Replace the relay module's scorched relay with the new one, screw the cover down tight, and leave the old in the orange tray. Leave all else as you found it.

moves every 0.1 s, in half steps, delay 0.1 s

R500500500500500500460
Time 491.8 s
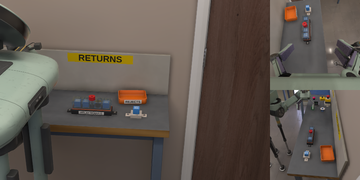C526 R423675628566575500490508401120e324689594

R503500501504502503460
R505502502512506508460
R511504504525514515460
R519506507538522524460
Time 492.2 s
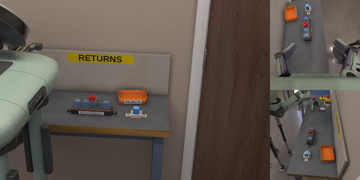C526 R424676628563577502487514402105e325688595

R525508511546532534460
R529508511552540540460
R530508512549544543463
R530510512545546545500
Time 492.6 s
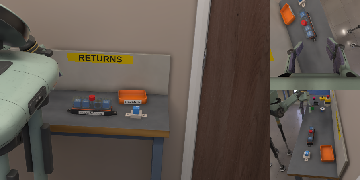C526 R429677630545588517457538418069e330679602

R532510512538548544500e546434536
R532510512532552545500e541418516
R532510512526552541500e543428516
R531510510519552540500
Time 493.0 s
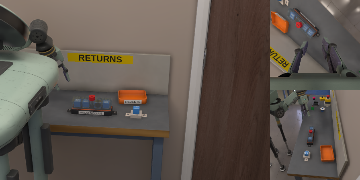C526 R435679633523593528420535451046e339664609

R532512512513554538500
R532510512509556538500
R531510510504556533500
R531510510499556531500
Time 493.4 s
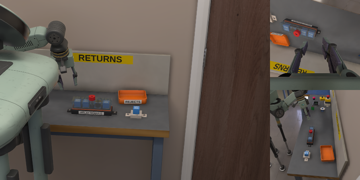C526 R442681635509595530401513489046e351655617

R533512509494558529500
R535514508489560525500
R533514509485560520500e542496524
R533512509482560517500e539490517
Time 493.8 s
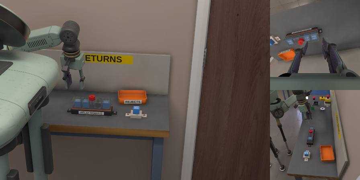C526 R449684637502597523405494531046e362655625

R532510507479556512500e540506523
R529512506479552507500e534520526
R523512507479544503500e522506514
R518508505483534501500e514498507
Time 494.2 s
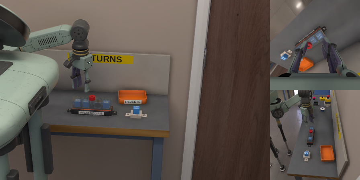C526 R455687639499600507425495566046e370656630

R510502502491520500500
R507502501495512498500
R503502501497506499500
hold
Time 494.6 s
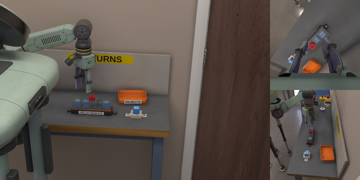C526 R458687639500600500436500576046e373656631

R500500500
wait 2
R505500502500506500500
R511504504500516500500
R516508506500524500500
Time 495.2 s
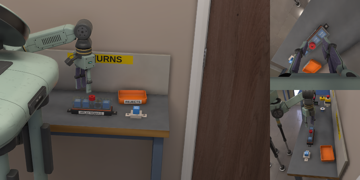C526 R458688639500600500437500578046e373657632

R519508507500528500500
R522510505500530500500
R523516507500532500500
R518524505500528500500
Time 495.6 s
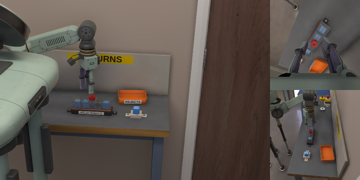C526 R462689640500600500453500588046e378660635

R511530504500516500500
R505530502500508500500
R503526501
R500518500
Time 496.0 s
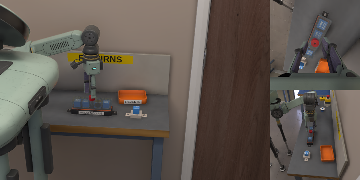C526 R464695641500600500466500594046e380664637

hold
hold
R500500500500500500472
hold
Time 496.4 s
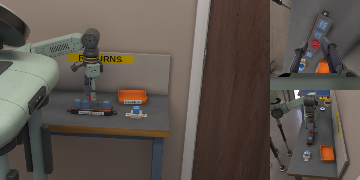C526 R464697641500600500466500594046e379665637

hold
hold
hold
hold
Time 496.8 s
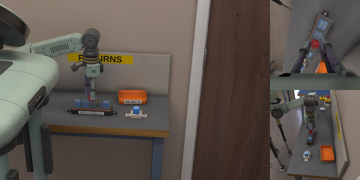C526 R465697641500600500466500594026e380665637

hold
hold
hold
R500500500500472500500
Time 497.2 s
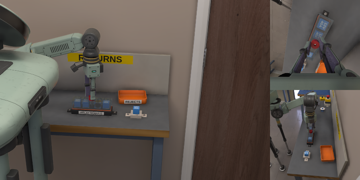C526 R465697641500600500466500594025e379665637

R500500500500428500500
R500500500502396499500e485454478
R498500501502390499500
R498500501500390500500
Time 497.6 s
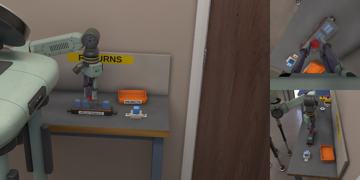C526 R465697641500600500429500571025e378660635

R498500501500388500500
R498500501500388500500e497478488
R498500501500388500500e500500500
R498500501500388500500e500500500
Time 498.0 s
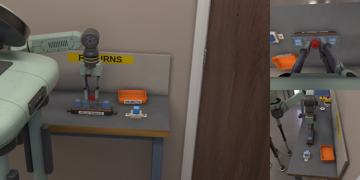C526 R465697641501600500400501499025e376653631

R498502501500386500500e501504502
R496502500500386500500e498494496
R496502500498390501500e497500499
R496502500498388501500e499496498
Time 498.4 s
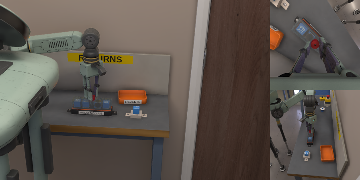C526 R465697641501600500432501426025e376652631

R496502500499386503500e501502502
R496502497499388503500e501504502
R496502497499386503500e500502500
R496502497498390501500e499506503
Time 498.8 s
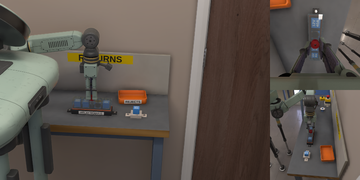C526 R465697642501600500508500400025e376652631

R496502497498388501500e498502501
R496502497498388501500e499504503
R496502497498388501500e502506504
R498502496498390501500e500502500
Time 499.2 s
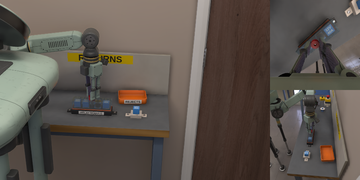C526 R465697642501600500578500437025e376652631

R498502496498388501500e499498498
R498502496498388501500e499496498
R498502496498388501500e501504502
R499502498500388500500e500502500
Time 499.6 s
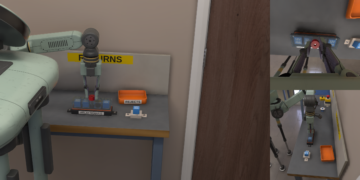C526 R465697642500600500599500512025e376652631

R499502498500388500500e501504502
R499502498500388500500
R499504498500390500500e498474486
R499504498500414500500e498486492
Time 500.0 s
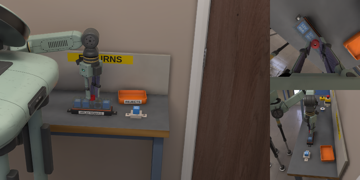C526 R464697641500600500560500580025e376651630

R500504500500460500500
hold
R500504500500500500500
R500500500
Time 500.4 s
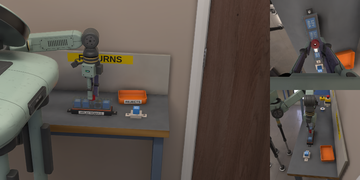C526 R464697641500600500525500597025e376649629

hold
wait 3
R500502500500504500511
R500502500500516500500
R500502500500552500500
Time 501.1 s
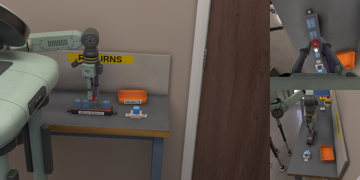C526 R464697641500600500526500597026e376649629

R502502499500590500500
R500502500498610501500
R500500500500610500500e513552527
R500500500500612500500e510544522
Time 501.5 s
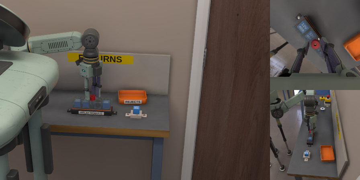C526 R464697641500600500572500569036e377655633

R500502500500612500500e506516508
R500500500500612500500e504504503
R500500500500614500500e500498500
R500500500500612500500e501504502
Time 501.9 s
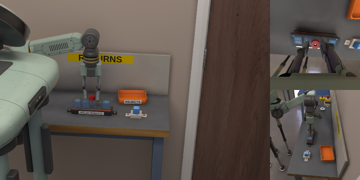C526 R464697641500600500600500494036e378661635

R500500500500612500500e502498499
R502500499500614500500e498494496
R500500500500612500500e499496498
R500500500500612500500e498502501
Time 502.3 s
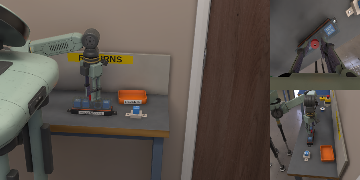C526 R465698641500600500565500424036e378661635

R500502500500612500500e499506503
R500502500500612500500e500500500
R500500500500612500500e501504502
R500498500500612500500e500500500
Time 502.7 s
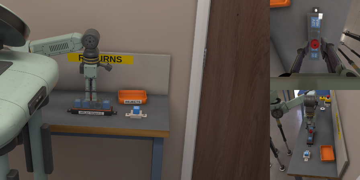C526 R465698641500600500489500401036e378661635

R500500500500612500500e500502500
R500500500500614500500e498492496
R500500500500614500500e501502502
R500500500500614500500e497498499
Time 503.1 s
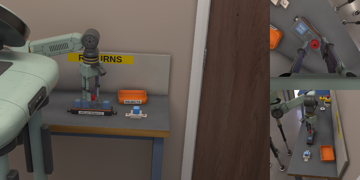C526 R465698641500600500420500440036e378661635

R500502500500614500500e502508504
R500500500500614500500e499498498
R500500500500612500500e502498499
R500500500500612500500e498494496
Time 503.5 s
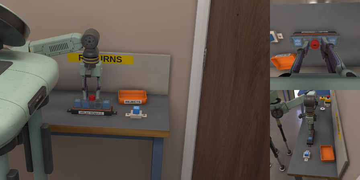C526 R465698641500600500402500518036e378662636

R500500500500614500500
R500500500500612500500e504510505
R500502500500606500500e504504503
R500500500500570500500
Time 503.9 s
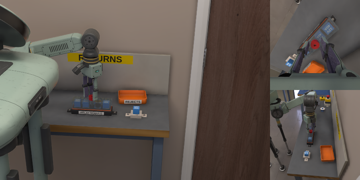C526 R465698641501600500444500583036e378663636

hold
hold
hold
R498500501501496502481
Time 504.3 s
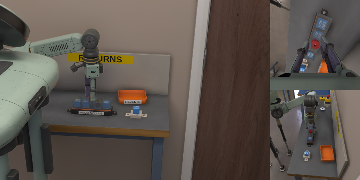C526 R465698641500600500472500596036e378663636

R499502503501484502500
R501500502500448500500
R500500500500410500500
R499500503500388500500e488450475
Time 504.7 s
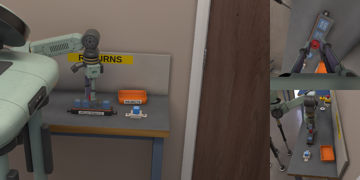C526 R465698641500600500458500591026e378661636

R499500503500388500500
R499500503500386500500e493474485
R499500503500386500500e497490495
R498500501501384502500e500500500
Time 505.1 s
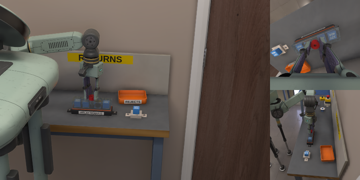C526 R465698641500600499406500533025e376653631

R498500501501386502500e498494496
R498500501501386502500e499496498
R496500502501386502500e501502502
R496500502501386502500e500498500
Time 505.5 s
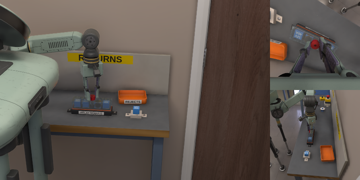C526 R465698641501600500412500453025e376652631

R496500502501384502500e501502502
R498500501501384502500e500500500
R497500499500384500500e500502500
R497500499500388500500e501504502
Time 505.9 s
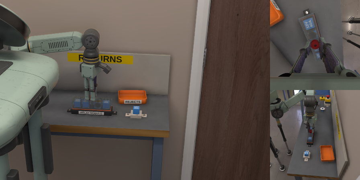C526 R465698642500600500474500403025e376653631

R497500499498386501500e499498498
R497500499498388501500e499496498
R497500499500388500500e498492496
R497500499500384500500e501502502
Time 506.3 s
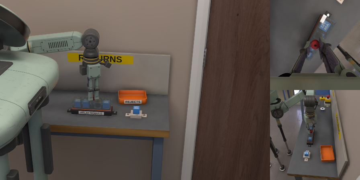C526 R465698642501600500552500414025e376653631

R497500499498384501500e500500500
R499500498498388501500e503502501
R499500498500386500500e501504502
R499500498500388500500e500500500
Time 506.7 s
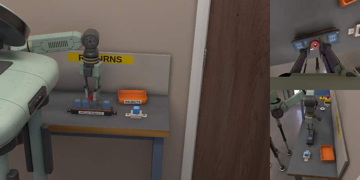C526 R465698642500600500598500481025e376652631

R500500500500388500500e501504502
R500498500500388500500e500500500
R500498500500386500500e501502502
R500496500500388500500
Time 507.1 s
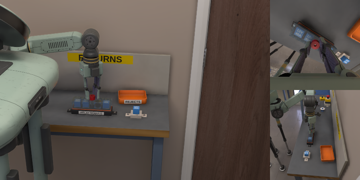C526 R464698642500600500582500558025e376653631

R500496500500394500500e498466481
R500496500500430500500
R500496500500474500500
hold
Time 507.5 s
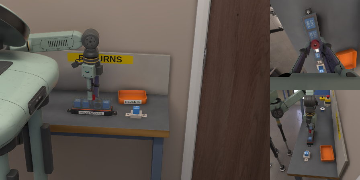C526 R465698641500600500526500596025e376648629

R501496502500500500500
R500500500
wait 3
R500498500500504500511
R500496500500516500500
R501496502500552500500
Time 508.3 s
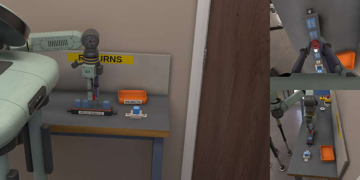C526 R465698641500600500525500597025e376648628

R500498500500590500500
R500502500500608500500e506550528
R498502501500614500500
R500502500500614500500
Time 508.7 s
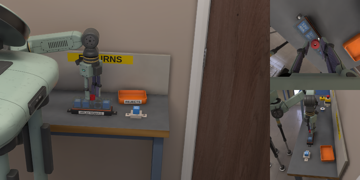C526 R465697641500600500571500570036e376655632

R500500500500612500500e507520510
R500500500501612502500
R500500500501614502500e502498499
R500502500500612500500e500502500
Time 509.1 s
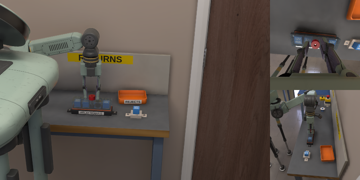C526 R464697642500600500600500495036e378661636

R500500500500612500500e498494496
R500500500500612500500e500498500
R500500500500614500500e496494497
R500500500500614500500e501504502
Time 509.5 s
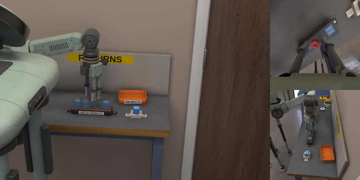C526 R464697642500600500566500425036e378661635

R500500500500616500500e500500500
R500500500500614500500e501504502
R500500500500614500500e500500500
R500502500500614500500e501494497
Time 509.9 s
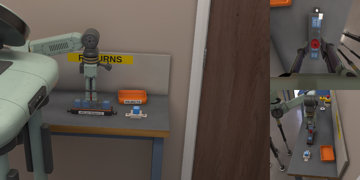C526 R464697642500600500490500400036e378661635

R500500500500610500500e499496498
R500500500500614500500e502498499
R500500500500614500500e501504502
R500500500500614500500e500500500
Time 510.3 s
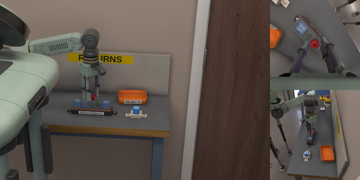C526 R464698642500600500421500439036e378661635

R500500500500612500500e501504502
R500502500500614500500e503500501
R500502500500612500500e503502501
R500500500500612500500e498492496
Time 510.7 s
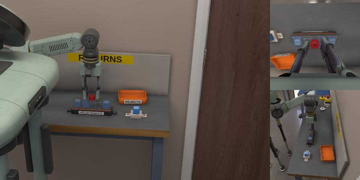C526 R465698642500600500401500517036e378661635

R500500500500612500500e503502501
R500500500500612500500
R500500500500606500500e504510505
R500500500500570500500
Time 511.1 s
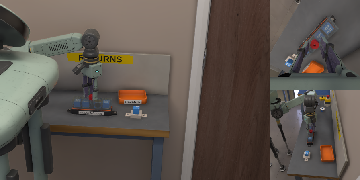C526 R464698641500600500444500583036e378663636

Re497488495
hold
hold
R500500500500496500481
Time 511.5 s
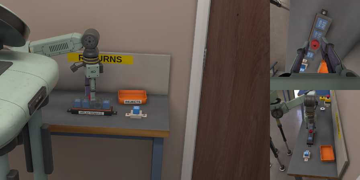C526 R465698642500600500472500596036e378662636

R500500500500484500500
R500500500500448500500
R500500500500410500500
R501498502500390500500
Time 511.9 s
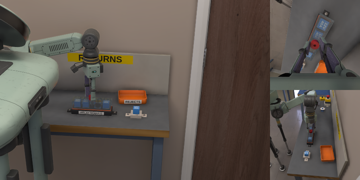C526 R465698641500600500457501590026e378660635

R499498503500386500500
R499498503501384502500e496474486
R499498503501386502500e502496499
R499498503501388502500e500496500
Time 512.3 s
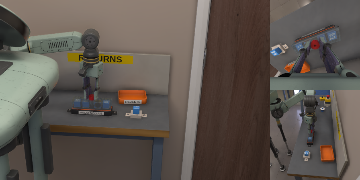C526 R465698641500600499405501531025e376653631

R498498501501384502500e499494498
R498498501501386502500e499490494
R498498501501384502500e500500500
R496498502501386502500e500500500
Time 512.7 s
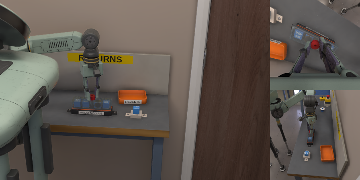C526 R465698641501600500412500452025e376652631

R496498502501384502500e501502502
R498498501501386502500e501502502
R497498499501386502500e502496499
R497498499500388500500e501502502
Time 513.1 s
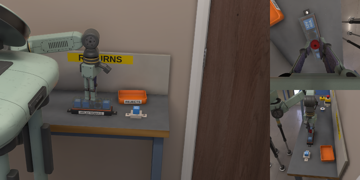C526 R465698642501600500475500403025e376653631

R497498499500386500500e500500500
R497498499498386501500e500502500
R497498499498388501500e500492496
R497498499500386500500e499496498
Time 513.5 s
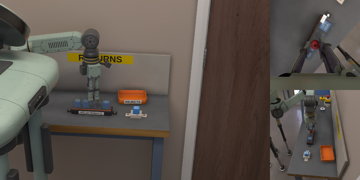C526 R465698642500600500553500415025e376653631

R497498499500384500500e500500500
R499498498498384501500e499498498
R499498498498386501500e501504502
R499498498500388500500e501502502
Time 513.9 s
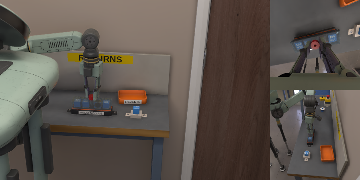C526 R465698642500600500598500481025e376652631

R499498498500386500500e501502502
R499498498500386500500e501502502
R500496500500388500500e501496497
R500496500500388500500
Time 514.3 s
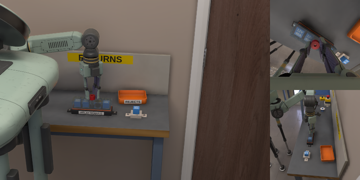C526 R464698642500600500581500559025e376653631

R500494500500394500500e498460477
R500494500500430500500
hold
R500494500500496500500
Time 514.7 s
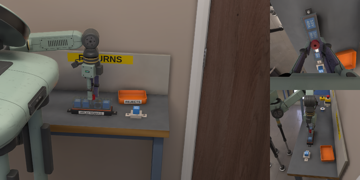C526 R464698641500600500525500597025e376647628

hold
R500500500
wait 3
R500496500500504500511
R500494500500516500500
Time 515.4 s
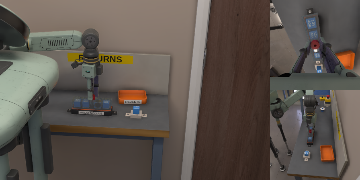C526 R464698641500600500524500597025e376647628

R500496500500552500500
R500500500500588500500
R501502502500608500500
R500502500500614500500e509554529
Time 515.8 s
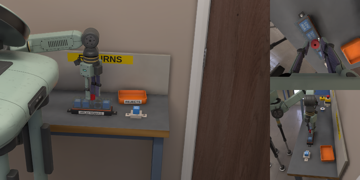C526 R465697641500600500563500578036e376651630

R500500500500614500500
R500500500500610500500
R500500500501612502500e503514507
R500502500501612502500e499494498
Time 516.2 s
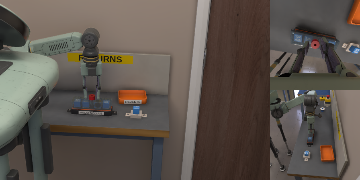C526 R465697642501600500600499507036e378661635

R500500500500612500500e499496498
R500500500500614500500e497500499
R500500500500612500500e501504502
R500500500500612500500e500500500
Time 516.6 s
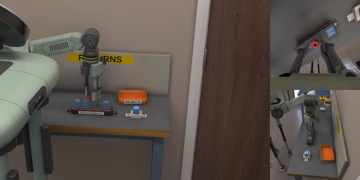C526 R465697642500600500574500433036e378661635

R500500500500614500500e500502500
R500500500500614500500e498492496
R500500500500614500500e501502502
R500500500500612500500e497498499
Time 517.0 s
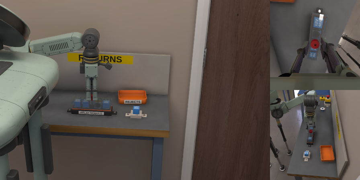C526 R465697642500600500500500400036e378661635

R500502500500612500500e502508504
R500500500500614500500e499498498
R500500500500614500500e500500500
R498500501500614500500e498494496
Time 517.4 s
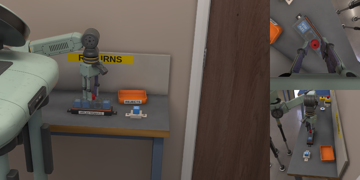C526 R465697642500600500427500431036e378661635

R500500500500610500500e501504502
R500502500500610500500e500500500
R502502499500614500500e504504503
R500500500500612500500e502498499
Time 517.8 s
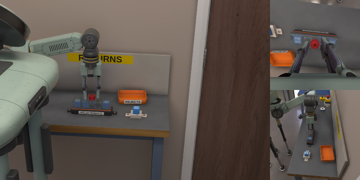C526 R465698642500600500400500505036e378661635

R500500500500612500500e499496498
R498500501500612500500e500500500
R500500500500616500500
R500500500500606500500
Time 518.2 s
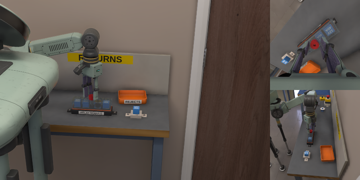C526 R464697642500600500435500576036e378661635

R500502500500566500500e506520508
hold
hold
R502500499500500500500
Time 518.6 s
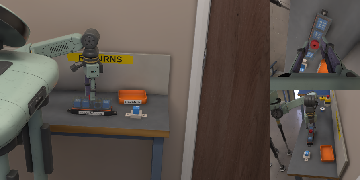C526 R464698642500600500470500595036e379666637

hold
R500500500500500500481
R500500500500496500500
R500500500500484500500
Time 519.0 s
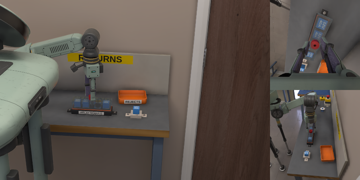C526 R465698641500600500470500595032e379666637

R502500499500448500500
R501498502500410500500
R501498502500392500500
R501498502500388500500
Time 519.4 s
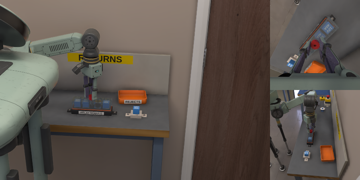C526 R465698641500600500432501573025e378662636

R501498502501388502500
R498498501501386502500e494464483
R498498501500388500500e497478488
R498498501500390500500e499498498
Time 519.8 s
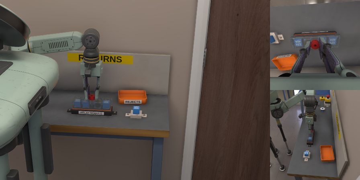C526 R465698641500600500400500500025e377654632

R498498501501388502500e500492496
R500498500501386502500e502498499
R500500500501386502500e499496498
R498500501500388500500e498502501
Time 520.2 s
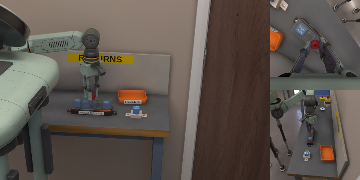C526 R465697641500600500431500428025e377652631

R498500501500388500500e499504503
R499500498500386500500e497500499
R499500498500386500500e501504502
R499500498500386500500e500500500
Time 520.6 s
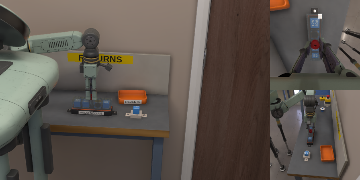C526 R465697642500600500505500400025e376653631

R499500498500388500500e501502502
R499500498500386500500e504504503
R499500498498390501500e502500499
R499500498498386501500e502496499
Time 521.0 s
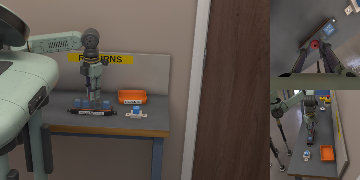C526 R465697642500600501575500434025e376653631

R499498498500386500500e500492496
R500498500500388500500e501502502
R500500500500386500500e500502500
R502500499500388500500e501502502
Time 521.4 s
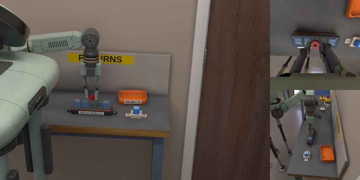C526 R465697642500600500600500510025e376652631

R500498500500388500500e501504502
R500496500500386500500e499496498
R500496500500386500500
R500498500500394500500e497472484
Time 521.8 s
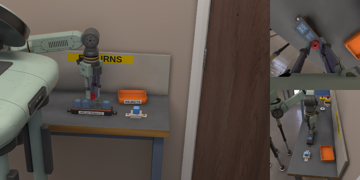C526 R465697641500600500562500579025e377652631

R500498500500432500500
R500500500500472500500
Re499504503
hold
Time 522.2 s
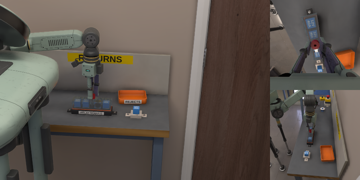C526 R465697641500600500525500597025e376648629

hold
R500488500
R498476501500502500500
R487466500500506500500
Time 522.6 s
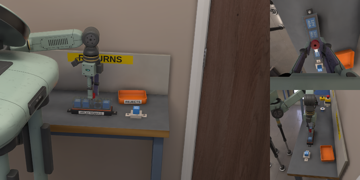C526 R465695641500600500525500597025e376649629

R470468501500514500500
R446478503500524500500
R427492505500530500500
R418500505498534501500
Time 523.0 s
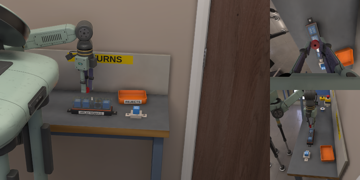C526 R456689642500600500538499593025e371648627

R416502504498536501500e435542484
R416502504498538501500e436544481
R416502504501536502500e436526468
R418502505501536502500e437510454
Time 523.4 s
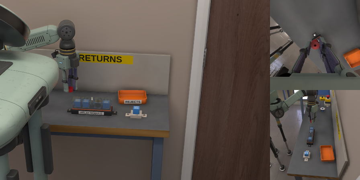C526 R439690643501600500561500580025e357656623

R428510502501532502500e444500451
R448532502498522501500e456500459
R470556501498512501500e468514475
R487578501e480532494
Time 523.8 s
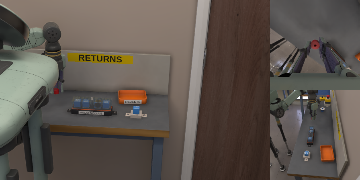C526 R425694643500600500575500566025e345658613

R498584501e484540503
R500570500
R500548500
R500530500
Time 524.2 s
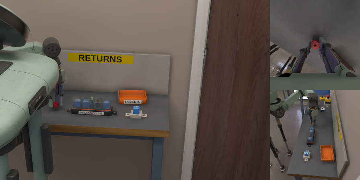C526 R425710643500600499575500566025e342665613

R500522500
hold
hold
hold
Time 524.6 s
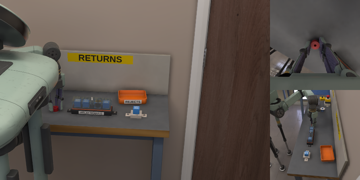C526 R425714643500600500575500566025e341667613

R500500500500502500512
hold
hold
hold
hold
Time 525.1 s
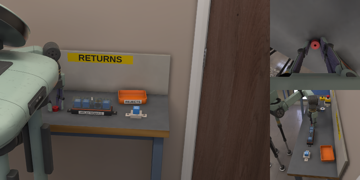C526 R425714643500600500576500565037e341667613

hold
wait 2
Re501482493
Re502456481
Re503440472
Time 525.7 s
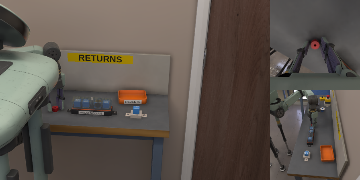C526 R425714643500600499576500565037e341666612

Re507434468
R500500500e511432466
Re515432466
Re514446474
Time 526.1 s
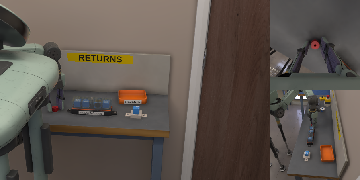C526 R425714643500600500576500565037e343652606

hold
hold
R500482500500500500525e495512504
R500460500e492524511
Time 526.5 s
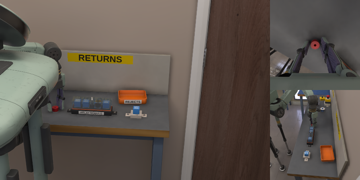C526 R425713643500600499576500565037e344645603

R502432499e492536521
R503414501500502500500e497542532
R509416500504516498500e507528530
R520434500505534497500e515510524
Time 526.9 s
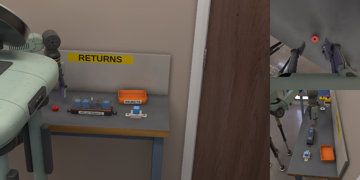C526 R425698643501600500577499564062e343652607

R535458499509558496500e520512528
R546484499513576494500e520520533
R550498499515584493500e517524532
R552500498515584493500
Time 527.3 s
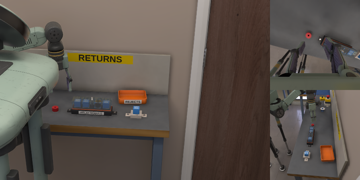C526 R433691643506600507597493524062e346655613

R552500498515584493500
R552502498515586493500
R552500498515588493500
R552500498515586493500
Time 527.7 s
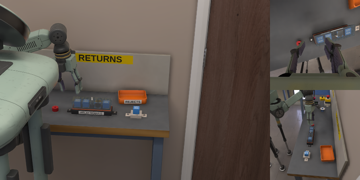C526 R444691643516598510592489462062e350663620

R552500498514586491500e520522524
R551500496514586491500e521518521
R549498497515586493500
R551502496515586493500
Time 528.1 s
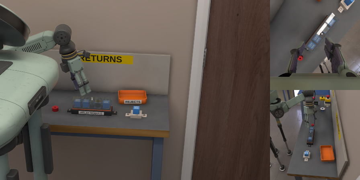C526 R454691642527596507551492415062e356669627

R547508498514578491500
R539518498512566492500
R526538499507544497500
R513558499504522498500
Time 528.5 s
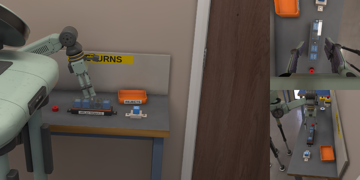C526 R464694641533594499500499400062e364677634

R502556499
R500542500
R500520500
R500506500500500500500
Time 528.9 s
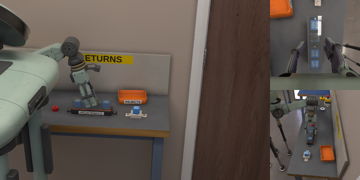C526 R465704641533594498495500400062e363685634

hold
hold
R500500500500500500477
hold
hold
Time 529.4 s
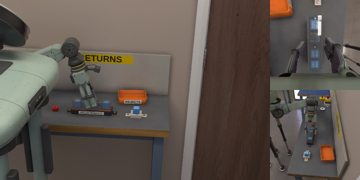C526 R465704641533594498495500400060e363685634

hold
hold
hold
hold
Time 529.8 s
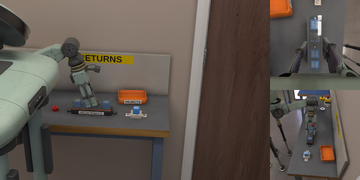C526 R465704641533594498495500400043e363685634

hold
Re496492497
Re489468490
Re478448481
Re478436477
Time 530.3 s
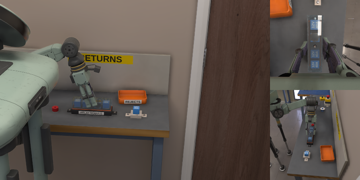C526 R465704641534594498495500400043e362683633

Re485454483
hold
hold
R500490500
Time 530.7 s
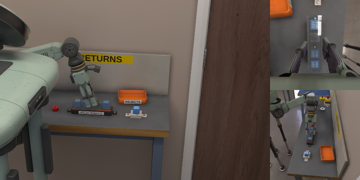C526 R464704641534594498495500400043e359673630

R500478500
R500462500
R500452500
R499440507
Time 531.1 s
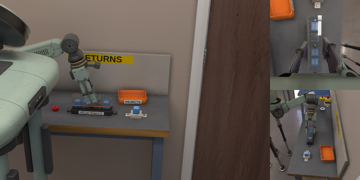C526 R464699642533594498495500400043e359671630

R499438516
R496456539
R495478564
R493496580
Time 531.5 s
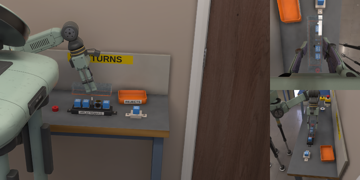C526 R464688647533594498495500400043e362666630

R492508583
R494530562
R497552537
R499570516
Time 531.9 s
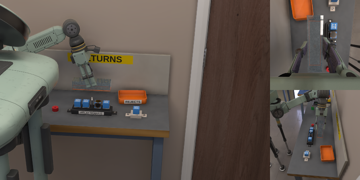C526 R463692662533594498495499400043e365668632

R498578505
R500566500
R502546499
R500528500
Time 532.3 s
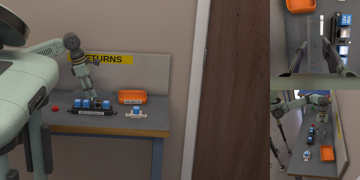C526 R463706663533594498495500400043e362676633

R500520500
hold
hold
hold
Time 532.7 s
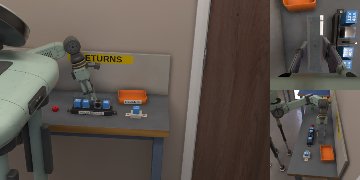C526 R463710663534594498495500400043e362678633

R498500501500500500511
hold
R500500500
hold
hold
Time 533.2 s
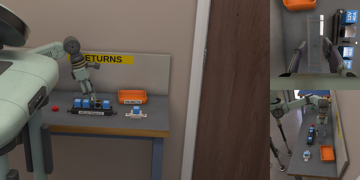C526 R462710663534594498495500400054e362679633

hold
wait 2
R500484500
R500464500
R501438497
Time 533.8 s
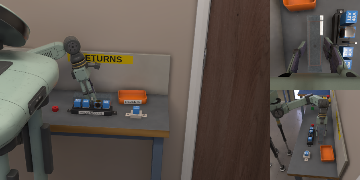C526 R463709663534594498495500400054e362678633

R503424492500500504500
R509434472501500513500
R517458450501500522500
R525480431501500530500
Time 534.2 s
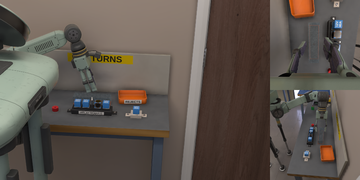C526 R463695661530595499495500400054e366669633

R530494422502500537500
R525510426502500532500
R519522441501500526500
R509540467500500515500
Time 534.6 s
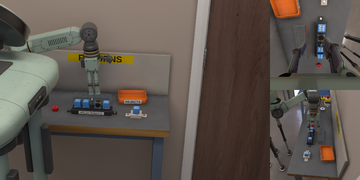C526 R469693646507600500495500400054e378656633

R507554486499500507500
R501552497
R500540500
R500520500
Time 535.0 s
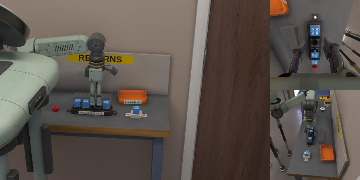C526 R470703641500600500495500400054e381656635

hold
hold
hold
R500500500500500500462
hold
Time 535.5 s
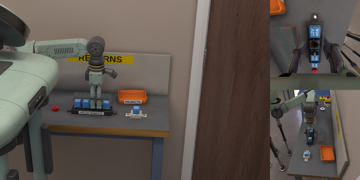C526 R470705641500600500495500400054e381658635

hold
hold
hold
hold
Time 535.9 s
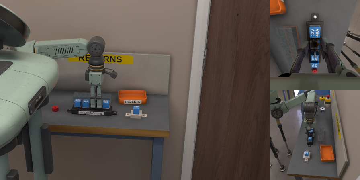C526 R470705641500600500495500400032e381658635

hold
hold
hold
hold
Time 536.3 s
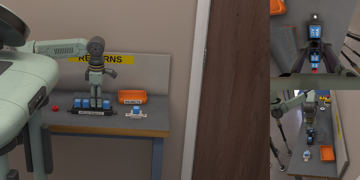C526 R470705641500600500495500400026e381658635

hold
hold
R500492500
R500486500
R500478500
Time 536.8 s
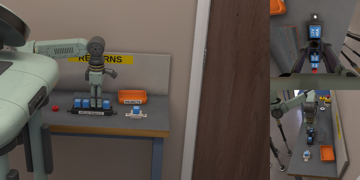C526 R470705641500600500495500400026e381658635

R500470500
R500466500
R500476500
R500486500
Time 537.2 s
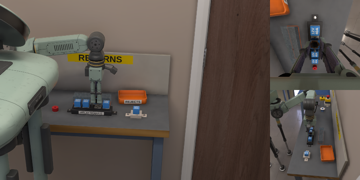C526 R470700641500600500495500400026e381656634

R500486500
R500490500
R500496500
hold
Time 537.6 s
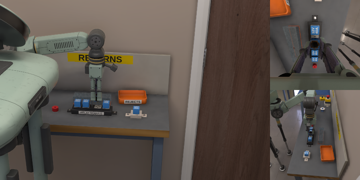C526 R470698641500600500495500400026e382654634

hold
R500484500
R502466504
R512456512
R527458525500498500500
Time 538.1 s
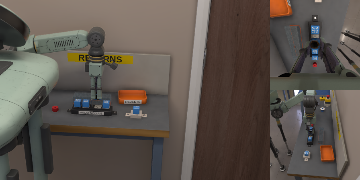C526 R470695641500600500495500400026e382653633

R551472547500494500500
R568490565500492500500
R576500573502494499500
R580502577502494499500
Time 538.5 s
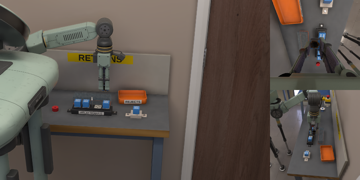C526 R480688650500600499499499400026e394651635

R580502577502492499500
R577510576504492498500
R564530561504494498500
R547550544504496498500
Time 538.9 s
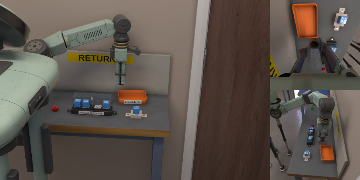C526 R496689666500600499504499400026e415653636

R524554524
R510546511502498499500
R501524502
hold
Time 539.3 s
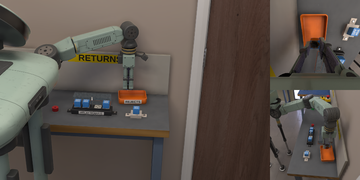C526 R502699672500600500506500400026e421658637

hold
R500500500
R500502500
R500514500
R500528500
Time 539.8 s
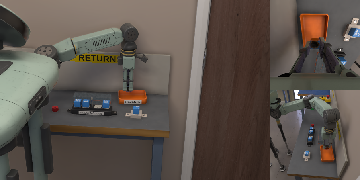C526 R502700672500600500506500400026e421659638

R500536500
R500534500
R500528500
R500518500
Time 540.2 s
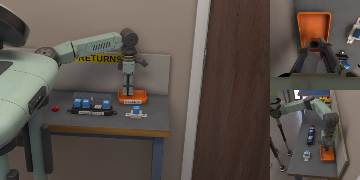C526 R502706672500600500506500400026e420661639

R500508500
hold
hold
R500500500500500500512
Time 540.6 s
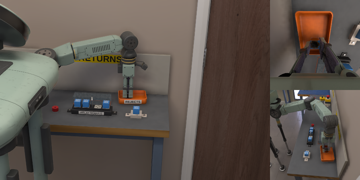C526 R502709672500600500506500400026e419663639

hold
hold
hold
hold
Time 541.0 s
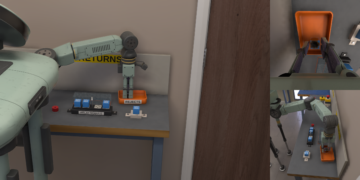C526 R502709672500600500506500400038e419663639

hold
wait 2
R500482500
R499464498
R503450488500502500500
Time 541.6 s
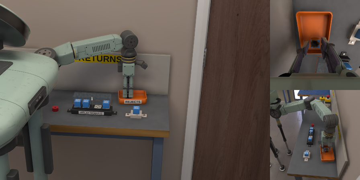C526 R502707672500600500506500400038e419662639

R507448472
R515464442500504500500
R522482415500508500500
R525498398500510500500
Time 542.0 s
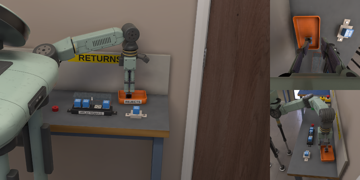C526 R504698663501600500504500400038e420657637

R526500395498510501500
R524504400498510501500
R522514415500508500500
R515534442
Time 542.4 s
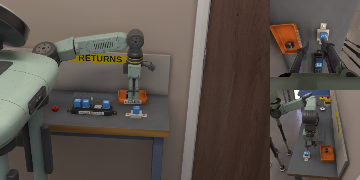C526 R509698643500600501497501400038e421655636

R508548470498502501500
R503550492
R499540498
R498522501
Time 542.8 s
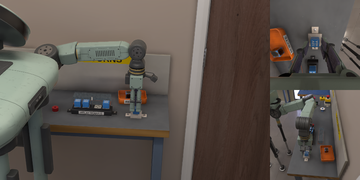C526 R511707637500600500495500400038e422657637

hold
hold
hold
R500500500500500500478
hold
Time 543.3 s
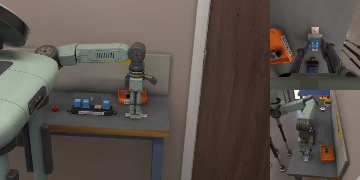C526 R511709637500600500495500400038e421659638

hold
hold
hold
hold
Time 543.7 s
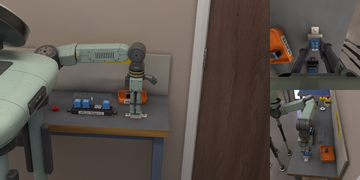C526 R511709637500600500495500400027e421659638

hold
hold
hold
hold
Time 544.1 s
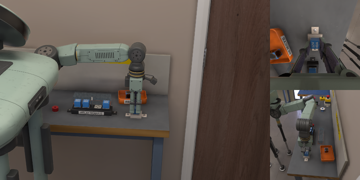C526 R511709637500600500495500400026e421659638

R500488500
R500472500
R500452500
R497438499
R483430501
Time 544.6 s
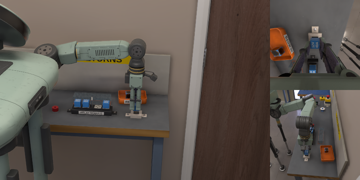C526 R511704637500600500495500400026e422656637

R464434503
R434454509
R410478511
R396494513
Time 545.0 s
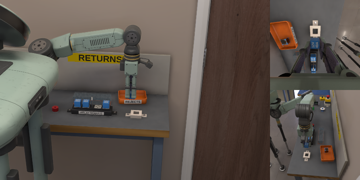C526 R504691637500600500495500400026e416650635

R393500512
R392502510
R400504509
R425514509
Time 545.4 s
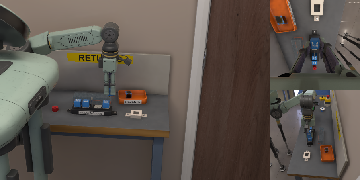C526 R482690640501600501495501400026e394651635

R448526507
R475536503
R491540500
R500536500
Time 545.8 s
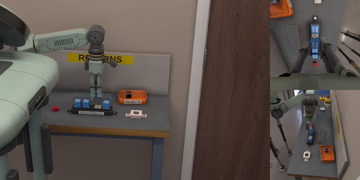C526 R470695641500600500495500400026e382654634

R500532500
R500518500
hold
hold
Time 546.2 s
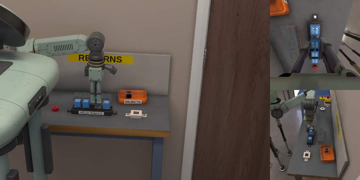C526 R470701641500600500495500400026e381657635

R502506499
R503510501
R503514501
R500514500
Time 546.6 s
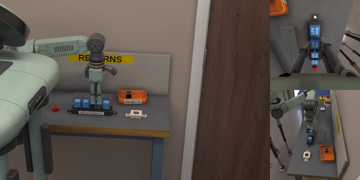C526 R470702641500600500495500400026e381657635

R500514500
R500516500
R500520500
R500524500
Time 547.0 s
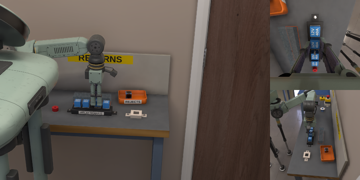C526 R470704641500600500495500400026e381658635

R500528500
R500534500
R500538500
R500542500
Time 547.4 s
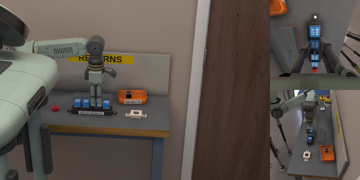C526 R470705641501600501495501400026e381658635

hold
hold
R500524500
R500514500
R500506500
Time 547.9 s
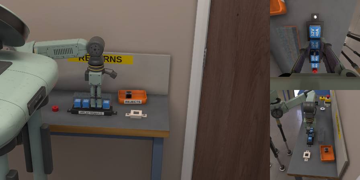C526 R470705641501600501495501400026e381659635

R500498500
R500496500
hold
hold
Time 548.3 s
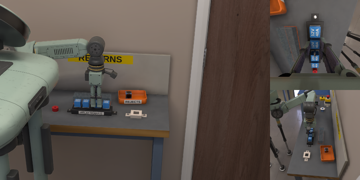C526 R470705641500600500495500400026e381659635

R500500500500500500500
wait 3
R500500500500500500512
hold
hold
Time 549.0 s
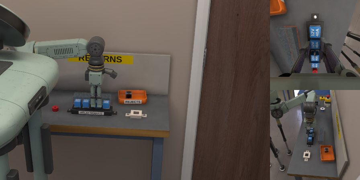C526 R470705641500600500495500400030e381659635

hold
hold
hold
R500484500498500501524
R500466500
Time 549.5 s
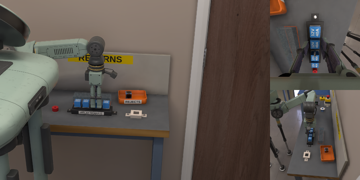C526 R470705641500600500495500400038e381659635

R500448500
R498442505500500496500
R492452521500500487500
R485470538499500478500
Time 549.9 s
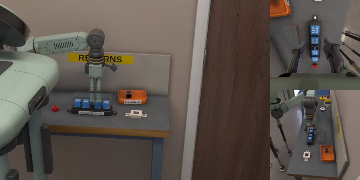C526 R470696641501600500495500400061e382655634

R482488550498500472500
R480496556498500468500
R480500556499500465500
R480502556499500465500
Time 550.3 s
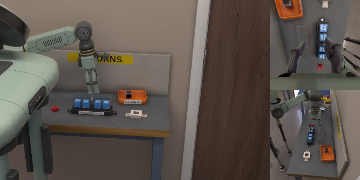C526 R466692651520598499495500400062e371662633

R482514550499500470500
R484524543500500476500
R490532527500500485500
R494530511
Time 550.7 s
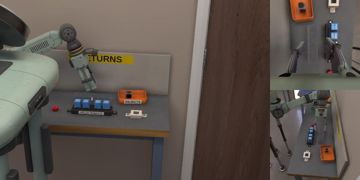C526 R462694662541591498495500400062e361675632

R499520503
hold
hold
hold
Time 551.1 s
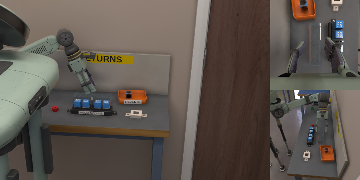C526 R462698663544590498495500400062e359679631

R500512500
R502526499
R502540499
R500544500
R500540500
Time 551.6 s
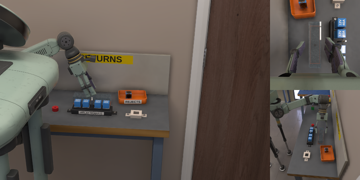C526 R462703663544590498495500400062e358682631

R500530500
R500516500
hold
hold
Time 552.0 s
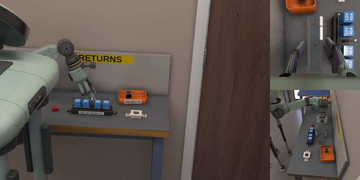C526 R462710663544590498495500400062e357685631

hold
R500500500500500500477
hold
hold
hold
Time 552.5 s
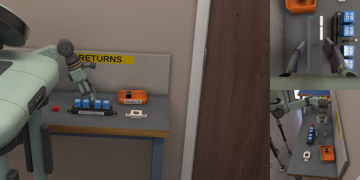C526 R462710663544590498495500400054e357685631

hold
hold
hold
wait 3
R500482500
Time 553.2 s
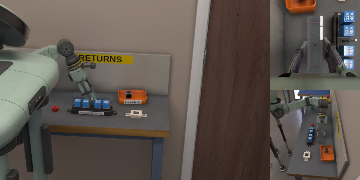C526 R462710663544590498495500400043e357685631

R500460500
R502432499
R501414497
R501416484
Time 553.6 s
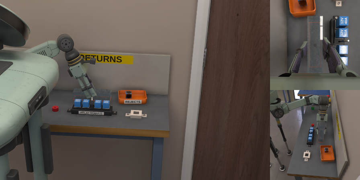C526 R462702663544590498495500400043e359681631

R502432466
R505464436
R506488413
R506508418
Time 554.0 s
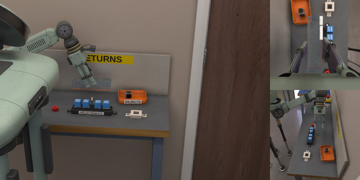C526 R463688656544590498495500400043e359673630

R506522433
R504534461497500499500
R501536484
R499524498
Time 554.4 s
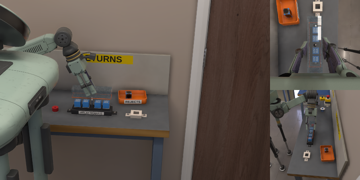C526 R464692642544590498495501400043e356673628

hold
R500500500
hold
R500502500
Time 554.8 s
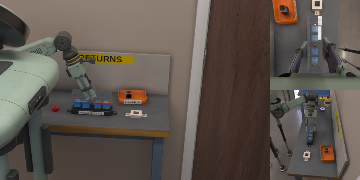C526 R464695641544590498495500400043e355675628

R500512500
R500522500
R500528500
R500526500
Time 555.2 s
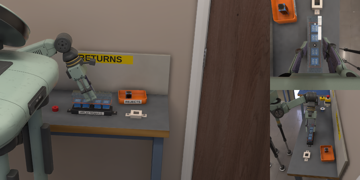C526 R464698641544590498495500400043e355677628

R500524500
R500518500
R500518500
R500516500
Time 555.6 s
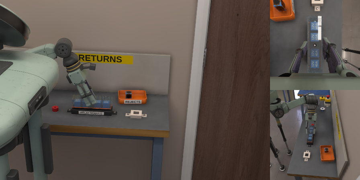C526 R464703641544590498495500400043e354679628

hold
hold
R498504501500502500511
hold
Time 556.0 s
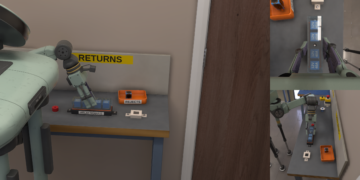C526 R464704641544590498495500400043e353680628

R500502500500500500500
hold
hold
hold
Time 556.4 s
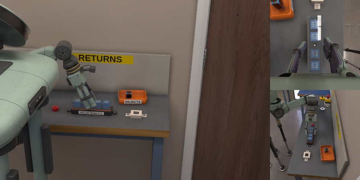C526 R464705641544590498495500400054e353681628

R500482500e506498504
R500464500
R498442501500496500500
R494432501498490501500
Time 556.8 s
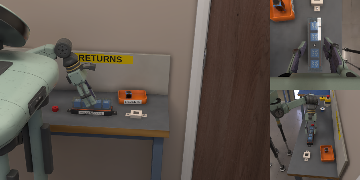C526 R464701641544590498495500400054e354680628

R483446501493468503500
R470470503487444506500
R460490503483426506500
R453496504481414507500
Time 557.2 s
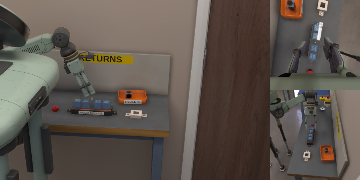C526 R460691642542591503517495402054e353670625

R451500503479410507500
R451502503479408507500e479442450
R451502503479410507500e488468470
R449502504479408507500e496492491
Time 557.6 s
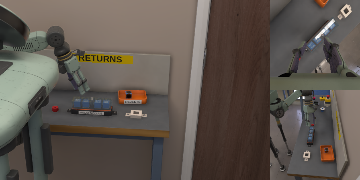C526 R451690642532594514572485432054e346658614

R451500503479410507500e499496498
R451500503479408507500e499490494
R450500501479408507500e501474482
R452500500477410508500e502484490
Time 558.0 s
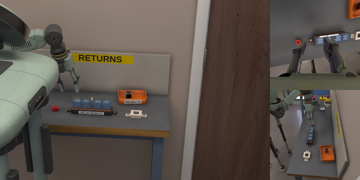C526 R440690643517597515598484493054e345656612

R453500502479410507500e501480488
R453504502479410507500e498476481
R456516501482422508500e497496493
R464532499485436507500e493512499
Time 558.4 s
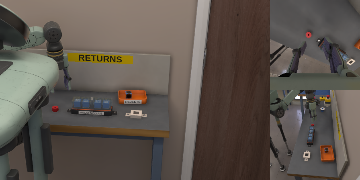C526 R430691643505600507582492557054e345651608

R478552501491460504500
R491560500496482502500
R499554498
R501538502
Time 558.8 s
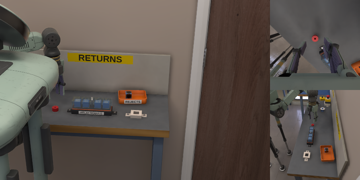C526 R425700643500600500560500580054e343654608

R501520502
R500506500
hold
hold
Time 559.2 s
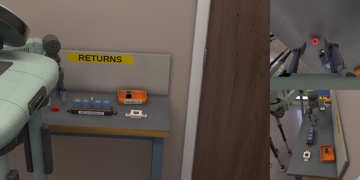C526 R425705643500600500560500580054e342656609

R500510500500500500490
R500520500
R501528502
R501530502
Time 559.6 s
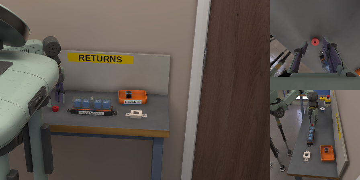C526 R425708643500600500560500580044e342657609

R500526500
R500520500
R502512499
hold
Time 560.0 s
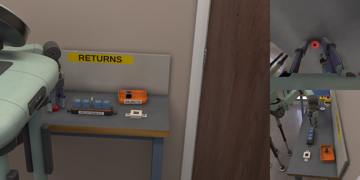C526 R425713644500600500560500580044e341659609

R500500500
hold
R500500500500500500474
R500500500
hold
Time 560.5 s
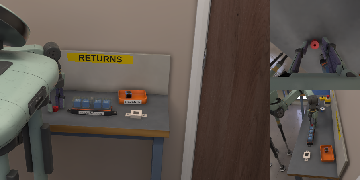C526 R425713643500600500560500580041e341659609

hold
hold
hold
hold
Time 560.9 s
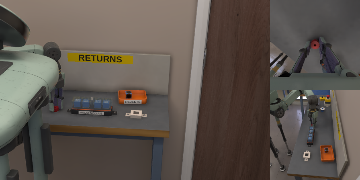C526 R425713643500600500560500580025e341659609

hold
R500500500500500500504
hold
hold
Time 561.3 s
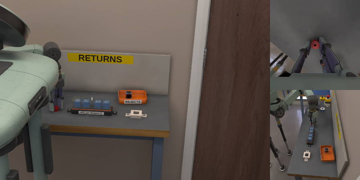C526 R425713643500600500560500580025e341659609

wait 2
R500484500
R500466500e504492500
R500442500
R502424499
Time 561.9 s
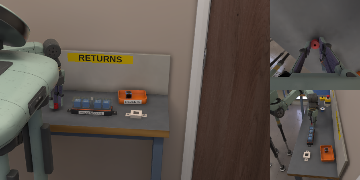C526 R425709643500600500560500580025e342658609

R506416499
R517422499500496500500
R541446498500490500500e539472522
R565472498498484501500e553492548
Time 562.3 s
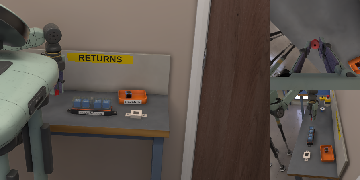C526 R427692643500600500558499581025e345651608

R587490497498478501500e567490555
R597498495500476500500e576492555
R605500493502474499500e583494556
R603502494502474499500e583488545
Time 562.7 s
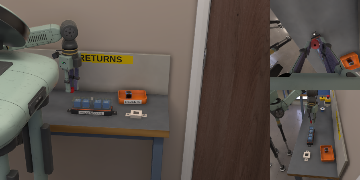C526 R446690642500600499545501589025e358648618

R589504496502478499500e573490534
R573508495501482497500e563512537
R545516497499488498500e536522530
R522524501e517516517
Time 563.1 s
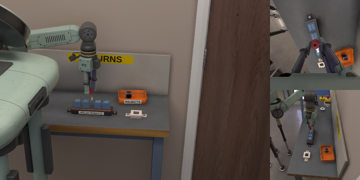C526 R463691641500600500531500595025e375647627

R507518501e503508505
Re498504501
R500500500502500499500
hold
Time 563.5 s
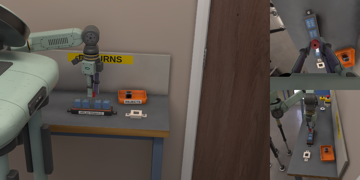C526 R465694642500600500530500596025e377650630

hold
R500504500
R500508500
R500512500
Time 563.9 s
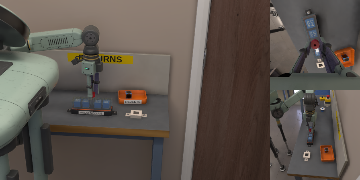C526 R465695641500600500530500596025e377650629

R500512500
R499512498
R499510498
R500506500
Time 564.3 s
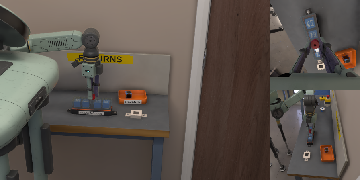C526 R465697641500600500530500596025e376650630

hold
hold
R500502500500546500500
R500502500500590500500e505544524
R500502500498612501500
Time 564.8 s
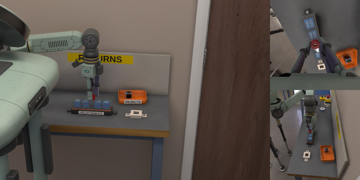C526 R465697641500600500540500592025e376652631

R500502500498614501500
R500502500500616500500e507530515
R500502500500616500500e503518507
R500502500500616500500e499498498
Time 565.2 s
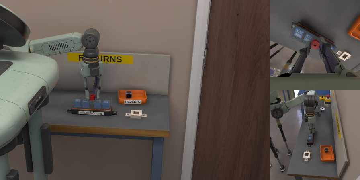C526 R465697641500600500594500535025e378661635

R500502500500616500500
R500502500500616500500e500498500
R500502500500614500500
R500502500500614500500e499496498
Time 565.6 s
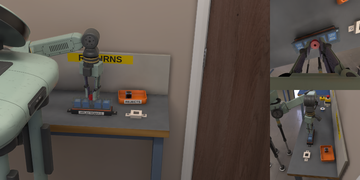C526 R465697642500600500589500455025e378662635

R500502500500614500500e499496498
R500502500500614500500e498492496
R500502500500614500500e503502501
R500502500501616502500e500500500
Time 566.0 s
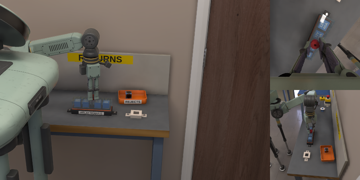C526 R465697642501600500529500404025e378661635

R500502500501612502500e504506503
R500502500500612500500e500500500
R498502501500612500500e496494497
R497502499500612500500e499496498
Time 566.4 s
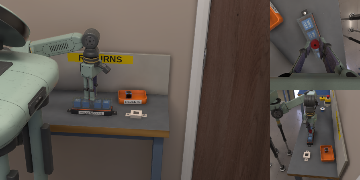C526 R465698642500600500448500414025e378662635

R498502501500614500500e500500500
R500502500500614500500e501504502
R500502500500614500500e500502500
R498502501500616500500e501506502
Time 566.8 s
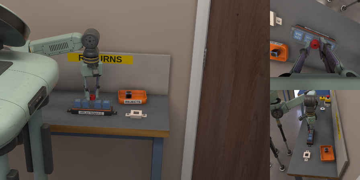C526 R465698641500600500403500478025e378661635

R498502501500614500500e496494497
R498502501500612500500e498502501
R498502501500616500500e499498498
R498502501500614500500e502510504
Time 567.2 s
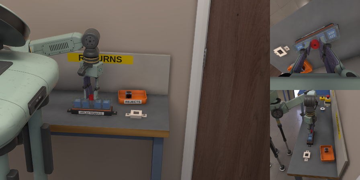C526 R465698641500600500417500556025e378661635

R498502501500608500500
R498502501500568500500
R498502501500526500500
hold
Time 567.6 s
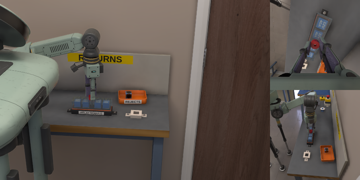C526 R465698641500600500473500596025e379664637

hold
R500500500500500500500
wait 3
R500500500500494500511
R498502501500482500500
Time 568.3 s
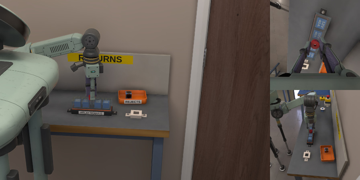C526 R465698641500600500476500597025e379665637

R498502501500446500500
R500500500500410500500
R500498500500390500500
R500498500500386500500e490448474
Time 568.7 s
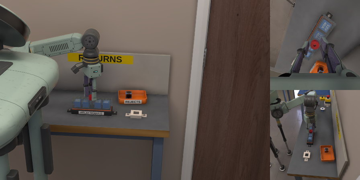C526 R465698642500600500443500582036e378661635

R500500500500386500500
R500500500500386500500e496476486
R500500500500388500500e499494498
R501500502500388500500e501502502
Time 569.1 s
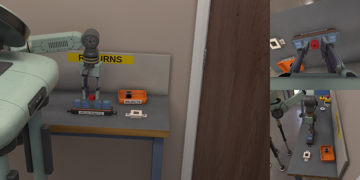C526 R465698641500600500401500514036e376653631

R500500500500386500500e501504502
R500500500500386500500e500500500
R500500500500390500500e499504503
R500500500500388500500e500500500
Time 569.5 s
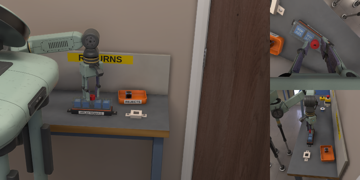C526 R465698642500600500422500438036e376653631

R500500500500386500500e501504502
R500498500500388500500e498494496
R500500500500388500500e499496498
R500500500500388500500e500500500
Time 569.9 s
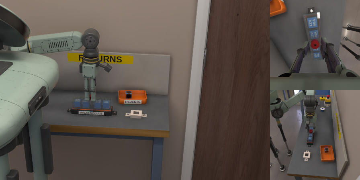C526 R465698642500600500492500400036e376653631

R500500500500388500500e499498498
R500500500500388500500e501504502
R500500500501388502500e500500500
R500500500500388500500e501502502
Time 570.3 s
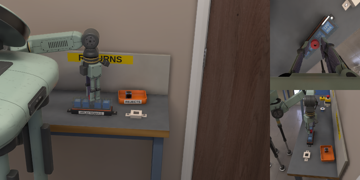C526 R465698641500600500567500426036e376653631

R500500500500386500500e501504502
R500500500500386500500e500500500
R500500500500386500500e501502502
R500498500500386500500e500498500
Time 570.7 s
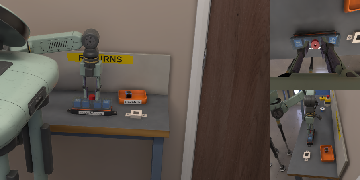C526 R465698642500600500600500498036e376653631

R500500500500388500500e501502502
R500500500500386500500
R500500500500386500500e500492496
R499500498500394500500e500492496
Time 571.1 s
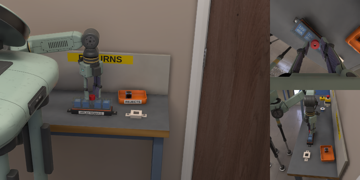C526 R465698642500600500570500571036e376652631

R500502500500432500500
hold
hold
hold
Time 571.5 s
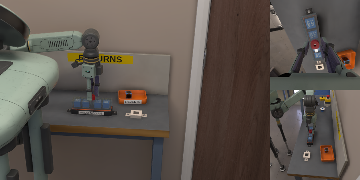C526 R465698641500600500526500597036e376650630

R500500500500504500480
R500500500500516500500
R500500500500552500500
R500500500498590501500
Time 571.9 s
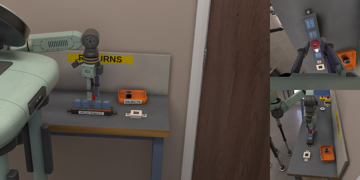C526 R465698641500600500531500595031e376650630

R500500500498608501500e510550526
R500500500500612500500
R500500500500616500500e505532515
R500500500500614500500e503516507
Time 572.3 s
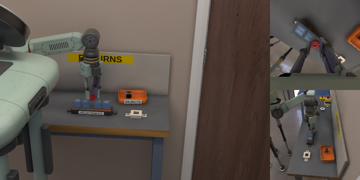C526 R465698642500600500586500552025e378659635

R499500498500612500500e498504501
R499500498500614500500e498504501
R499500498500612500500e498492496
R499500498498612501500e500500500
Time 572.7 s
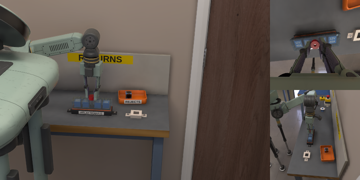C526 R465698642500600500596500472025e378661635

R499500498498614501500e499496498
R499500498500614500500
R499500498500616500500e500500500
R499500498498614501500e499496498
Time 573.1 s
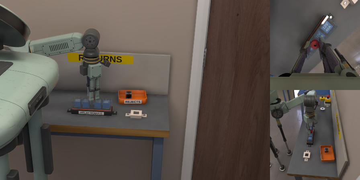C526 R465698642500600500546500411025e378662636

R497500499498614501500e498490496
R497500499498612501500e501502502
R497500499500614500500e500500500
R498500501500614500500e504506503
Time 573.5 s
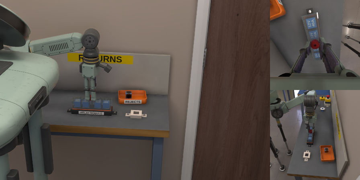C526 R465698641501600500466500406025e378661635

R498500501501614502500e502498499
R498500501501616502500e501494497
R498500501500614500500e502498499
R498500501500612500500e500500500
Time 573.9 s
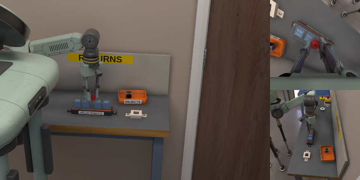C526 R465698641500600500408500461025e378661635

R498500501500616500500e503502501
R498500501500614500500e500500500
R498500501500614500500e501504502
R500500500500612500500e500500500
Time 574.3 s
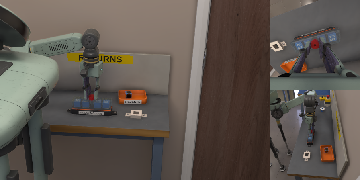C526 R465698641500600500409501541025e378661635

R500500500500612500500e501504502
R500500500500604500500
R500500500500566500500
R500500500500528500500
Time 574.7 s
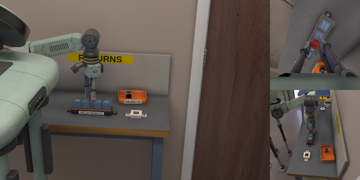C526 R465698641500600500465500594025e379663636

hold
hold
R500500500500496500512
R500500500500484500500
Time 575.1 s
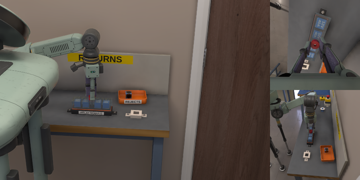C526 R465698641500600500477500597025e379665637

R500500500500448500500
R500500500500410500500e489458481
R500500500500390500500
R500498500500386500500
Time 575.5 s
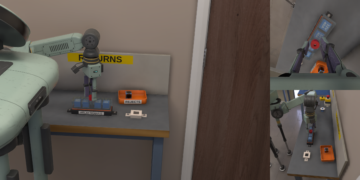C526 R465698641500600500444500583037e378660635

R500500500500386500500
R498500501500386500500e495482489
R500500500500388500500e498504501
R501500502500388500500e501502502
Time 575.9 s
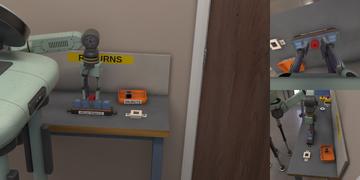C526 R465698641500600500401500516037e376652631

R500500500500386500500e501504502
R499500498500388500500e498502501
R500500500500388500500e501504502
R500500500500388500500e500492496
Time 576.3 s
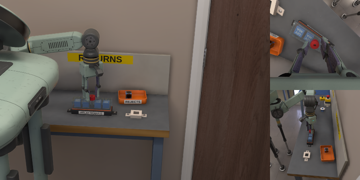C526 R465698641500600500421500439037e376653631

R500500500500388500500e499496498
R500500500500386500500e501502502
R500500500500388500500e500500500
R500500500500388500500e503502501
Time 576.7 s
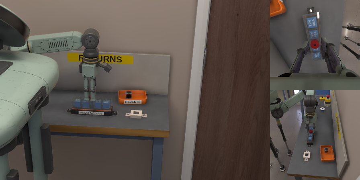C526 R465698641500600500491500400037e376653631

R500500500501388502500e502498499
R500500500500386500500e501502502
R500500500500388500500e501504502
R500500500500386500500e500500500
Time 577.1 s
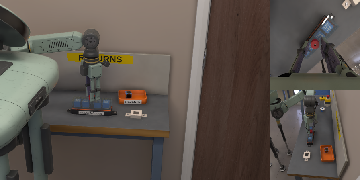C526 R465698641500600500566500425037e376653631

R500500500500386500500e501504502
R500500500500386500500e500492496
R500500500500388500500e502498499
R500500500500388500500e501494497
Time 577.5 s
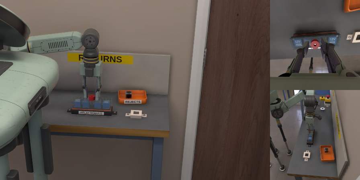C526 R465698641500600500600500497037e376653631

R500500500500386500500e501502502
R500500500500386500500e501504502
R500500500500386500500e502498499
R500500500500394500500
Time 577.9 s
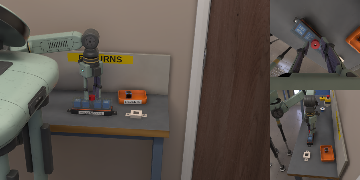C526 R465698641500600500570500571037e376653631

R500500500500432500500
hold
hold
hold
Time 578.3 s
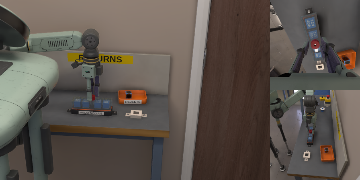C526 R465698641500600500527500596037e376649629

R500498500500504500480
R500498500500516500500
R500500500500552500500e503528516
R500502500500590500500
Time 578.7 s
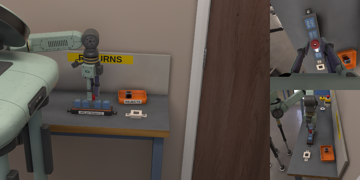C526 R465698641500600500531500595032e376650629

R500502500500610500500
R500502500500614500500
R500502500500614500500
R500502500500616500500e505522511
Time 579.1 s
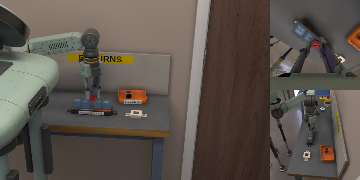C526 R465698641500600500585500552025e377658634

R500502500500612500500e503510505
R500502500500612500500e500500500
R500502500500614500500e498494496
R500502500500614500500e499498498
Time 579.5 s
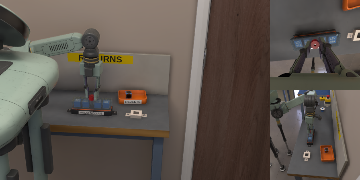C526 R465698642500600500596500472025e378662636

R500502500500612500500e500500500
R499502498500614500500e501504502
R499502498500612500500e500500500
R499502498500616500500e501504502
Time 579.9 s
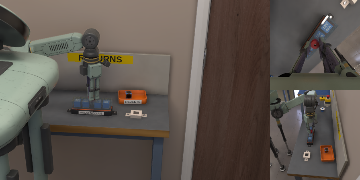C526 R465698642500600500546500411025e378661635

R499502498500614500500e498494496
R499502498500614500500e503502501
R499502498500616500500e499496498
R499502498500614500500
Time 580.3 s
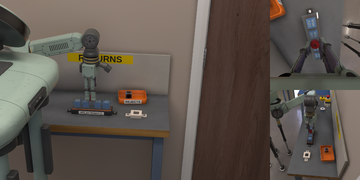C526 R465698642500600500466500406025e378661635

R497502499500612500500e500500500
R498502501500614500500e499496498
R498502501500612500500e498492496
R498502501500614500500e498504501
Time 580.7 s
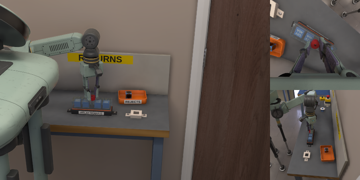C526 R465698641500600500408500461025e378661635

R498502501500612500500e500500500
R498502501500616500500e501506502
R498502501500614500500e497500499
R498502501500612500500
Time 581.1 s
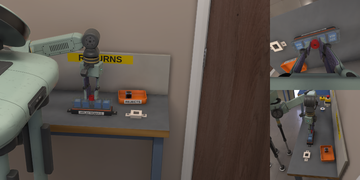C526 R465698641500600500409500542025e378661636

R498502501500610500500e499506503
R498502501500604500500e498504501
R498502501500570500500
hold
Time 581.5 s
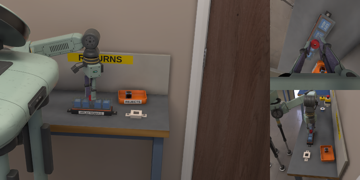C526 R465698641500600500465500594025e378662636

R500502500500504500500
hold
R498502501500498500512
R498502501500494500500
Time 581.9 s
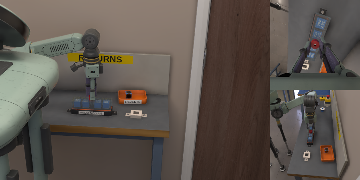C526 R465698641500600500477500597025e379663636

R500500500500484500500
R502500499500448500500
R500500500500410500500
R500500500500392500500
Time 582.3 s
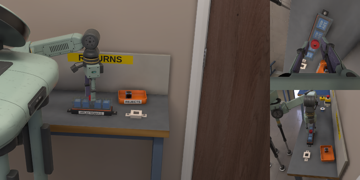C526 R465698641500600500461500592037e378662636

R500498500500388500500e490450474
R500498500500388500500e493464481
R500500500502386499500e495482489
R500500500502388499500e499504503
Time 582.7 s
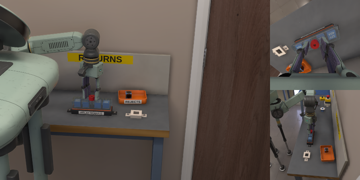C526 R464698641500600500407500536037e377653631

R500500500500386500500e498502501
R500500500499388498500e501502502
R500500500500388500500e499506503
R500500500500386500500e500500500
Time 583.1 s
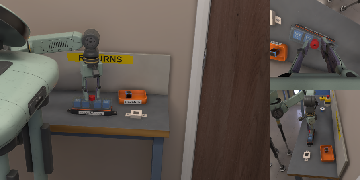C526 R465698641500600500410500457037e376653631

R500500500500386500500e499498498
R500500500500386500500e500492496
R500500500500386500500e500502500
R500500500500388500500e500500500
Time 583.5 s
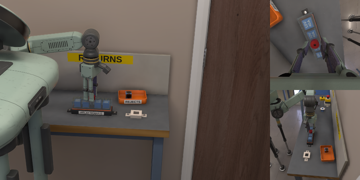C526 R465698641500600500471500404037e376653631

R500500500500388500500e498502501
R500500500500388500500e501502502
R500500500500386500500e500500500
R500500500500388500500e501504502
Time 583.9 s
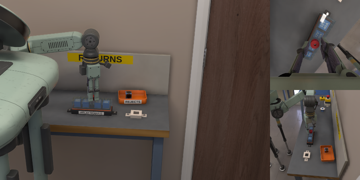C526 R464698641500600500550500413037e376653631

R500500500500386500500e500500500
R500500500500386500500e501502502
R500500500501386502500e502504504
R500500500500386500500e502498499
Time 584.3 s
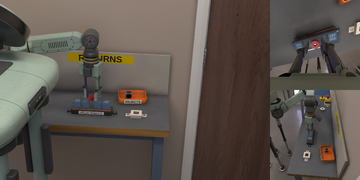C526 R465698641500600500597500476037e376653631

R500500500500386500500e501496497
R500500500500388500500e500492496
R500500500500388500500e501502502
R500500500500386500500e500492496
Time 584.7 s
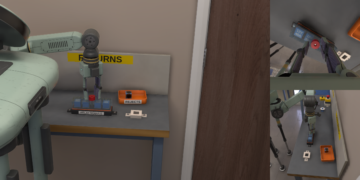C526 R465698641500600500583500555037e376653631

R500500500500394500500
R500500500500432500500
R500500500500472500500
hold
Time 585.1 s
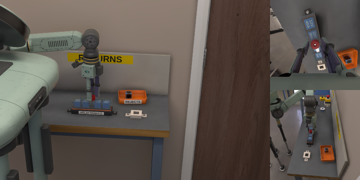C526 R465698641500600500529500596037e376649629

hold
R500500500500506500480
R500500500500516500500
R500500500500552500500
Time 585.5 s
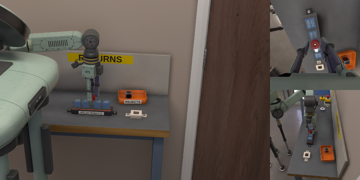C526 R465698641500600500527500596037e376649629

R500500500500590500500e505544524
R500500500500608500500
R500500500500612500500
R500500500500616500500
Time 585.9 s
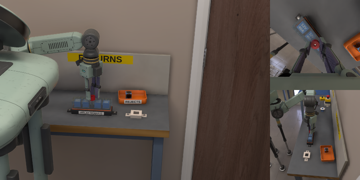C526 R465698641500600500573500568025e377656633

R500500500500614500500e505522511
R500500500500614500500
R500500500500614500500e500500500
R499500498500616500500e499496498
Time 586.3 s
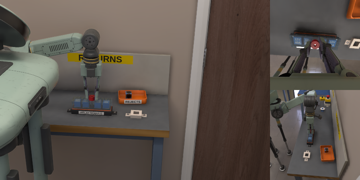C526 R465698642500600500600500493025e378662636

R499500498500614500500e498492496
R500500500498616501500e501502502
R500500500500482500500e500500500
hold
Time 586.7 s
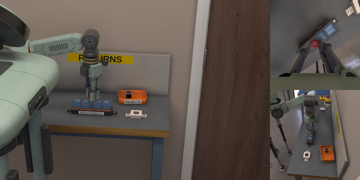C526 R465698642500600500563500422026e378661635

hold
hold
hold
R500500500500512500500
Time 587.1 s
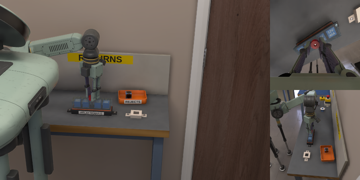C526 R465698642500600500582500443025e378661635

R500500500500526500500
R500500500500534500500e500500500
R500500500500534500500e497484493
R500500500500524500500
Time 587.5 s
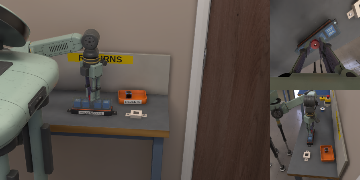C526 R465698642500600500573500432025e378662636

hold
hold
R499500498500516500500
R499500498500530500500
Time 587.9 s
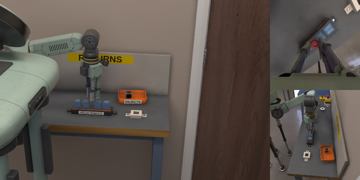C526 R465698642501600501566500425025e377660635

R497500499499536503500
R497500499499534503500
R497500499500524500500
hold
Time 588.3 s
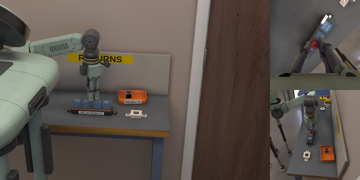C526 R465698642500600500549500413025e378662636

hold
R500500500500500500500
hold
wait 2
R500500500500500500512
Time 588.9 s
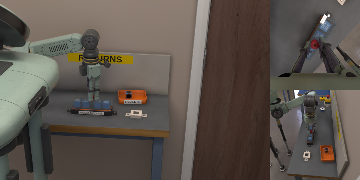C526 R465698641501600501546500411025e378663636

hold
hold
hold
hold
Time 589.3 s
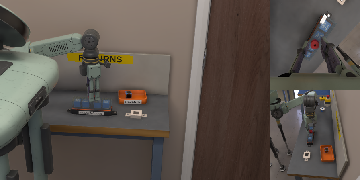C526 R465698641501600501546500411037e378663636

hold
R498486501501502502540
R497470499501502502540
R494450492503498496540
R491438485507492492540
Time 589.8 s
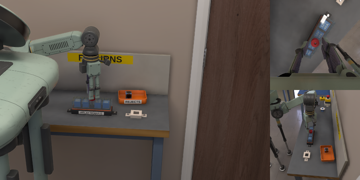C526 R464694641500600501545501411047e379661636

R482444475514486487540
R478458466519482484540
R473468462520480482540
R475470461520480482540
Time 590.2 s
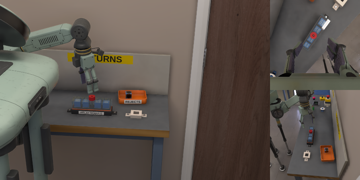C526 R461683636510599513555505417081e372656631

R475470461519480480534
R477472464518482483500
R480476472516484486500
R485482478510488489500
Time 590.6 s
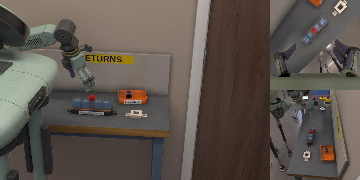C526 R455677628520594529567509426116e361653623

R492490488504494494500
R496496497501498497500
hold
hold
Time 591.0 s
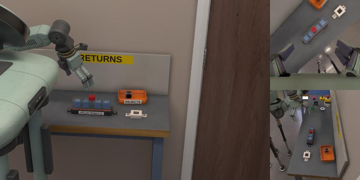C526 R454675626523592533570508429120e357652620

hold
hold
hold
hold
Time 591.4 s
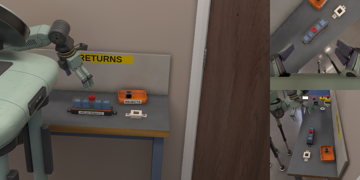C526 R454675626523592533570508429120e357652620

hold
hold
hold
hold
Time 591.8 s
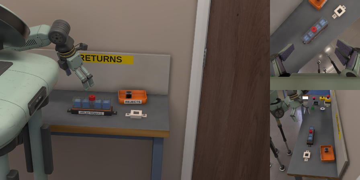C526 R454675626522592533570508429120e357652620

done
